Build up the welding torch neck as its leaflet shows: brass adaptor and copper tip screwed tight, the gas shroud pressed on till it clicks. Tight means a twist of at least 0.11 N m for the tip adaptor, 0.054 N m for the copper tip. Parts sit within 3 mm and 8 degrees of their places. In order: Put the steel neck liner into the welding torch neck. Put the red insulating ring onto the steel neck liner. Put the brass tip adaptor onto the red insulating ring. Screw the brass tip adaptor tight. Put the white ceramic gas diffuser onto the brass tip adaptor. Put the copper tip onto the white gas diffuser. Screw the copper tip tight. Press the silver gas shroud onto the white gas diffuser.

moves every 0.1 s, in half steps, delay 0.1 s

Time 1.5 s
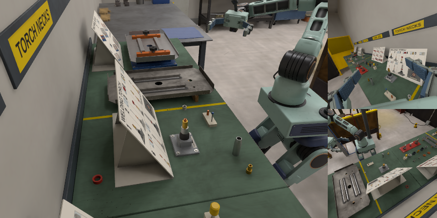C534 R564579505453507412412497547138e676557532

hold
B500501500
B500503500
B500507501
B500511502
B499514502
B499517502
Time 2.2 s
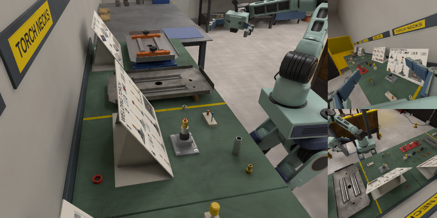C534 R564579502453507412412497547138e676557530

B499520503
B499523504
B499525504
B499528504
B499531504
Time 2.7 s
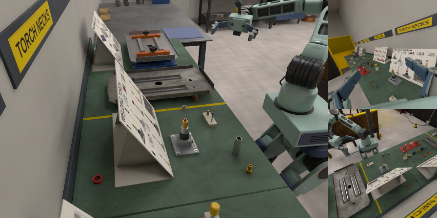C534 R565579490454507411411496546138e677557519

B499532505
B499534505
B499535505
B499537505
B498538506
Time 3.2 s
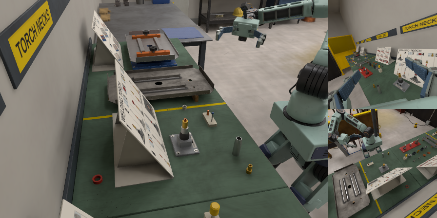C534 R567579471456507411410497544138e678557502

B498538506
B498538506
B499538505
B499538505
B499537506
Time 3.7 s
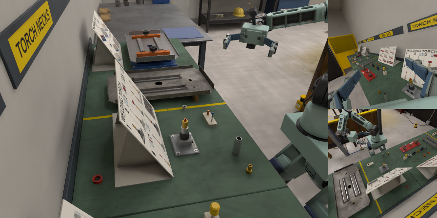C534 R570579448458507410409497542138e680557481

B498537506
B498535505
B499533505
B499531505
B499530504
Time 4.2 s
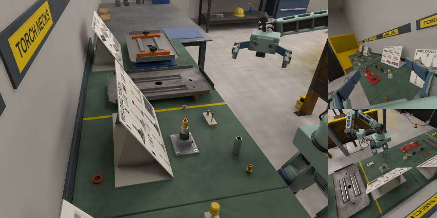C534 R573579427460507409409496540138e682557463

B499528504
B499525504
B499522503
B499519502
B500517502
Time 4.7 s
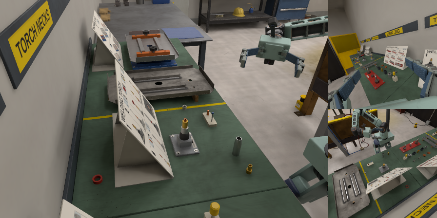C534 R575579411461507408408496539138e684557449

B500514502
B500510502
B499506501
hold
hold
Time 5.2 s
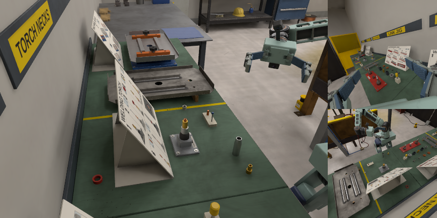C534 R576579404461507408408497538138e685557442

hold
hold
R497506505510500510460
R494512511522500521460
R493516517532498529460
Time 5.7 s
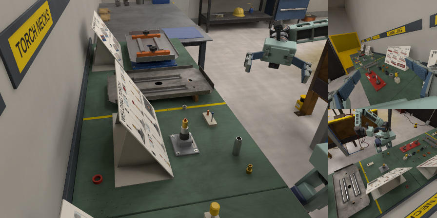C534 R576580405461509408408492538138e685557443

R491522520541496537460
R490524522546492543460
R488524522548490542460
R488526524548488542460
R488526524548486540460e500514510
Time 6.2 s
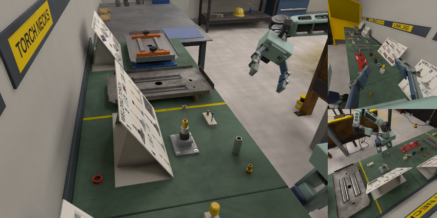C534 R574586410460529413417449521076e685559444

R488526524550484540469e498514511
R488526524550482540500
R490524522549478536500
R488524524549476536500
R488524524549474534500
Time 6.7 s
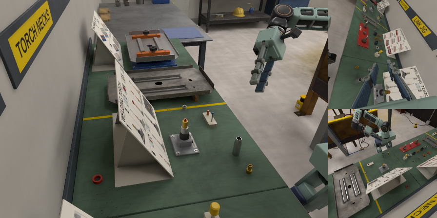C534 R570593417458551425443421477030e684562447

R490526524550472532500
R488524522550470530500e492508510
R488524524550468528500
R488526524549466526500
R490526524549464524500
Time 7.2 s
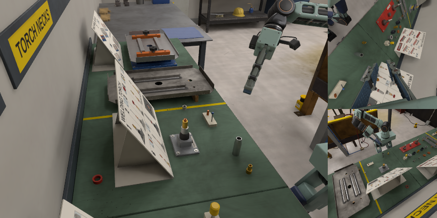C534 R567600424458570442481431430030e682564449

R490524524549464522500
R488524524548462520500
R488526524548460518500e486508511
R488526526549458516500e486508511
R490526526549458514500e485502507
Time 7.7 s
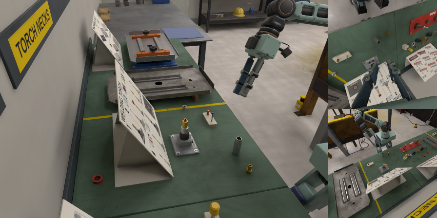C534 R564607431460584463523470407030e678566451

R488526524548458510500e485498505
R488528524548456508500
R488528524548456506500
R488530526547454502500
R488528526547454500500
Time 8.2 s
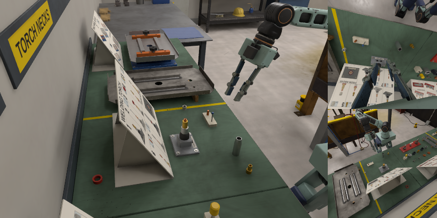C534 R561614438462591487562515423030e674566453

R488530526546454498500e479496506
R488530526546454496500e477496506
R488532526545454492500e474490503
R488532526547454490500e469486499
R488532524544456486500e470486501
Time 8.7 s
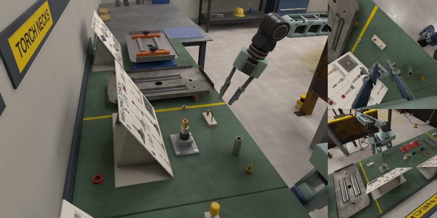C534 R557623445465593512588537470030e667564455

R488536526544456484500e467486500
R487536529544454482500e465484498
R486536527543456480500e461482497
R488536526541460479500e457482497
R490536522539462477500e457484497
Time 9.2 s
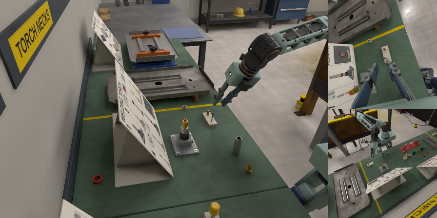C534 R554633453469588536594523524030e658560454

R491528518529470481500
R494520513520482486500
R497510509511492494500
hold
hold
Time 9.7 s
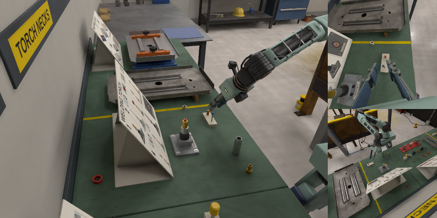C534 R551639457472582550587500549030e649557454

R498516502498498500500
R493534507500496500500
R492538510
R495532507e488522512
R499520504
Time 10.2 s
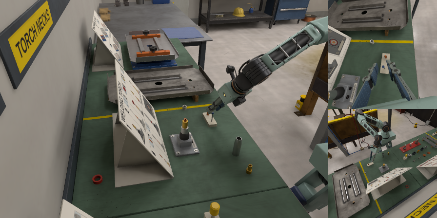C534 R550645458471582550586499550030e647559455

hold
hold
R500498500500500500470
R500500500
hold
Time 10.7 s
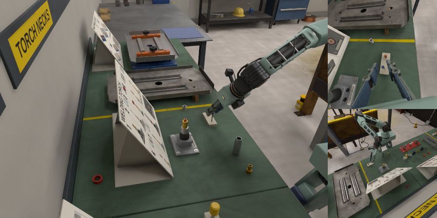C534 R550647459471582550586500550028e647561456

hold
hold
hold
hold
hold
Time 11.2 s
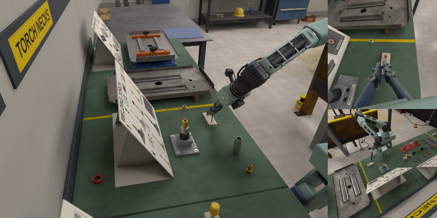C534 R550648459471582550586500550007e647561456

R500480500
R500456498
R496434489498494498500e517472483
R490422477500488498500e517472481
R484414464500484500500e515472479
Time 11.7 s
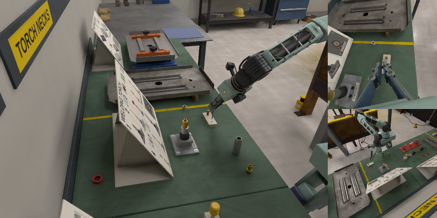C534 R550639458471582549585500552007e649557454

R480412453500482500500e509474480
R478422445500480500500e499476484
R475436439500480500500e492480487
R477454447500484500500e486486490
R483476462500490500500e485492495
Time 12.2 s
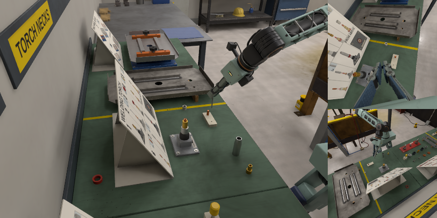C534 R544617444463582543575500566007e651550449

R490492479500494500500
R497498492
hold
hold
R484502491
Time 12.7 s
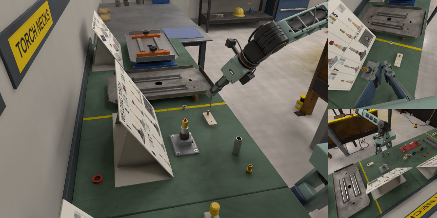C534 R542614439461582541572499570007e648549448

R466502482
R451500474
R444500469e435492489
R442500468e433498489
R442500470e437498487
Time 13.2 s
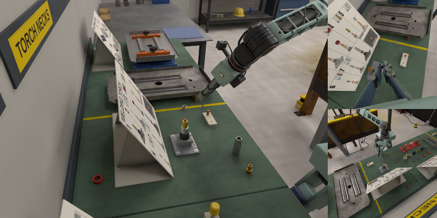C534 R532614434461582541572499570007e637547446

R444502469e438498484
R448506471e445500485
R468512481e464504494
R488518492
R498520498
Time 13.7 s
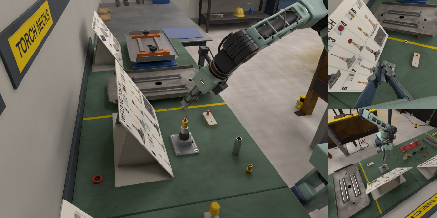C534 R519615426461582542572499569007e621547442

R498516500
R500512500
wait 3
R500510500
R500506502
hold
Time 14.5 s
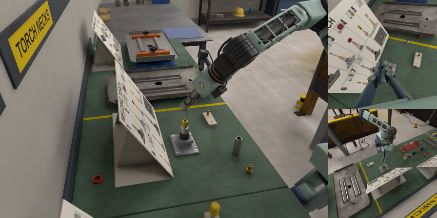C534 R518617426460582542572499570007e620547442

R502504500
hold
R502502498
R500504498
hold
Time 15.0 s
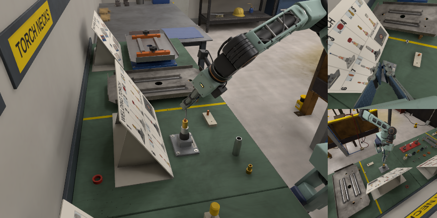C534 R518617426460582542572499570007e620547442

R498504498
R496502501498500500500
R496504503
R499504504
R503502504
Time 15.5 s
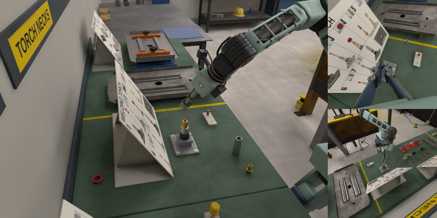C534 R518617426461582541572499570007e620547442

hold
R505504503
R504504501
R506502499
hold
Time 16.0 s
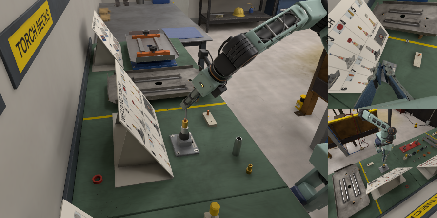C534 R518617426460582541572500570007e621547442

R504504497
R501504496
R499504496
R497504494
R495504495
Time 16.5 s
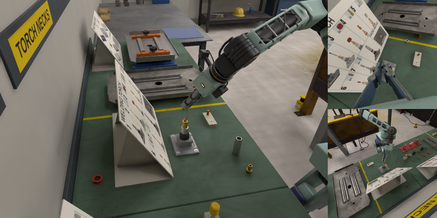C534 R519617426460582542572499570007e621547442

R495504497
R494502499
hold
R496504501
R496504503
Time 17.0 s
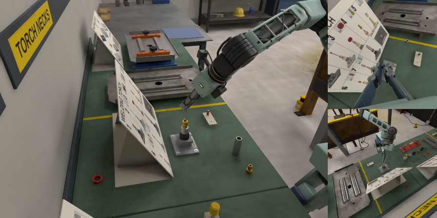C534 R518617425461582541572499570007e620547442

R497502505
R497502507
R497502507
R499504504
R503504504
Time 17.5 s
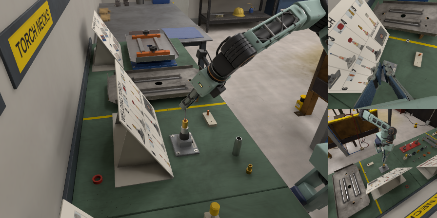C534 R517617426460582541572500570007e620547442

R503502504
R503502506
R503502504
R502502500
R500502498
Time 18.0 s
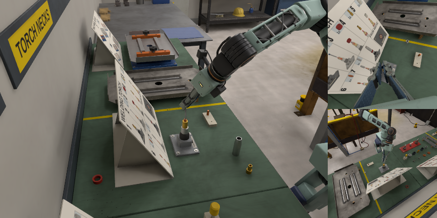C534 R518618427460582541572500570007e621547442

R500502498
R500502498
R500504500
hold
R500504500
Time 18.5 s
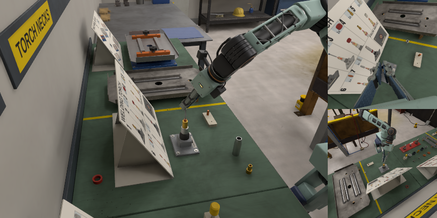C534 R518618427460582541572500570007e620547442

hold
R500502498498498502500
R500502498
R500504500
hold
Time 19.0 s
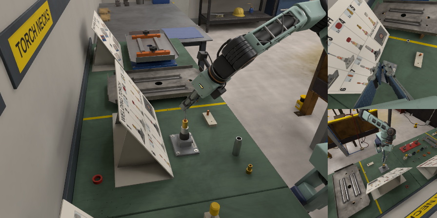C534 R518619427459582541571501570007e621547443

R500504498
hold
R500504500
hold
R500504500
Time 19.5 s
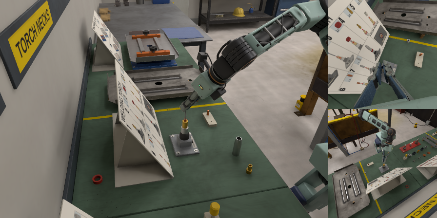C534 R518620427459582541571501570007e621548443

hold
R500504500
R500504500498500498500
R500504500
hold
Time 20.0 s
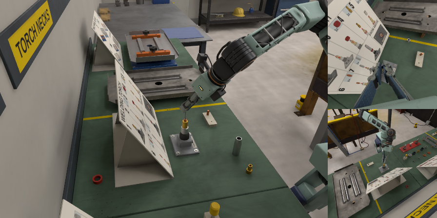C534 R518621427460582540571501570007e620548443

R500504500
hold
R500504500
hold
R500504498
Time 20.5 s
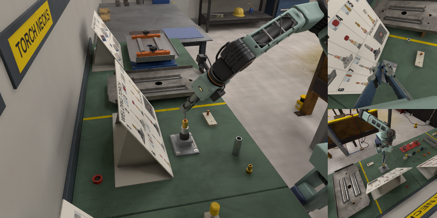C534 R518622427460583540571501570007e620548443

R500504498498500500500
hold
R500502500
R500504498
hold
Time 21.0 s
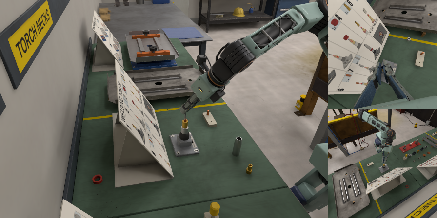C534 R518623427460583539571501570007e620549444

R500504500
hold
R500504500
hold
R500504500
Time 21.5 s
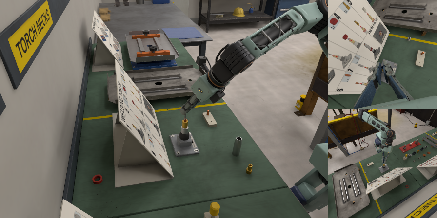C534 R518624427460583539571502570007e620549444

hold
R500504500
R500504500498500500500
hold
R500504498
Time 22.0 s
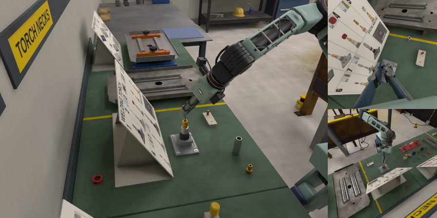C534 R518624427460583539571502570007e620549444

hold
R500504500
R500502500
R500502500
R500504500
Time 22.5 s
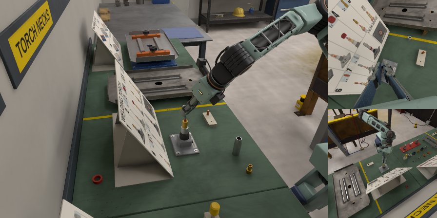C534 R518625427460583539571502570007e620550444

hold
R500504500
hold
R500504500
hold
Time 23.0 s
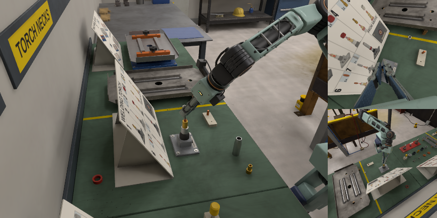C534 R518626427459583539571502570007e620550444

R500504500
hold
R500504500498498500500
hold
R500504500
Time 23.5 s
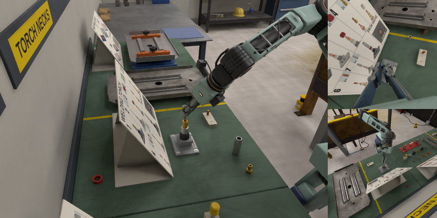C534 R518627427459583538571502571007e620550445

hold
R500504498
R500504498
R498504498
hold
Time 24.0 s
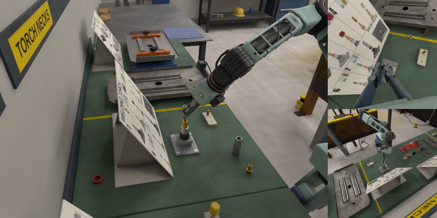C534 R518628427459583538571503571007e620551445

R500502500
R500504500
hold
R500504500
hold
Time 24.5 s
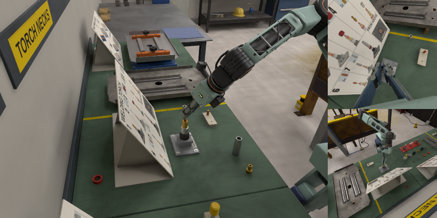C534 R518628427459583538571503571007e620551445

R498504500
R498504500
R500504500
R500504500
R500504500498500498500
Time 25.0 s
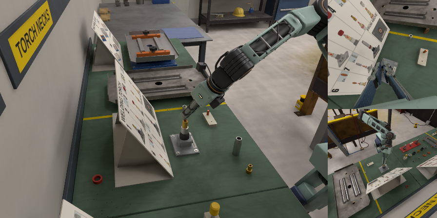C534 R518629427459583538571503571007e620551445

hold
R500504498
hold
R500506498
hold
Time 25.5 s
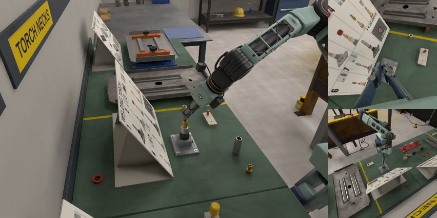C534 R518629427459583537571503571007e619551445

hold
R500500500500500500500
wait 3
R498500500500500500516
hold
hold
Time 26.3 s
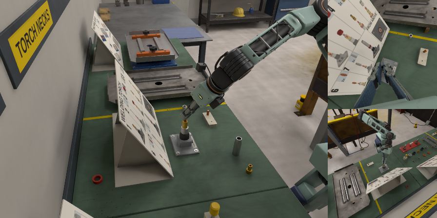C534 R518629427459583538571503571009e620551445

hold
hold
hold
R502482498
R503464491500500500524
R504452465500498500500
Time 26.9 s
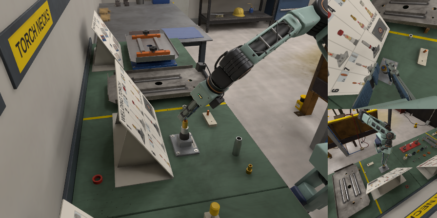C534 R518628427459583537571503571024e620550445

R503452437502496498500e487474474
R501460414506492497500e471474464
R494474406506488497500e461478460
R485486401508484497500e448482456
R477498403510482496500e439490454
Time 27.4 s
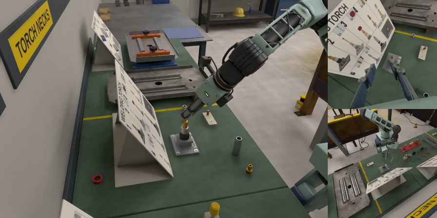C534 R518617409458583537566500575048e615544437

R467512406511478496500e433500453
R462522409511474494500e429508454
R455532415511472494500e425518456
R449538420513470494500
R446544426513470494500
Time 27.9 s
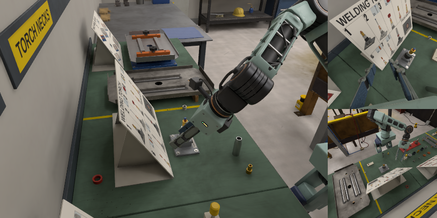C534 R509621383454581537548488587048e596544423

R443550431513468494500
R440554437513468496500
R437554442513472496500
R432556449512476498500
R426556458508482501500
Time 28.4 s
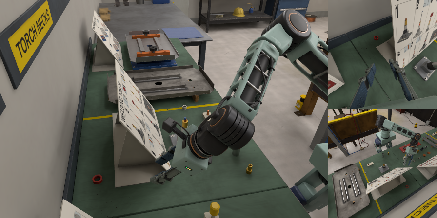C534 R493634365450579535522473594048e577554410

R420554473504492501500
R413550489501504504500e453568462
R409544512494516509500
R410536532488528512500
R415524549483538517500
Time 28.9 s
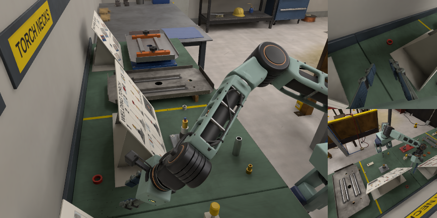C534 R471648359448577536521470593048e563571397

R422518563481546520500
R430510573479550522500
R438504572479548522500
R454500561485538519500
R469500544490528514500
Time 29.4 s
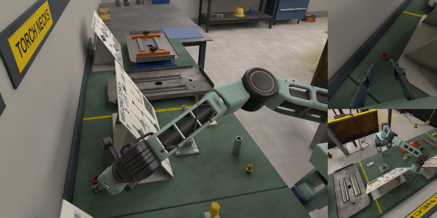C534 R451652374453577544560492579048e558585389

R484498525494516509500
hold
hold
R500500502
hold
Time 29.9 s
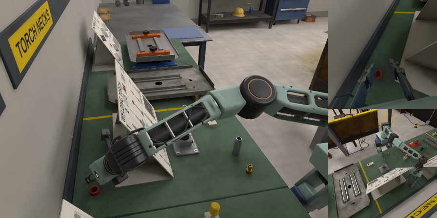C534 R447652380454576546571500571048e557588387

hold
R500500498500498500500
R502500486500490500500
R501498471500480500500
R503496457500470500500
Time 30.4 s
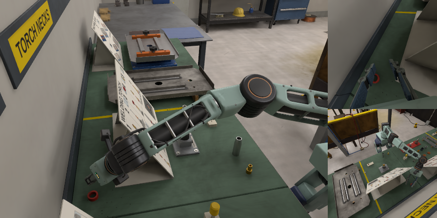C534 R447652379452576545568500573048e557587388

R503496449500466500500
R502496455500470500500
R500496467500478502500
R501500484500488500500
hold
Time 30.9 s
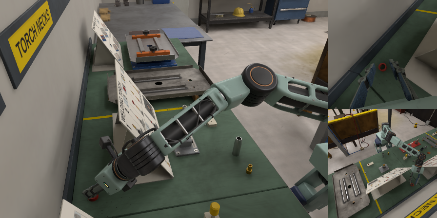C534 R447651368442575531547500588048e559583395

hold
hold
R494518503
R489534504
R487538504
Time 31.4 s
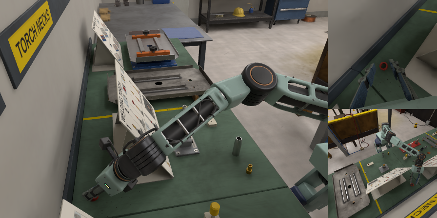C534 R447653367442575530545500589048e559583395

R489528506
R495518505
hold
R500500500
R500500500500500502460
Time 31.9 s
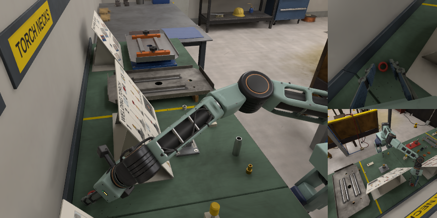C534 R445659368442575530545500589048e558588394

R500500500500500500460
R500500502500500500460
R500500500500500500460
hold
hold
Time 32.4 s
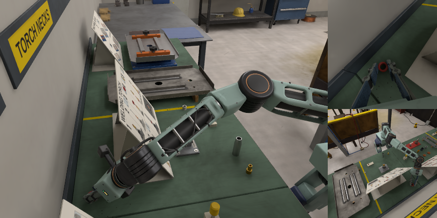C534 R445659368441575530545500589031e558588394

hold
hold
R502480500
R510458496
R538446487502502500500
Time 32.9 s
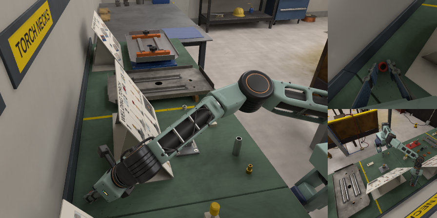C534 R445658368441575530545500589030e558587394

R567450478504506497500
R585450475504508497500
R592454478504508497500
R595456483503510495500e525450518
R594454492501510496500
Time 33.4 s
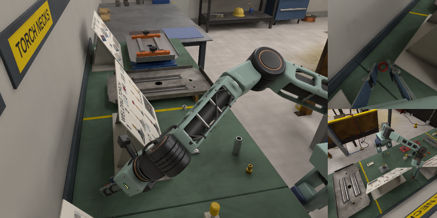C534 R463644363443574534549498587030e564571399

R594452502501510496500
R594452514501510496500
R592454526499510496500
R585456542500512498500
R574460560500512498500
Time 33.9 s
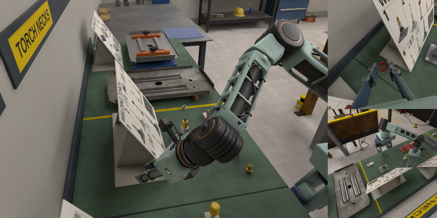C534 R489631365447575539556496583030e575556407

R562466574498512498500
R544476590498512498500e559476557
R528482601498512498500
R512490605498512500500
R502494603500512502500
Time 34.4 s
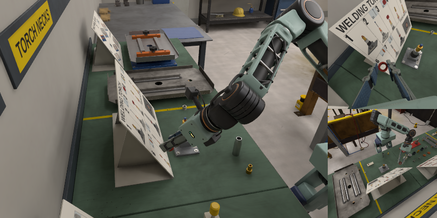C534 R503623387451576543564498577030e592547422

R491500599500512502500e533508539
R486504592500510502500e525514536
R485504574501506504500
R489502551501504504500
R494502525
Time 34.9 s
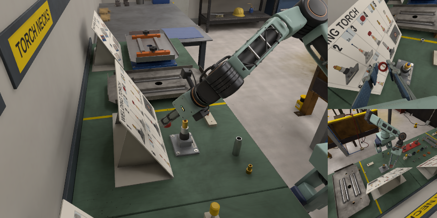C534 R501623412454575547571499571030e600548432

hold
hold
hold
R520500511
R541500523
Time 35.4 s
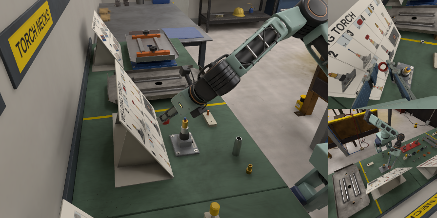C534 R501623415454575548572500570030e601548433

R556500531
R561502534500502498500e559488524
R561506534e557492524
R552514529
R531526517500500498500
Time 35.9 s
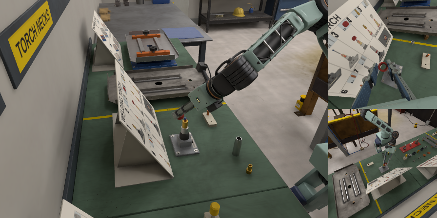C534 R515624423454575548572500570030e616545438

R509534506
R500532502
R500524498
hold
R500502500
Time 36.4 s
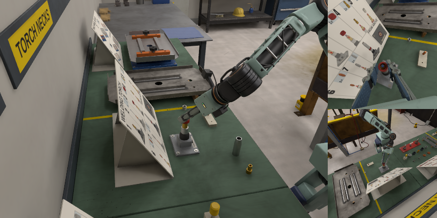C534 R519631426455575548572499569030e617546440

hold
hold
R500516500
R500530500
R498530500
R500520500
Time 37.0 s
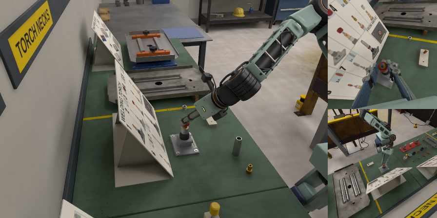C534 R519635426455575548572499569030e616548441

R500510500
R500504500
hold
hold
R500502500500500500516
hold
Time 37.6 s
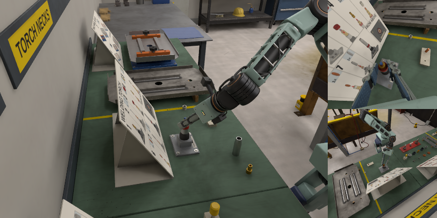C534 R519637426454575548572499570030e614549441

hold
hold
hold
hold
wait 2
R500480500e508498501
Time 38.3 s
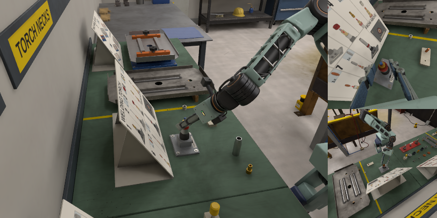C534 R519637426454575548572499570047e614549441

R500460500
R502446500
R505444495498502498489
R529466481487506494500
R555494464476510490500e530496509
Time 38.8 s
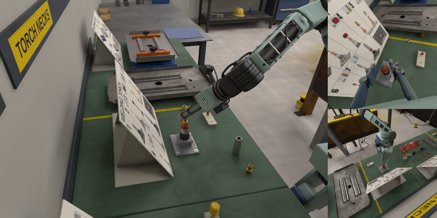C534 R520626425456577547573500569040e619545439

R571516455471514487500e525506516
R576530450471518483500e521510517
R580536447470518481500e519514517
R580536447470518481500e518518519
R580538449470520481500e516518522
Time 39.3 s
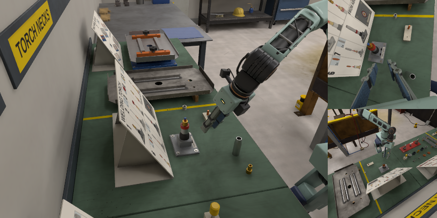C534 R540631412473592529582507557036e626546443

R578540450472520481500e512520520
R578544450474518480500
R575546450474516480500
R569548455478516481500
R562548461483514483500
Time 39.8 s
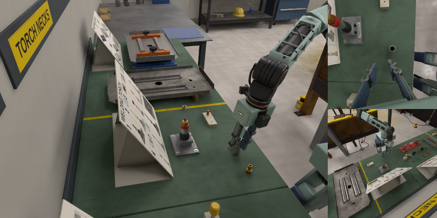C534 R561643398492599508591504540036e630551448

R547540469488510488500
R531528480493504493500e496518513
R514516489495502497500e498514511
R504506497
hold
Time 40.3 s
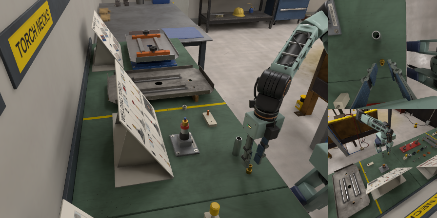C534 R570651392500600501594500534036e630554451

hold
R498520498
R497540496
R500542498
R502536500
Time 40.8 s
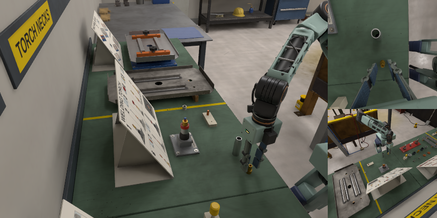C534 R570656392500600500594500534036e627555451

R500522500498500500500
hold
R500500500
R502500500500500500464
R500500500
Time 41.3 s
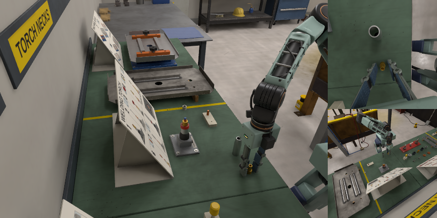C534 R570660392500600500594500534035e626557451

hold
hold
hold
hold
hold
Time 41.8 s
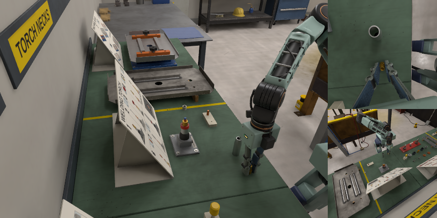C534 R570660392500600500594500534017e625557451

hold
R500480500
R494460503500496500500e516492499
R480446516500486500500e513502502
R460440527500478500500e507506505
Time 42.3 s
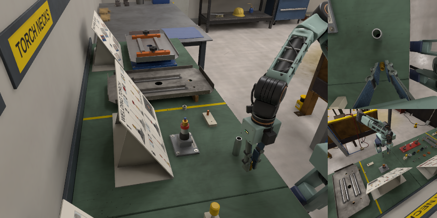C534 R569654392500600500593500537017e627556451

R449436533500470500500e494510503
R441436537502466500500
R438440539502464500500
R436442542500462500500
R433446544500464500500
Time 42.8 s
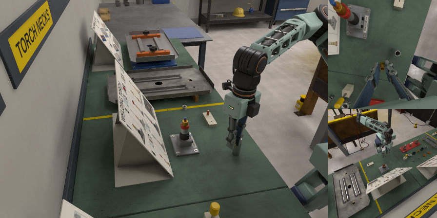C534 R554637402501600500578500563017e626558452

R429454545502464502500
R427462547502462502500e455520498
R425470550500462502500
R427480549500466502500
R431486545502468502500
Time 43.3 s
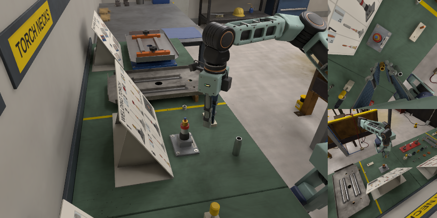C534 R534626415501600499551501586017e615563452

R445492534502476502500
R464496525502484502500
R482498513502492502500
hold
hold
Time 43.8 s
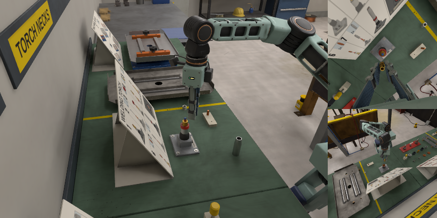C534 R523624422501600500536500593017e606566449

hold
R482502513
R466504524e479500487
R469520522e486496488
R484530513e495500497
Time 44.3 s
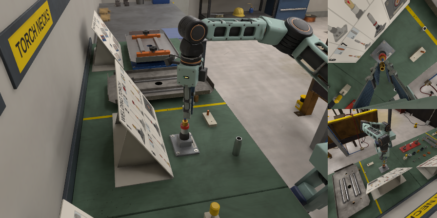C534 R519625426501600500536500593017e603567448

R495528507
R498522502
R500512500
hold
hold
R498504500500546500500
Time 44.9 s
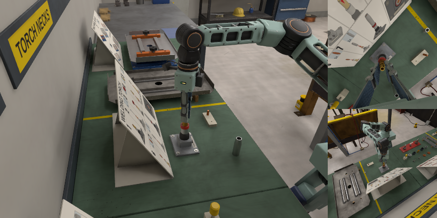C534 R518630427501600500536500593017e602567448

R498504500500592500500
R498504498500608500500
R498504498500612500500
R498506500502612500500
R500506500502610500500
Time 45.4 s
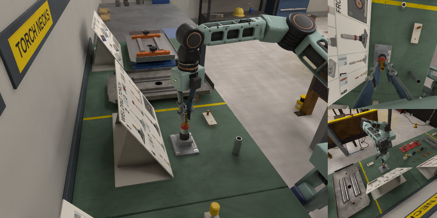C534 R518630427500600500590500544017e603562445

R500506500500610500500
R500506500500612500500
R500506500500612500500
R500506498500610500500
R500506498500610498500
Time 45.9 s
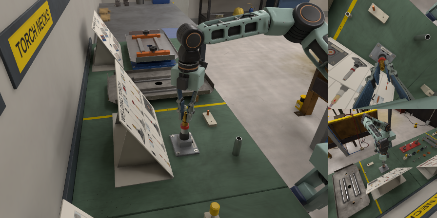C534 R518630427500600500583500444017e604554440

R500506498500610498500
R500506498500610500500
R500506498500612500500
R500506498500610498500
R500506498500610498500
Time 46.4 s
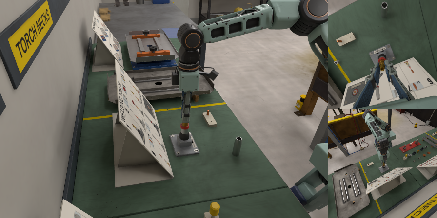C534 R517630427500600500493500400017e604547433

R502506498500610500500
R501506496500612500500
R499506496500612498500
R499506496500610498500e495492483
R499506496500610500500e499500496
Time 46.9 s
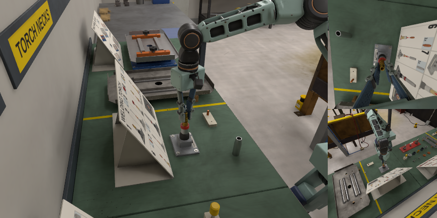C534 R518630427500600500410500456017e603541426

R499506496500612500500e500500498
R499506496500612500500e498500500
R499506496500602500500e498502502
R499506496500564500500
hold
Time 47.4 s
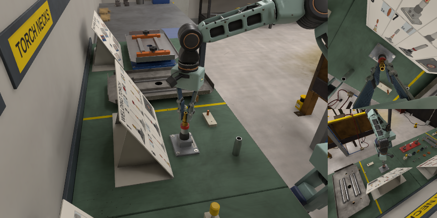C534 R518630427500600501415500553017e603541426

hold
hold
R498504498498500500511
R498500498498494500500
R500500498500456500500
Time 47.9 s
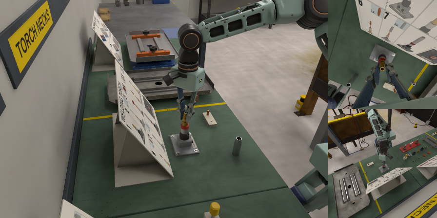C534 R517630427500600500421500561022e603541425

R502498500500418500500
R500500502500400500500
R498500500500398500500
R500500500500396500500
R500500500500398500500
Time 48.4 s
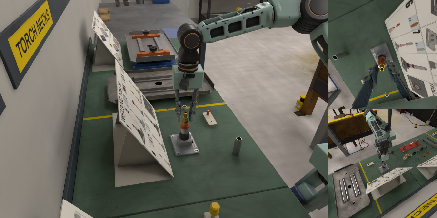C534 R517630427500600500401500484028e604545431

R500500500500400500500
R500500500500398500500
R502500500500398500500
R500502500500396500500
R500500500500396498500
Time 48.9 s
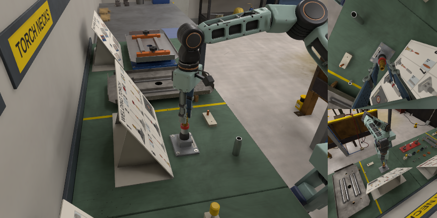C534 R518630427499600500458500409028e605552438

R498500500500398498500
R500500500500400500500
R500502500500398500500
R500500500500396500500
R500500500500396500500
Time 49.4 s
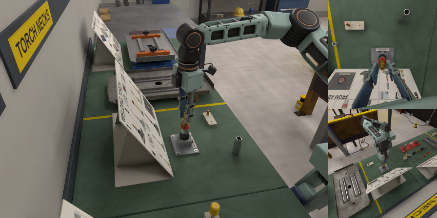C534 R518630427500600500552500414028e604559443

R500500500500398500500
R500502500500398500500
R500502500500398500500
R500500500502398500500
R500500500502396500500e494526511
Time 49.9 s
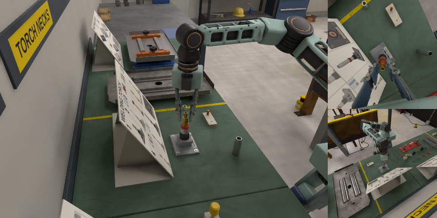C534 R517630427500600500600500495028e603566447

R500500498500396500500e497514507
R500500502500398500500e502500502
R502500500500406500500
R500500500500440500500
hold
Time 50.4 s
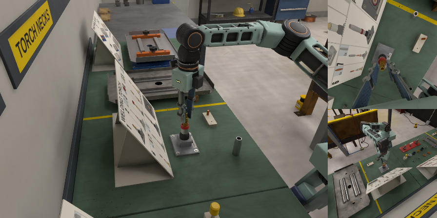C534 R518630427500600500564500577028e602569448

R500500500500498500500
R500500498500500500471
hold
R500500500
hold
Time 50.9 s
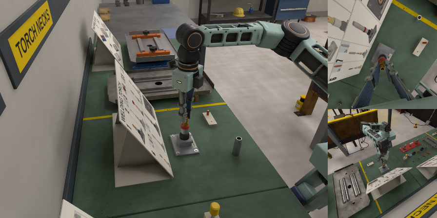C534 R517630427500600500561500579018e602570449

hold
hold
R500500500500508500500
R500500500500548500500
R500500500500588500500
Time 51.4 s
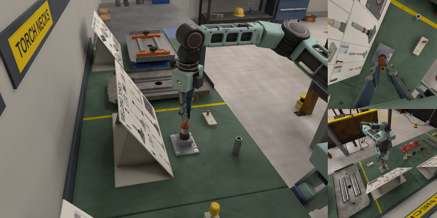C534 R517630427500600500567500575017e602569448

R500500500500606500500
R500500500500610500500
R500500500500610500500
R500500500500610500500
R500500500500608500500e504478487
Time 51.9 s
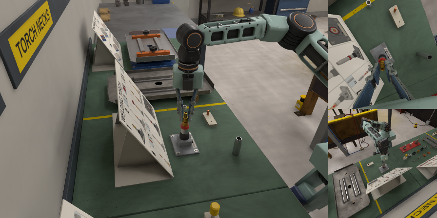C534 R518630427500600500599500483017e603562445

R500500500500610500500
R498500500500610500500
R498500498500612500500
R498500498500612500500
R498500500500610500500
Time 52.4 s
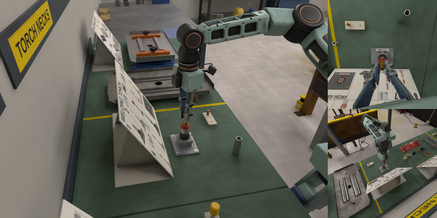C534 R518630427500600500535500406017e604555441

R498500500500608500500
R498500500500610500500
R498500500500610500500
R498502500502610500500
R498502500502610500500
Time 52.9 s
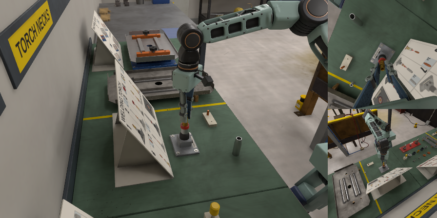C534 R518630427500600500437500423017e604548434

R498502500500610500500
R498502500500610500500
R498502500502610500500
R498502500502608500500e499486480
R500502500502602500500
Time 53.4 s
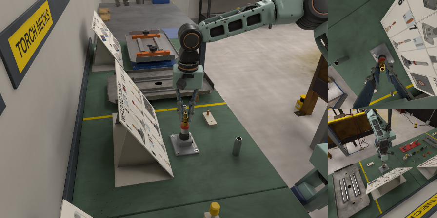C534 R518630427500600500401500516017e603542427

R500502500500564500500e499496494
hold
R500502500500502500500
hold
R500502500500500500511
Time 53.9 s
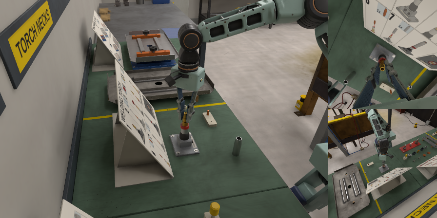C534 R518630427500600500415500553017e603540425

hold
hold
hold
R500498500500492500500
R500498500500456500500
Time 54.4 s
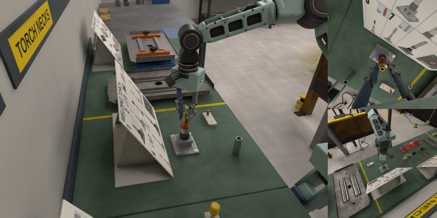C534 R518630427500600500415500552029e603540425

R500500500500418500500
R500500502500402500500
R500500500500398500500
R498500500500398500500
R500502502500398500500
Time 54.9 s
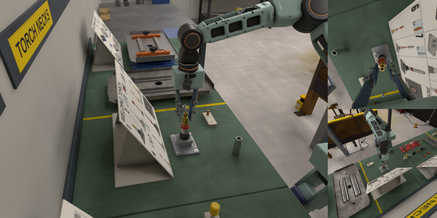C534 R518630427500600500404500474028e604545431

R500500502500398500500
R500500500500396500500
R500500500500398500500
R500500500500398500500
R500500500500398500500
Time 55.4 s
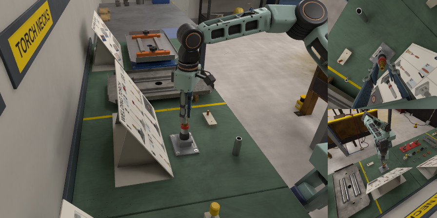C534 R518630427500600500468500405028e605552438

R500500500500398500500
R500500500502396500500
R500500500502398500500
R500502500500396500500
R500502500500398500500
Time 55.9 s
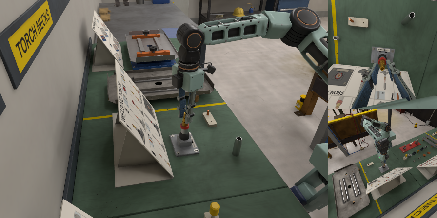C534 R518630427500600500561500421028e604559443

R500500500500398500500
R500500500500398500500
R500500500500396500500
R500500500502398500500
R500500500502398500500
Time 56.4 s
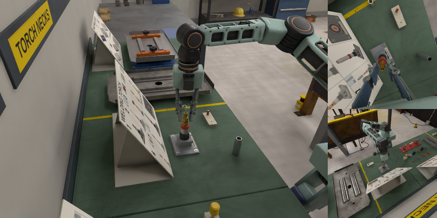C534 R518630427500600500600500507028e603565447

R500500498500398500500
R498500500500398500500e498504500
R500500500500406500500
R500500500500440500500
hold
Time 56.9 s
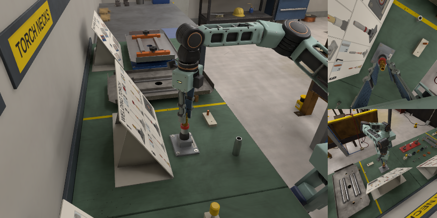C534 R517630427500600500555500583028e602569448

hold
R500500500500500500471
hold
hold
hold
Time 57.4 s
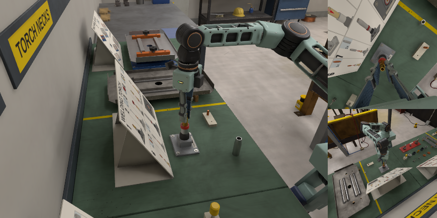C534 R517630427500600500552500585018e602569448

hold
hold
R502500500500508500500
R502500500500546500500
R502500500500588500500
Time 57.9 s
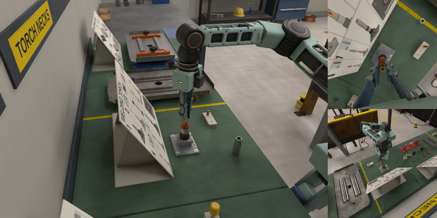C534 R517630427500600500558500581017e602569448

R500500500500606500500
R500500500500610500500
R500500498500610500500
R500500498500608500500
R500500498500610500500e500478486
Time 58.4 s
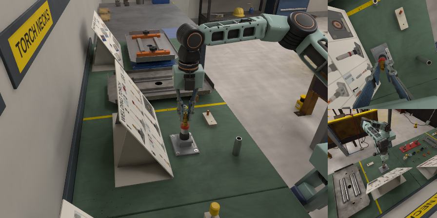C534 R518630427500600500600500494017e604562445

R500502498500610500500
R498502498500610500500
R498502498500608500500
R498502498500610500500
R498502498500610500500
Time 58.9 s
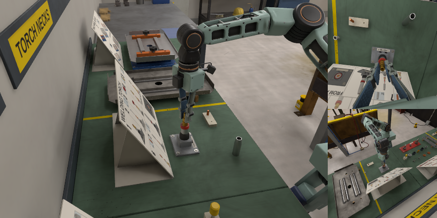C534 R518630427500600501545500411017e604555440

R498502498500610500500
R498502500500610500500
R498502500500610500500
R498502500500608500500
R498502500500610502500
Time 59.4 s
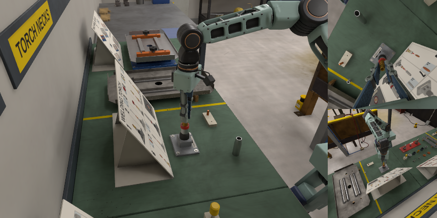C534 R518630427500600500445500416017e604548434

R498502500500610500500
R498502500500608500500
R498502500502608500500
R498502502502610500500e497486482
R498502502502602500500
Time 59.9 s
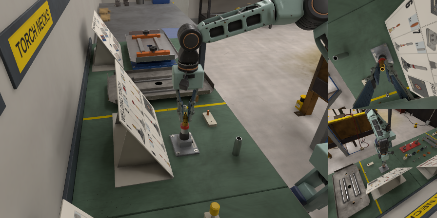C534 R518630427500600500400500506017e603542427

R500502502500562500500
R500502502500522500500
hold
hold
R500502502502500500511
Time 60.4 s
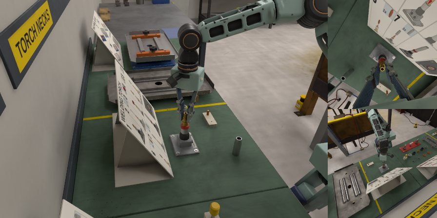C534 R517630427500600500410500543017e603540424

hold
hold
hold
R500500498500492500500
R500500498500456500500
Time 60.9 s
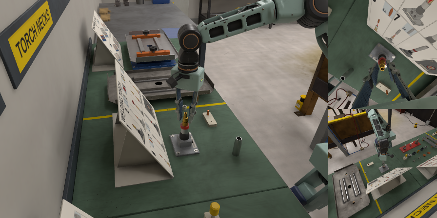C534 R518631427500600501409500543029e603540424

R500500500500418500500
R500500502498400500500
R500500502498396500500
R500500500500398500500
R500500498500398500500
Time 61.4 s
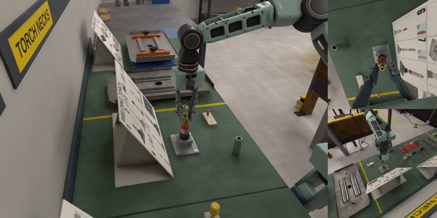C534 R518631427500600500407500464028e604544430

R500500500500398500500
R500500502500396500500
R500500500500396500500
R500500500500396500500
R500500500500398500500
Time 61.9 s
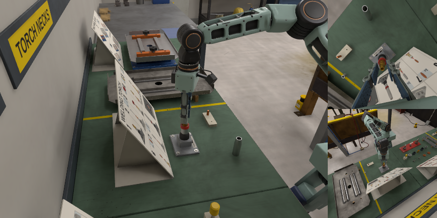C534 R518630427500600500478500402028e604551438

R500500500500398500500
R500502500502398500500
R500502500502398500500
R500500500500398500500
R498500500500398500500
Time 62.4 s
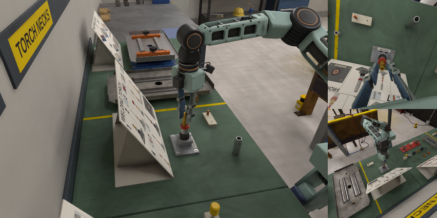C534 R518631427500600500569501428028e604558443

R500500500500398500500
R500500500500398500500
R500500502500398500500
R500500500502396500500
R500500498502398500500
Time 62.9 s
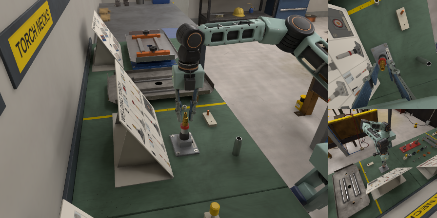C534 R518630427500600500598500518028e603565447

R500500498500398500500
R500502500500398500500e498508502
R500502502500404500500
R500500500500440500500
hold
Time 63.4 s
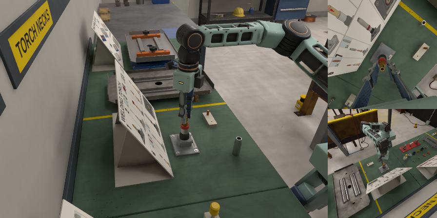C534 R517631427500600500546500589028e603569448

hold
R500500500500500500471
hold
hold
hold
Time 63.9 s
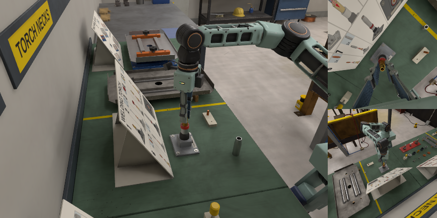C534 R517631427500600500543500591018e602569448

hold
hold
R500500500500508500500
R500500500500544500500
R500500500500580500500
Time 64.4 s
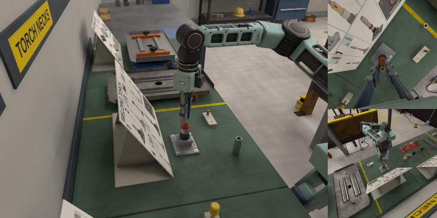C534 R517631427500600500549500587017e602569448

R500500500500596500500
R500500500500602500500
R500500500500602500500
R500500498500600500500
R500500498500600500500
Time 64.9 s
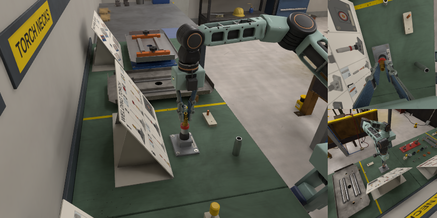C534 R518631427500600500599500514017e604563445

R500500498500602500500
R500500498500600500500
R498500498500600500500
R498500498500602500500
R498500498500600500500
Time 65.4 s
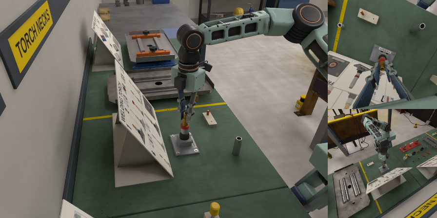C534 R518631427500600501568500426017e604555441

R498500498500602500500
R498500498500600500500
R498500500500600500500
R498500500500600500500
R498500500500602502500
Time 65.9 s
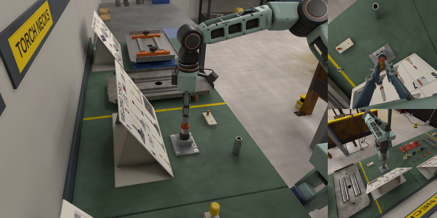C534 R518631427500600500478500402017e604548435

R498500500500600502500
R498500500500602500500
R498500500500602500500
R498500500500600500500
R498500500500600500500e497486484
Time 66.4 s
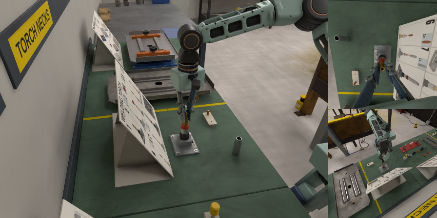C534 R518631427500600500407500463017e603543428

R498500500502600500500e498492490
R498500502502596500500e501496494
R500500502500584500500e502498498
R500500500500572500500
R500500500500560500500e500500502
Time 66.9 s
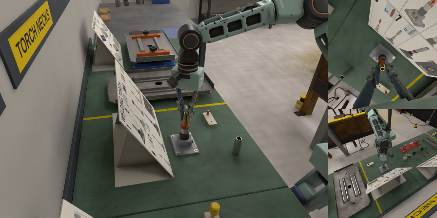C534 R518631427500600500411500546017e603541425

R500500500500548500500
R500500500500530500500e503502504
hold
hold
hold
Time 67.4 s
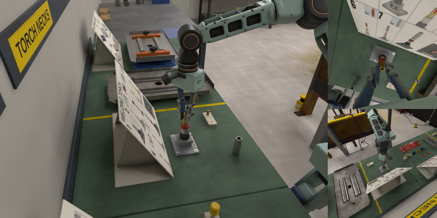C534 R518631427500600500428500570017e603541426

R500500500500502500516
hold
hold
hold
hold
hold
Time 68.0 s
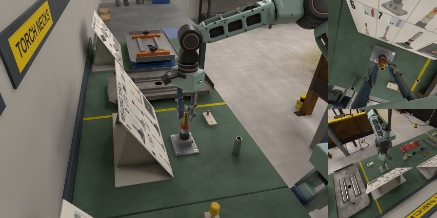C534 R518631427500600500429500570034e603541426

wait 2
R500480500
R500458502500500500503
R503444508501504504500
R506450521501510508500
R513476552500522514500
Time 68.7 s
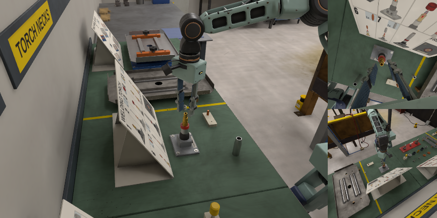C534 R518622429498600501430498572037e605539424

R520510580500534522500
R523526595499542529500
R523526594499542531500
R522528592497540529500
R520532592493540530500
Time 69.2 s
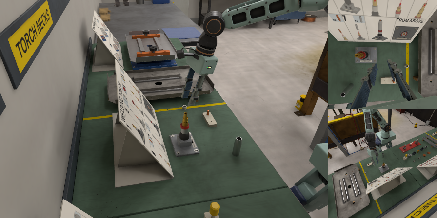C534 R523625451475597505461486591037e621533427

R518538590491538530500
R516544589491536530500
R511554585489536530500
R506560580487534529500
R503564573488528526500
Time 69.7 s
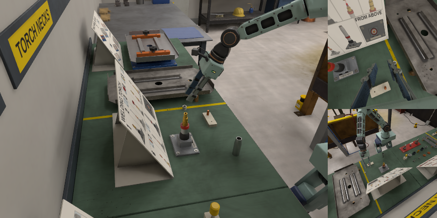C534 R527637475452587508499490599037e633537436

R499564561488524524500
R495554543491518518500
R495538527494512511500
R496518511
hold
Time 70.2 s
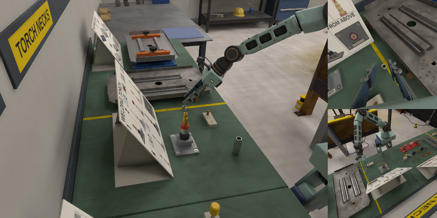C534 R527651488439579510517500599037e637550448

R500500500
hold
R500504500
R496518499
R492534499
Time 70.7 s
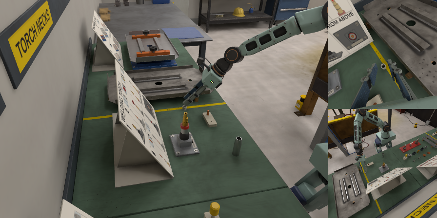C534 R527652488439579511517500599037e637550449

R490538502
R490534502
R494520499
hold
hold
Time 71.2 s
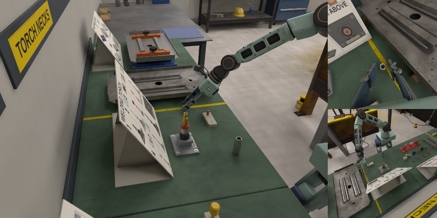C534 R525660489439579511517500599037e633555451

R500498500500502500463
hold
R500500500
hold
hold
hold
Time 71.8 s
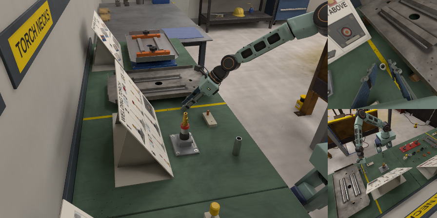C534 R525659489439579511518500598036e633554451

hold
hold
hold
hold
hold
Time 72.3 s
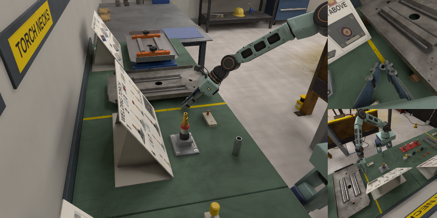C534 R525659489439579511518500598018e633554451

hold
R500482500
R499460496500498500500
R500440480500492498500
R502428465500486498500
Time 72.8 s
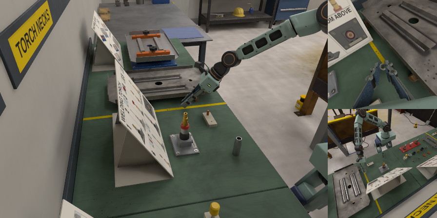C534 R525654488439579510516500599017e634552450

R502422453500482498500
R501420447500478498500
R500424441500478498500
R501426435498478500500
R499432427498476500500
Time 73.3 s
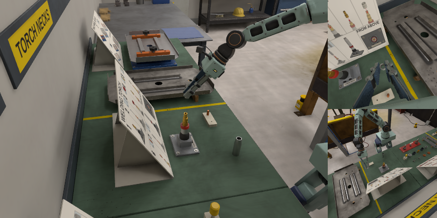C534 R525632474440580500499499600017e641543443

R501442425498476500500e526488487
R501456423498478500500
R501466423498480502500
R501478437498484502500
R501488457498488502500
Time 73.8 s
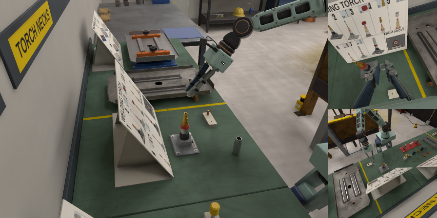C534 R525619453440579488479499598017e647538438

R500496478
hold
hold
hold
R495500483
R488502464
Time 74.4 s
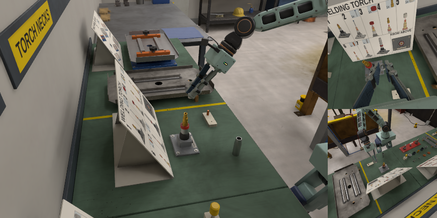C534 R525618449440579485475500597017e648537437

R484502446
R481500438
R483500436
R483502440
R486510454e484492489
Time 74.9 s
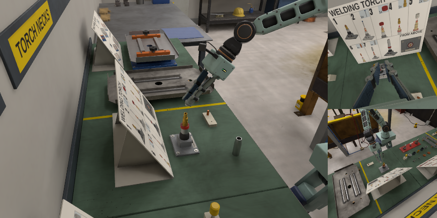C534 R521619435440579486476499597017e644532431

R491518471e488500500
R496518487
R499514496
R502508500
hold
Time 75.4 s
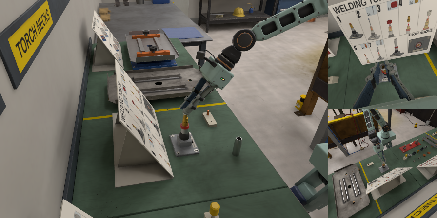C534 R519622427440579486476499597017e641531429

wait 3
R500506498
hold
R500504500
hold
R502504500
R504504497
R502502498
hold
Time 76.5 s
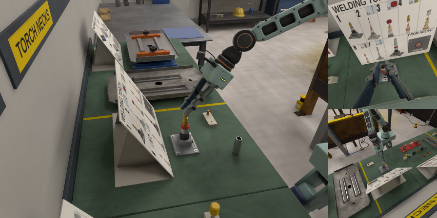C534 R519622428440579486476499597017e641531429

R500502500
hold
R500504500
hold
R500504500
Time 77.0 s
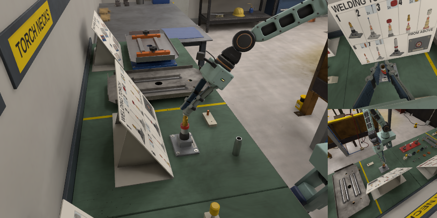C534 R519623428440579485476499597017e641531430

hold
R500504500
R500504500498500498500
hold
R502502500
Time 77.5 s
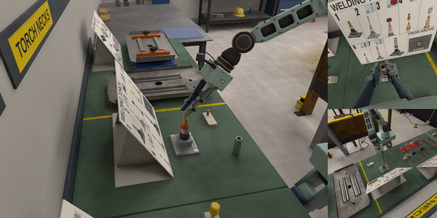C534 R519624428441579485476500597017e640532430

R502502500
R502504500
R500504500500500498500
R500504500
R500504500
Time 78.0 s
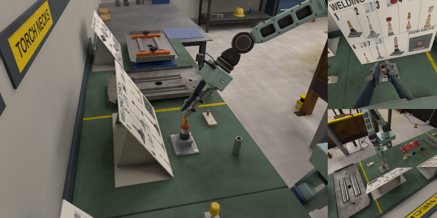C534 R519624428441579485476501597017e640532431

hold
R500502500
R500504500
R500504500498500500500
hold
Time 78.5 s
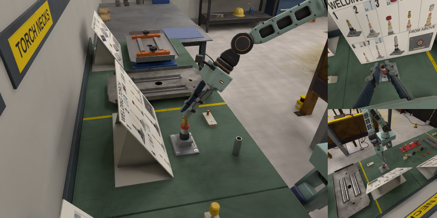C534 R519625428441579485476501597017e639532431

R500502500
hold
R500504498500500498500
hold
R502504500
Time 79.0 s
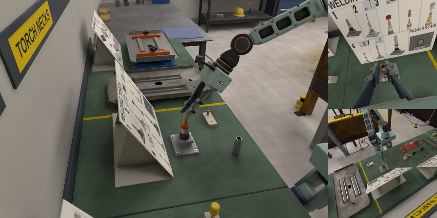C534 R519626428441579484476502597017e639533432

R502504500
hold
R500504500
R500506500
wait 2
R500504500498500498500
hold
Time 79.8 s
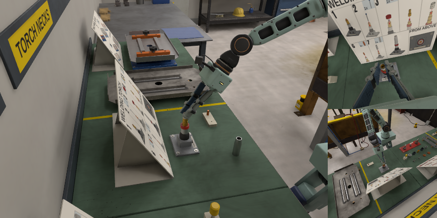C534 R519626428441579484476502597017e639533432

R500500500500500500500
hold
hold
hold
hold
R500500500500500500516
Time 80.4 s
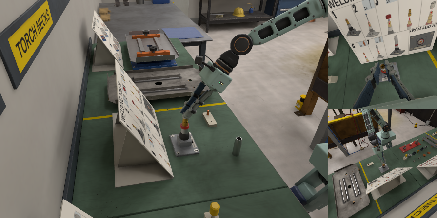C534 R519626428441579484476502597017e639533432

hold
hold
hold
hold
hold
R500480500
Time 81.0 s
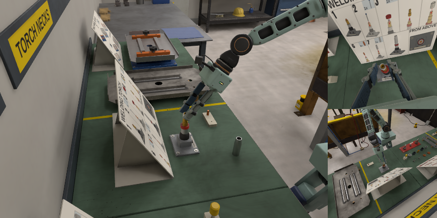C534 R519626428441579484476502597034e639533432

R500462502504496499494
R511466516516482497500
R520484533527464493500
R526506544535452490500
R529520548537446489500
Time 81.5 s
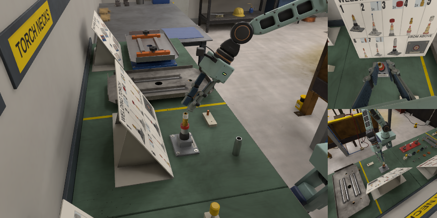C534 R522620433447584485458489590028e641532431

R529526548537444489500
R531526549534442488500
R531526547532442486500
R531528549530440487500e489532532
R531528547528440485500e490534534
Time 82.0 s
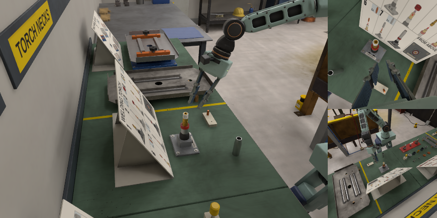C534 R530627446464593490416473547028e640539439

R531530549526440485500
R531532549524438484500
R531534549521436482500
R531536549519434482500
R531538551517436483500
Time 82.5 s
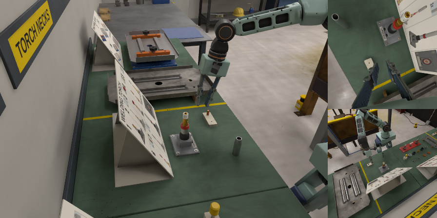C534 R539636460483598495403483485028e636548447

R531542549513440483500
R528546546509444484500
R523542537508456486500
R517532525504470489500
R508518513503486493500
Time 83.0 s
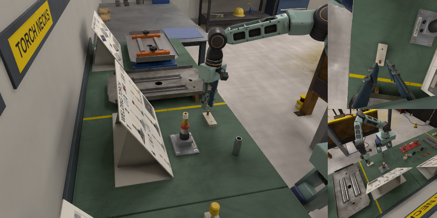C534 R546647472499600500421499439028e632558453

R501506504502496500500
hold
hold
R502516498
R504534497500500498500
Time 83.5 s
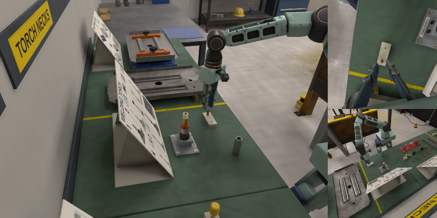C534 R547649473500600501423500436028e631559454

R502538500
R500532500
R500520500
hold
hold
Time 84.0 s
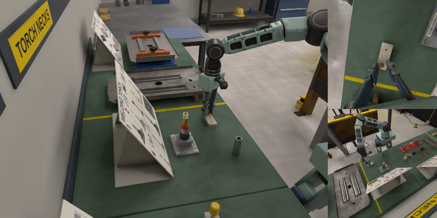C534 R547657472501600500423501436028e630563456

R502498500500500500472
hold
R500500500
hold
hold
hold
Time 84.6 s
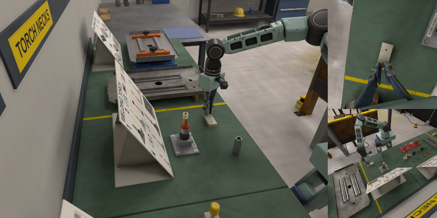C534 R548657472501600500424501436009e630563456

hold
hold
R500480500
R500458498500494500500
R494446489500468500500
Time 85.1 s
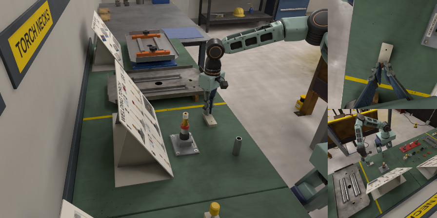C534 R547655472501600500423501436009e630562455

R488446478498440500500
R485452472500424500500
R485460472500418500500e496508503
R483464471500416498500e493512505
R483466473500416498500
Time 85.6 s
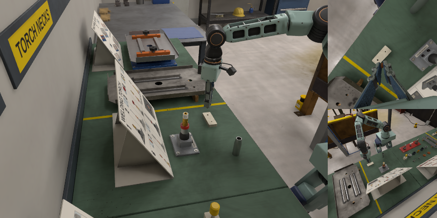C534 R545642467500600501469501405009e631560454

R485466470500416500500
R485466470500416500500
R485466470500416498500
R483466471498414498500
R482468469498414500500
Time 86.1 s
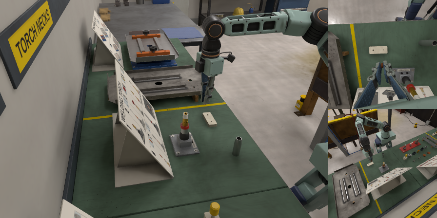C534 R540632459501600501547501412009e628561455

R482472469500414500500e482514501
R482474467500416500500e478516502
R482476465500416500500
R482478465500414500500
R479480463500416500500
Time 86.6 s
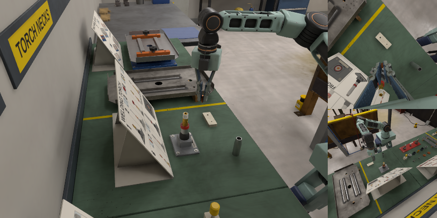C534 R535624450500600500597500474009e622564455

R479482463500416498500e475490486
R479484463500414498500e475490484
R479486461500416500500e474502490
R479488461498416500500e477492486
R479490461498420500500e477490486
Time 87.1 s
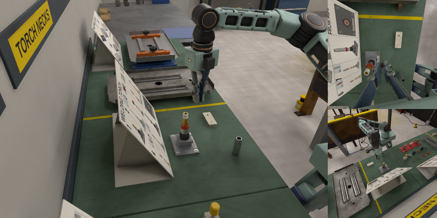C534 R530619439501600501585499553009e615564452

R479492463500424502500
R485496470500440502500
R488498480500460500500
R494498489500480500500
hold
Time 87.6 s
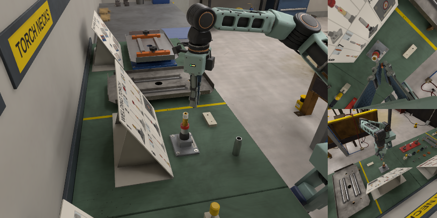C534 R525617430500600501539499592009e609564449

R502500500498498500500
hold
hold
R480500491
R463502484
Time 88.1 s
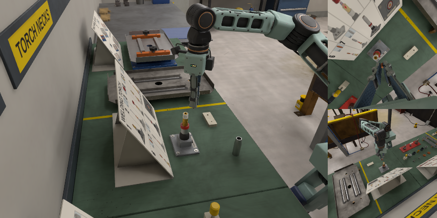C534 R525617430500600500535500594009e609564449

R465514484
R478520490502500500500
R489520498
R496518501
R500510500
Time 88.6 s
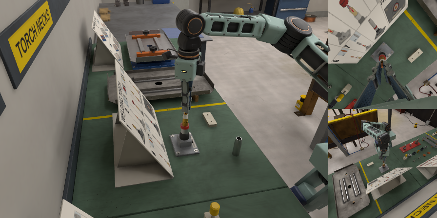C534 R518621427501600501536499593009e601566446

hold
hold
R500504498500546500500
R500504498500594500500
R500504498500610500500e505480491
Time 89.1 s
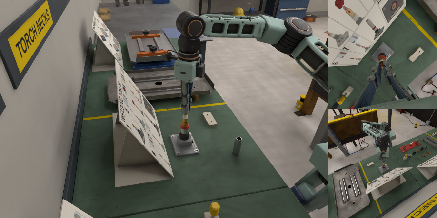C534 R518622427500600500548500588009e602565446

R500504498500610500500
R500504498500612500500
R500504498500612500500
R500504498500610500500
R502504498500608498500
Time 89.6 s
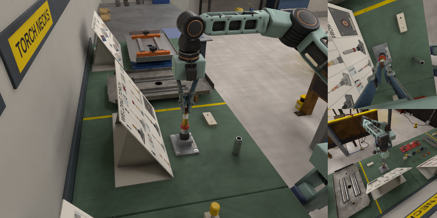C534 R518622427500600500600500502009e604558443

R502504498500610498500
R502504498502610500500
R502504498502612500500
R502504498500612498500
R502504498500612498500
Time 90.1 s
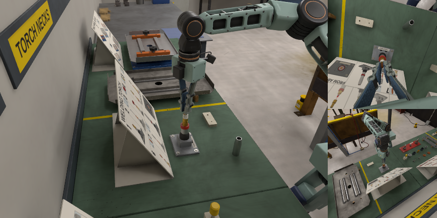C534 R517622427500600501554501416009e605551437

R502504498500610500500
R502504498500610500500
R502504498500612498500
R501504496500610498500
R501504496500610500500
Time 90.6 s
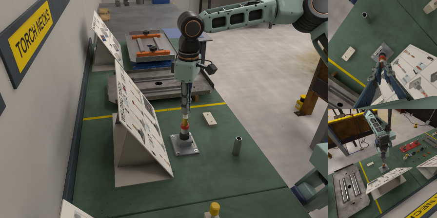C534 R517622427500600501453501412009e605544431

R501504496500612500500
R501506496500610500500
R501506496500610500500
R501504496500610500500e498492486
R501504496500612498500e498500498
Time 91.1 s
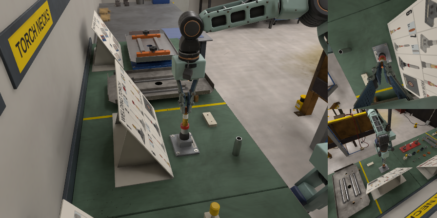C534 R518622427500600501400500495009e604539424

R501504496500604500500e498500498
R501504496500562500500
R501504496500522500500
hold
hold
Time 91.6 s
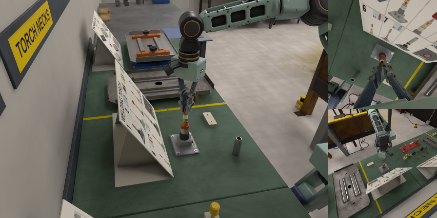C534 R518622427500600501421499561009e604538423

R499502496500500498511
R500500498500492498500
R498498498498456500500
R500498502498418500500
R500500502500400500500
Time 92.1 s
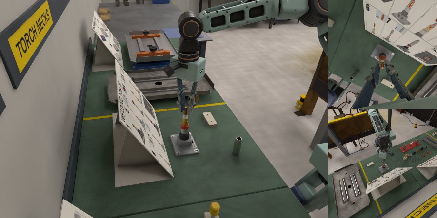C534 R517622427500600500413500550020e604539424

R500500500500396500500
R500500500500396500500
R500500502500398500500
R500500500500398500500
R500500500500398500500
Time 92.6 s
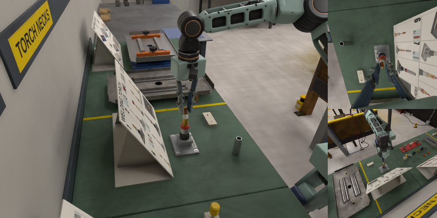C534 R518622427500600501410500457020e605545431

R500500500500396498500
R500500500500398498500
R500502500500398500500
R500502502500396500500
R500500502500400500500
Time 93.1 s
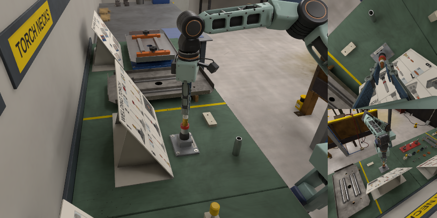C534 R518622427500600501487501401020e605551438

R500500500500398498500
R500500498500396498500
R498500498500398500500
R500500500500398500500
R502500500500398500500
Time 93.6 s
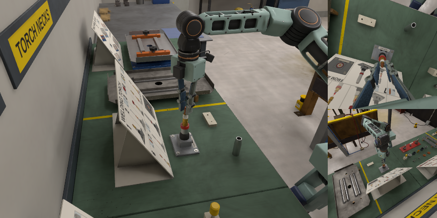C534 R517621427500600500575500433020e603558443

R500502500500398500500
R500500502500396500500
R500500500500398500500
R500500500500400500500e495512505
R500502500500398500500e496504501
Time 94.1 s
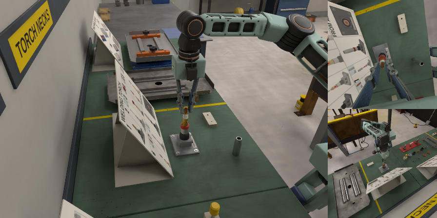C534 R518621427500600500597500525020e602564446

R500500500500404500500
R500500500500440500500
R500500500500480500500
hold
R500500500500500500480
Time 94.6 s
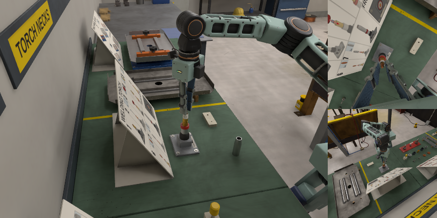C534 R518622427500600500561500579020e602566446

hold
hold
hold
hold
hold
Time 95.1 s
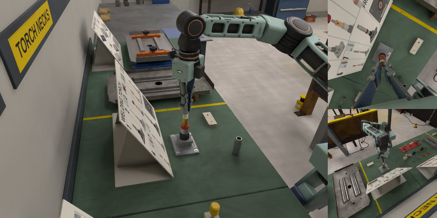C534 R518622427500600500561500579009e602566446

R500500500500508500500
R500500500500546500500
R500500500500588500500
R500500500500606500500
R500500500500610500500
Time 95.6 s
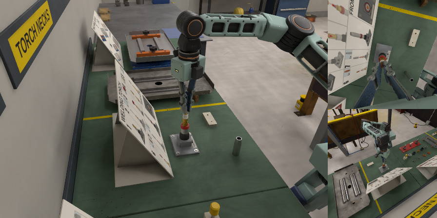C534 R518622427500600500585500553009e603564445

R500500500502610500500
R500500500502610500500
R500500500500610500500e502478487
R500500500500608500500
R500500500500610500500
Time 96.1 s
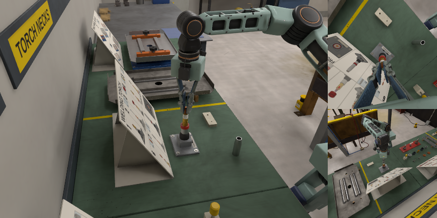C534 R518622427500600500589500454009e604556441

R500502500500610500500
R500502500500610500500
R500502498502608500500
R500502498502610500500
R500502500500610500500
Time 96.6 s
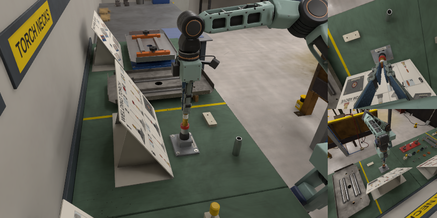C534 R518622427500600501504501400009e605549436

R500502500500610500500
R500502500500610500500
R500502498500608500500
R500502498500610500500
R500502498502610500500
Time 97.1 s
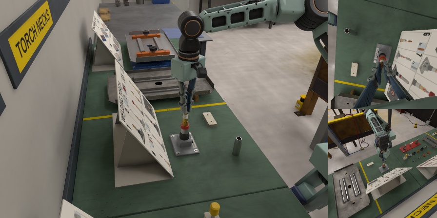C534 R518622427500600500416500446009e605542429

R500502498502608500500
R500502500500608500500
R500502500500602500500e498494488
R500502498500564500500
hold
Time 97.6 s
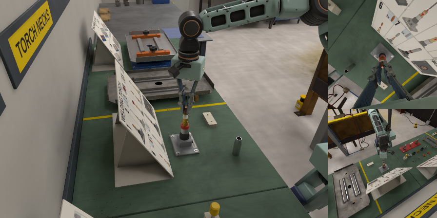C534 R518622427500600500410500544009e604538423

R500502498500502500500
hold
R500502500500498500511
hold
hold
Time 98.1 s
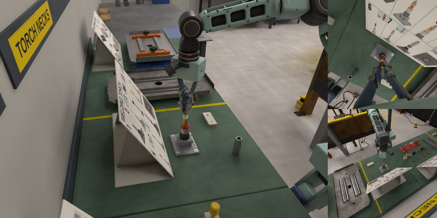C534 R518622427500600500415500553010e604538422

R500500500500500500500
R500498500500494500500
R500500500500456500500
R498500500500418500500
R500500502500400498500
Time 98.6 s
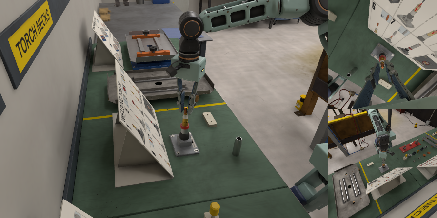C534 R518622427500600501408500540020e604539424

R500500500500402498500
R500500500500426500500
R500500500500454500500
R500500500500464500500
R500500500500466500500
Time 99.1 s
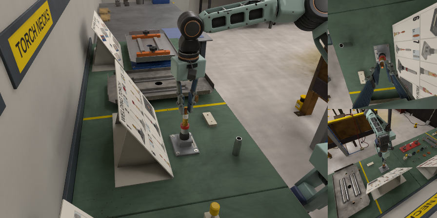C534 R518622427500600501406501467020e605543429

R500500500498466500500
R500500500500462500500
R500500500500438500500
R500500500500412498500
R500500502500400500500
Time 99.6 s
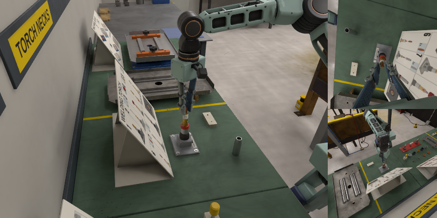C534 R518622427500600500428500431020e605546433

R500500500500398500500
R500500500500396500500
R498502500500398500500
R500502500500398498500
R500500500500398498500
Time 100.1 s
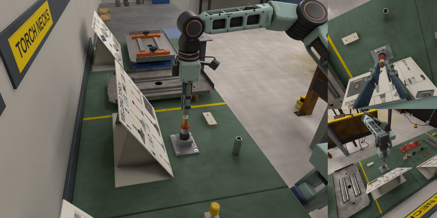C534 R517622427500600500517501401020e605553439

R500500500500398500500
R502500500500396500500
R500500500500398500500
R498500500500398500500
R500500500500398500500
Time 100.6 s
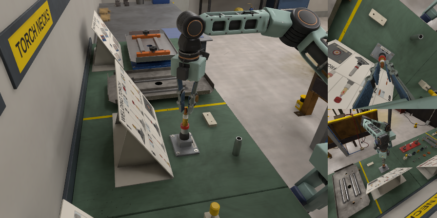C534 R518622427500600500591500459020e603559443

R502500500500398500500
R500502500500398500500
R500500500500396498500
R500500500500398500500e496504501
R500500500500406500500
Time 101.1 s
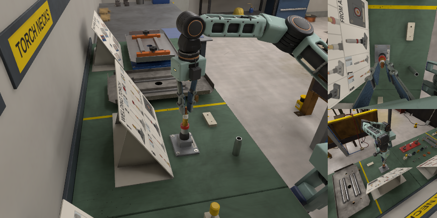C534 R518622427500600500585500553020e602566446

R500500500500442500500
R498500500500478500500
R500500500
R500500500500500500480
hold
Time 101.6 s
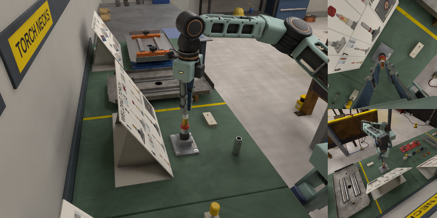C534 R518622427500600500552500585020e602566446

hold
hold
hold
hold
R502500500500508500500
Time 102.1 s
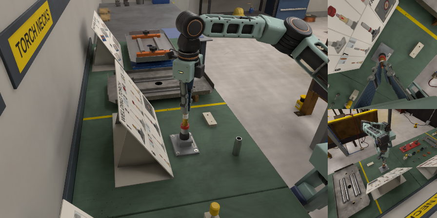C534 R517622427500600500552500585009e602566446

R502500500500548500500
R500500500500588500500
R500500500500606500500
R500500498502610500500
R500500498502610500500
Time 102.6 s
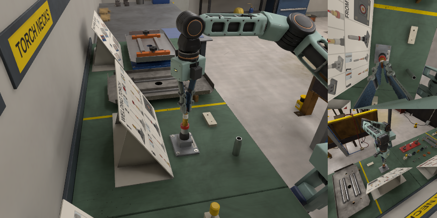C534 R518622427500600500589500545009e603562445

R500502498500610500500
R500502498500610500500
R500502498500608500500
R500502498500610500500
R500502498500610500500
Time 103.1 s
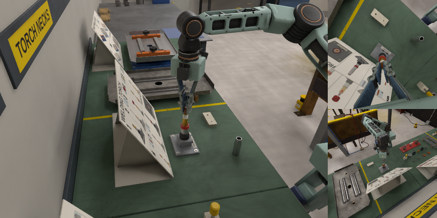C534 R518622427500600500584500445009e604554440

R500502498500610500500
R498502498500610500500
R498502498500610500500
R498502498502610500500
R498502498502610500500
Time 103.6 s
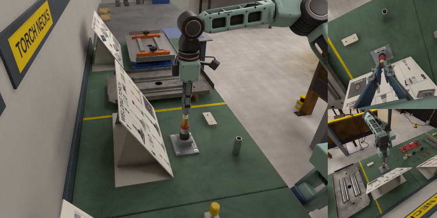C534 R518622427500600500494500400009e605547434

R498502500500608500500
R498502500500610500500
R498502500502610500500
R500502500502610500500
R500502500500610500500
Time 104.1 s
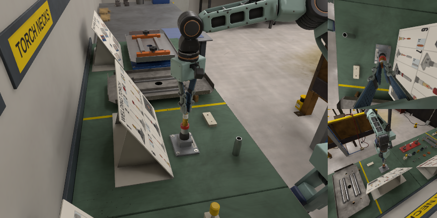C534 R518622427500600500411501455009e604541427

R500502500502610500500e498490486
R500502500502600500500
R500502500500562500500
R500502500500522500500
hold
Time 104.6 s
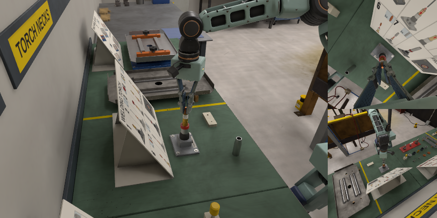C534 R518622427500600500409500542009e604538422

hold
R500502500500498500511
hold
hold
hold
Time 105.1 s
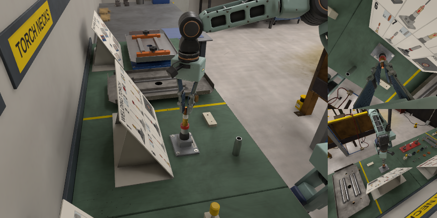C534 R518622427500600500410500543019e604538422

R500500500500492500500
R500500500500456500500
R500500500500418500500
R500500500500402500500
R500500502500398498500
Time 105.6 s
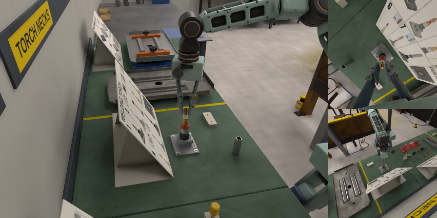C534 R517622427500600500401500512020e604539425

R500500500500396498500
R500500500500396500500
R500500500500396500500
R500500500500398500500
R498500500498398500500
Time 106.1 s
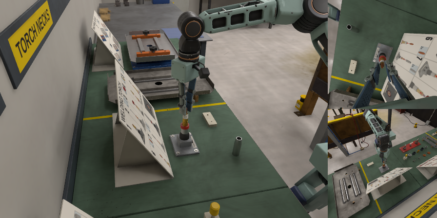C534 R518622427500600501435501424020e605545432

R500500500500398498500
R500500500500398498500
R500500500500396500500
R502500502500398500500
R500500500500398500500
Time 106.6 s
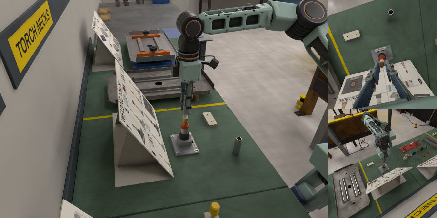C534 R517622427500600500527500404020e604552439

R500502498500398500500
R500502500500398500500
R500500500500398498500
R500500500500398498500
R500500500500398500500
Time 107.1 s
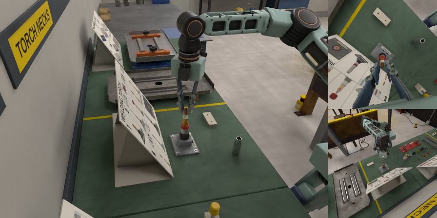C534 R518622427500600500595500469020e603559443

R500500500500398500500
R500500500500398500500
R500500500500398500500
R500500500500396500500e498506502
R500500500500402500500
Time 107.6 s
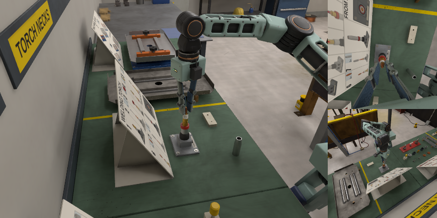C534 R518622427500600500579500561020e602565446

R500500500500440500500
R500502500500480500500
hold
R500500500500500500480
hold
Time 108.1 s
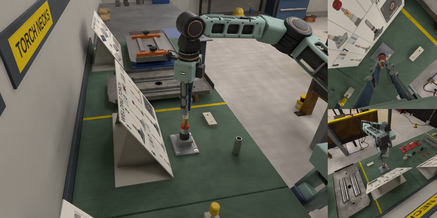C534 R518622427500600500543499591020e602566447

hold
hold
hold
hold
hold
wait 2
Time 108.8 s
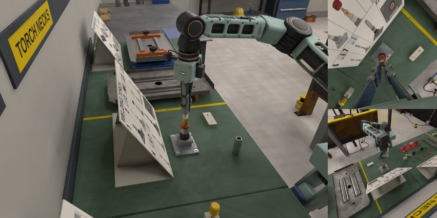C534 R518622427500600500543500590009e602566447

hold
R500500500500508500500
R500500500500544500500
R500500500500580500500
R500500500500596500500
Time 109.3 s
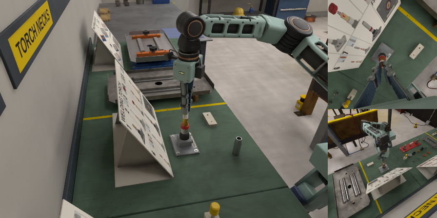C534 R518622427500600500555500583009e602565446

R500500500500600500500
R500500500500602500500
R500500500500600500500
R500500500502600500500
R500500500502602500500
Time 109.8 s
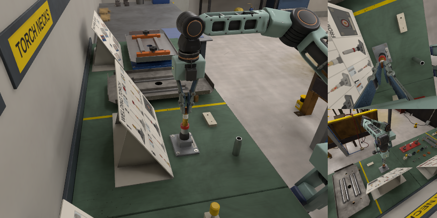C534 R518622427500600500600500504009e604558443

R500500500500602500500
R500500500500600500500
R500500500502600500500
R500500500502600500500
R500500500500600500500
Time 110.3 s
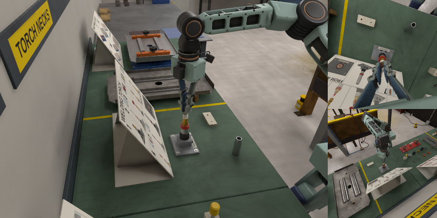C534 R518622427500600500560500420009e605551437

R500500500500600500500
R500500498502600500500
R500500498502600500500
R500502500500600500500
R500502500500602500500
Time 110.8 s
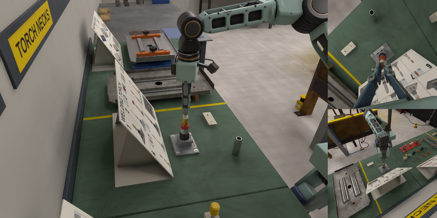C534 R518622427500600500469501405009e605545431

R500502498502600500500
R500502498502600500500
R500502498500600500500
R500502500500598500500
R500502498500598500500e498492486
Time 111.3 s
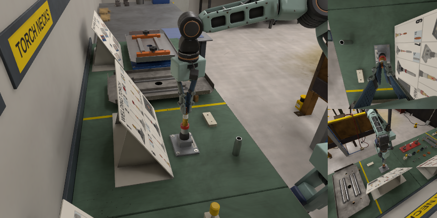C534 R518622427500600500404500472009e604540425

R500502498502596500500e500498498
R500502498500584500500
R500502498500572500500e499498496
R500502500500548500500
R500502500500526500500e501504504
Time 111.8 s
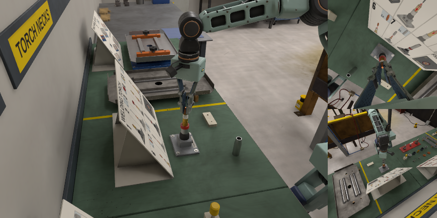C534 R517622427500600500415500552009e604538423

R500502500500516500500
R500502500500514500500e499506508
R500502500500516500500
R500502500500514500500
R502502502500508498500
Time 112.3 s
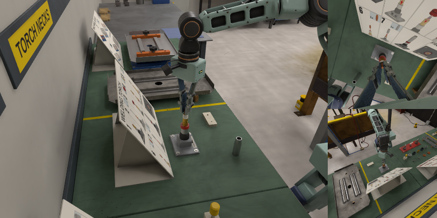C534 R517622427500600501426500567009e604539424

hold
hold
R502500500500500500516
hold
hold
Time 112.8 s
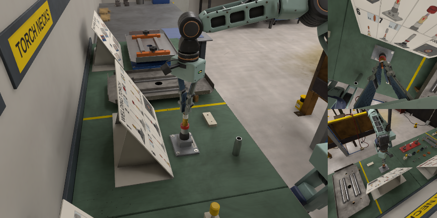C534 R517622427500600500428500570009e604539424

R500500502
hold
hold
hold
R500480500
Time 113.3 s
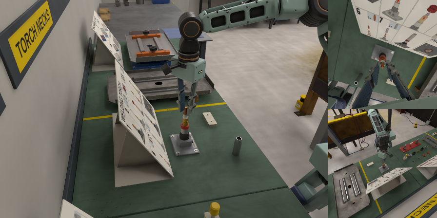C534 R518622427500600500428500570025e604539424

R502462500500500500519
R520460499497502505500
R544474494492502510500
R570502494488504514500
R584528491485504517500
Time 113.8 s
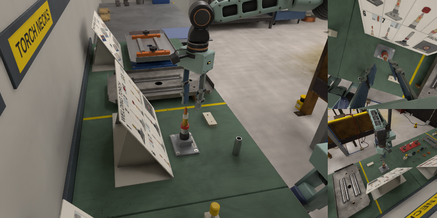C534 R524615426495600497429499571044e612534422

R590538492483504517500
R590540492483504517500
R588542491483504517500
R585544489482504515500
R585546489482504515500
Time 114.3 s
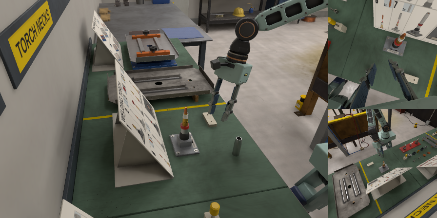C534 R548626424477596483433498574044e641524419

R583552487482504515500
R575556487484504513500
R562558485486502511500
R542548486491502508500
R527534491495502505500
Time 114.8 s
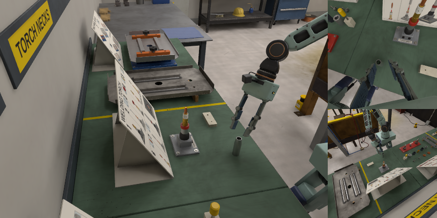C534 R568641420464589470435500576044e663529423

R513518494
hold
hold
hold
R493514495
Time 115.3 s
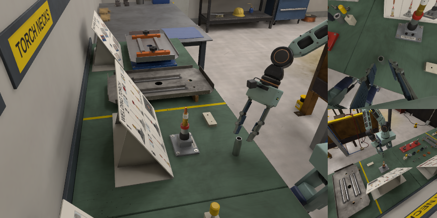C534 R571644419463588469436500577044e666531425

R486526488
R481532485
R483532485
R486528488
R488522490
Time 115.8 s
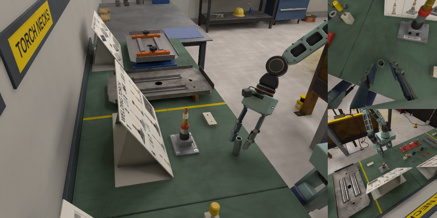C534 R567651416463588469436500577044e659532429

R493514493
R498504498
hold
R502500500500500500460
R500500500500500500460
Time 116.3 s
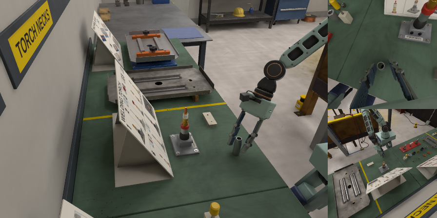C534 R565654415463588469436500577044e656533431

R500500500500500500460
R500500500500500500462
hold
hold
hold
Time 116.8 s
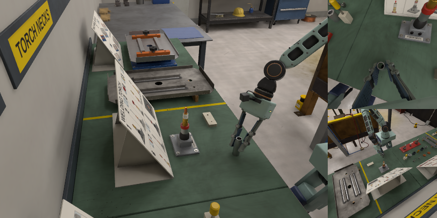C534 R565654415463588469436500577025e656533431

hold
R500480500e513496492
R496458501500502500500e521486478
R485436507500508500500e515474461
R471422511500514498500e507470450
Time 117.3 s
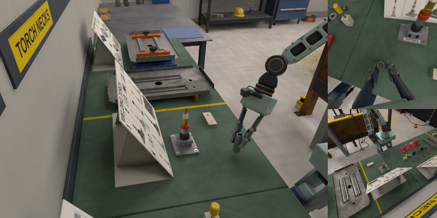C534 R565648415462588470437500578025e658532429

R462414513500518498500e500468445
R456414514500520500500e495470446
R452412517500522500500e491472449
R450414517500522500500
R443420520500524502500
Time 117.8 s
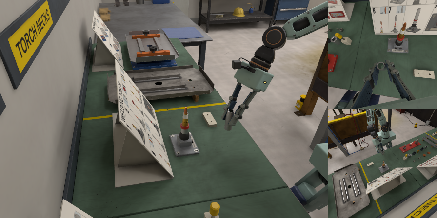C534 R554624419459589478453500588025e658523413

R435430522498524502500
R429442525498522502500
R430456527500520502500
R441472521500516502500
R458484514501512504500
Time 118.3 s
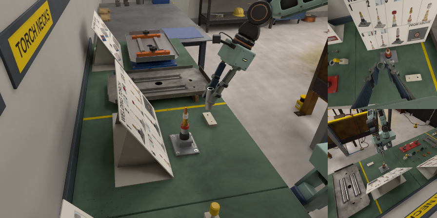C534 R536608425455588486471500596025e647518405

R479492510
hold
R500500500
hold
R498500498
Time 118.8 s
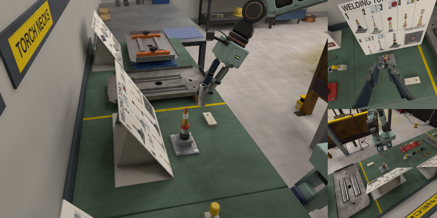C534 R532606427453587488475500597025e643519406

R482500501
R462500503
R444502504500502500500
R440506503
R460518501
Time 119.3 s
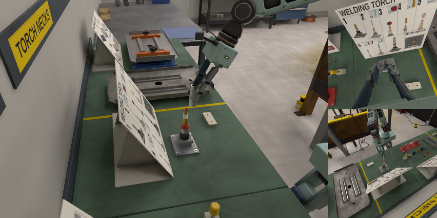C534 R522607427454588488476500597025e638521411

R482530501
R496534503
R500534500
R502526500
R502518500
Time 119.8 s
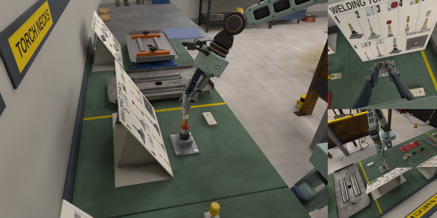C534 R518615427453588489476500597025e632524417

R500508502
R500504500
hold
hold
R500510500
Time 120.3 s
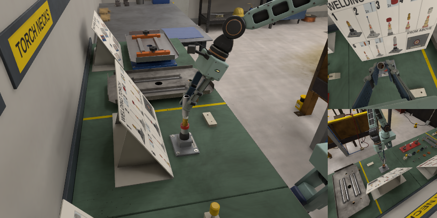C534 R518617428453588489476500597025e632525418

R500524500
R500530500
R502528500
R500522500
R500520500
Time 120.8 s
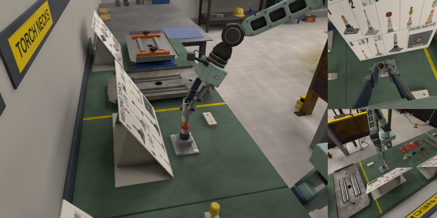C534 R519624427453587489476500597025e630526420

R500518502
R502518500
R500516500
R500514500
R502516500
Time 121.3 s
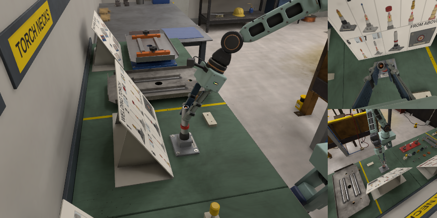C534 R518628428453587489476499597025e629527422

R502520500
R500522500
R500522500
hold
hold
R500516500
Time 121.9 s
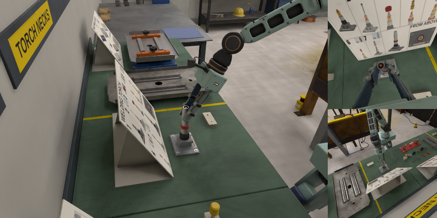C534 R519628428452587489476499597025e629528422

R500508500
R500500500
R500494500
R500492500
hold
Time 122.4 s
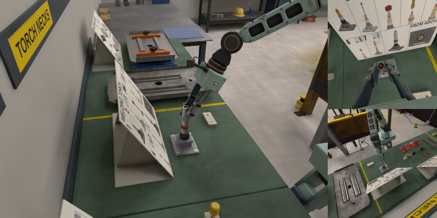C534 R518628428453588489476500597025e629528421

hold
R502498500
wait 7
R500500500500500500516
hold
hold
hold
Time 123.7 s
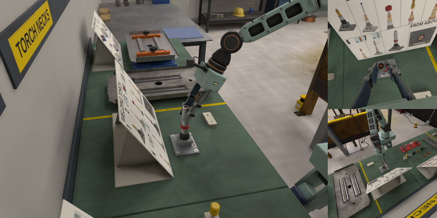C534 R518628428453588489476500597036e629527422

hold
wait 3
R513478502
R527454505
R540436509
R546432508500498500519
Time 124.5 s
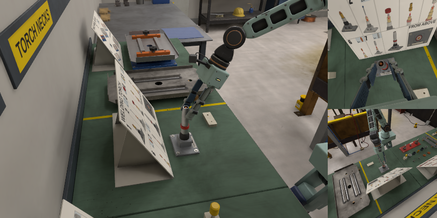C534 R521623428453588489476499597041e632525419

R553430503
R560432494
R554448486e535472423
R544468482e523480433
R539476481e531490458
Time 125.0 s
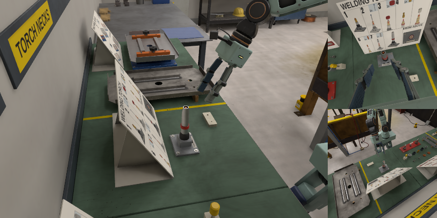C534 R536605428452587489476499597060e646518402

R541476481e547500488
R542476483498500498500e553506503
R532478486
R517490491
hold
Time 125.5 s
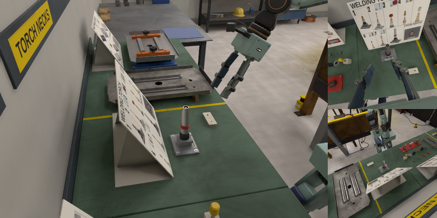C534 R546599424453587489476499597060e657517397

R498500498
hold
hold
hold
hold
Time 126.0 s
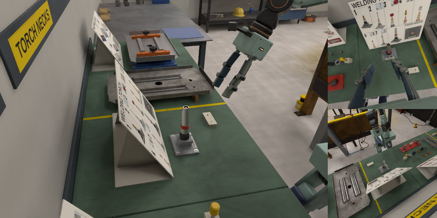C534 R546599423453588489476500597060e658517397

hold
hold
hold
hold
hold
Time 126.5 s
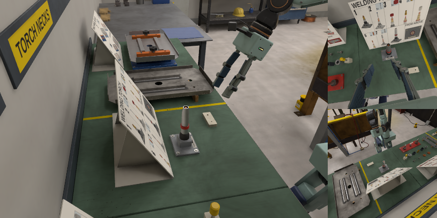C534 R546599423453588489476500597060e658517397

done
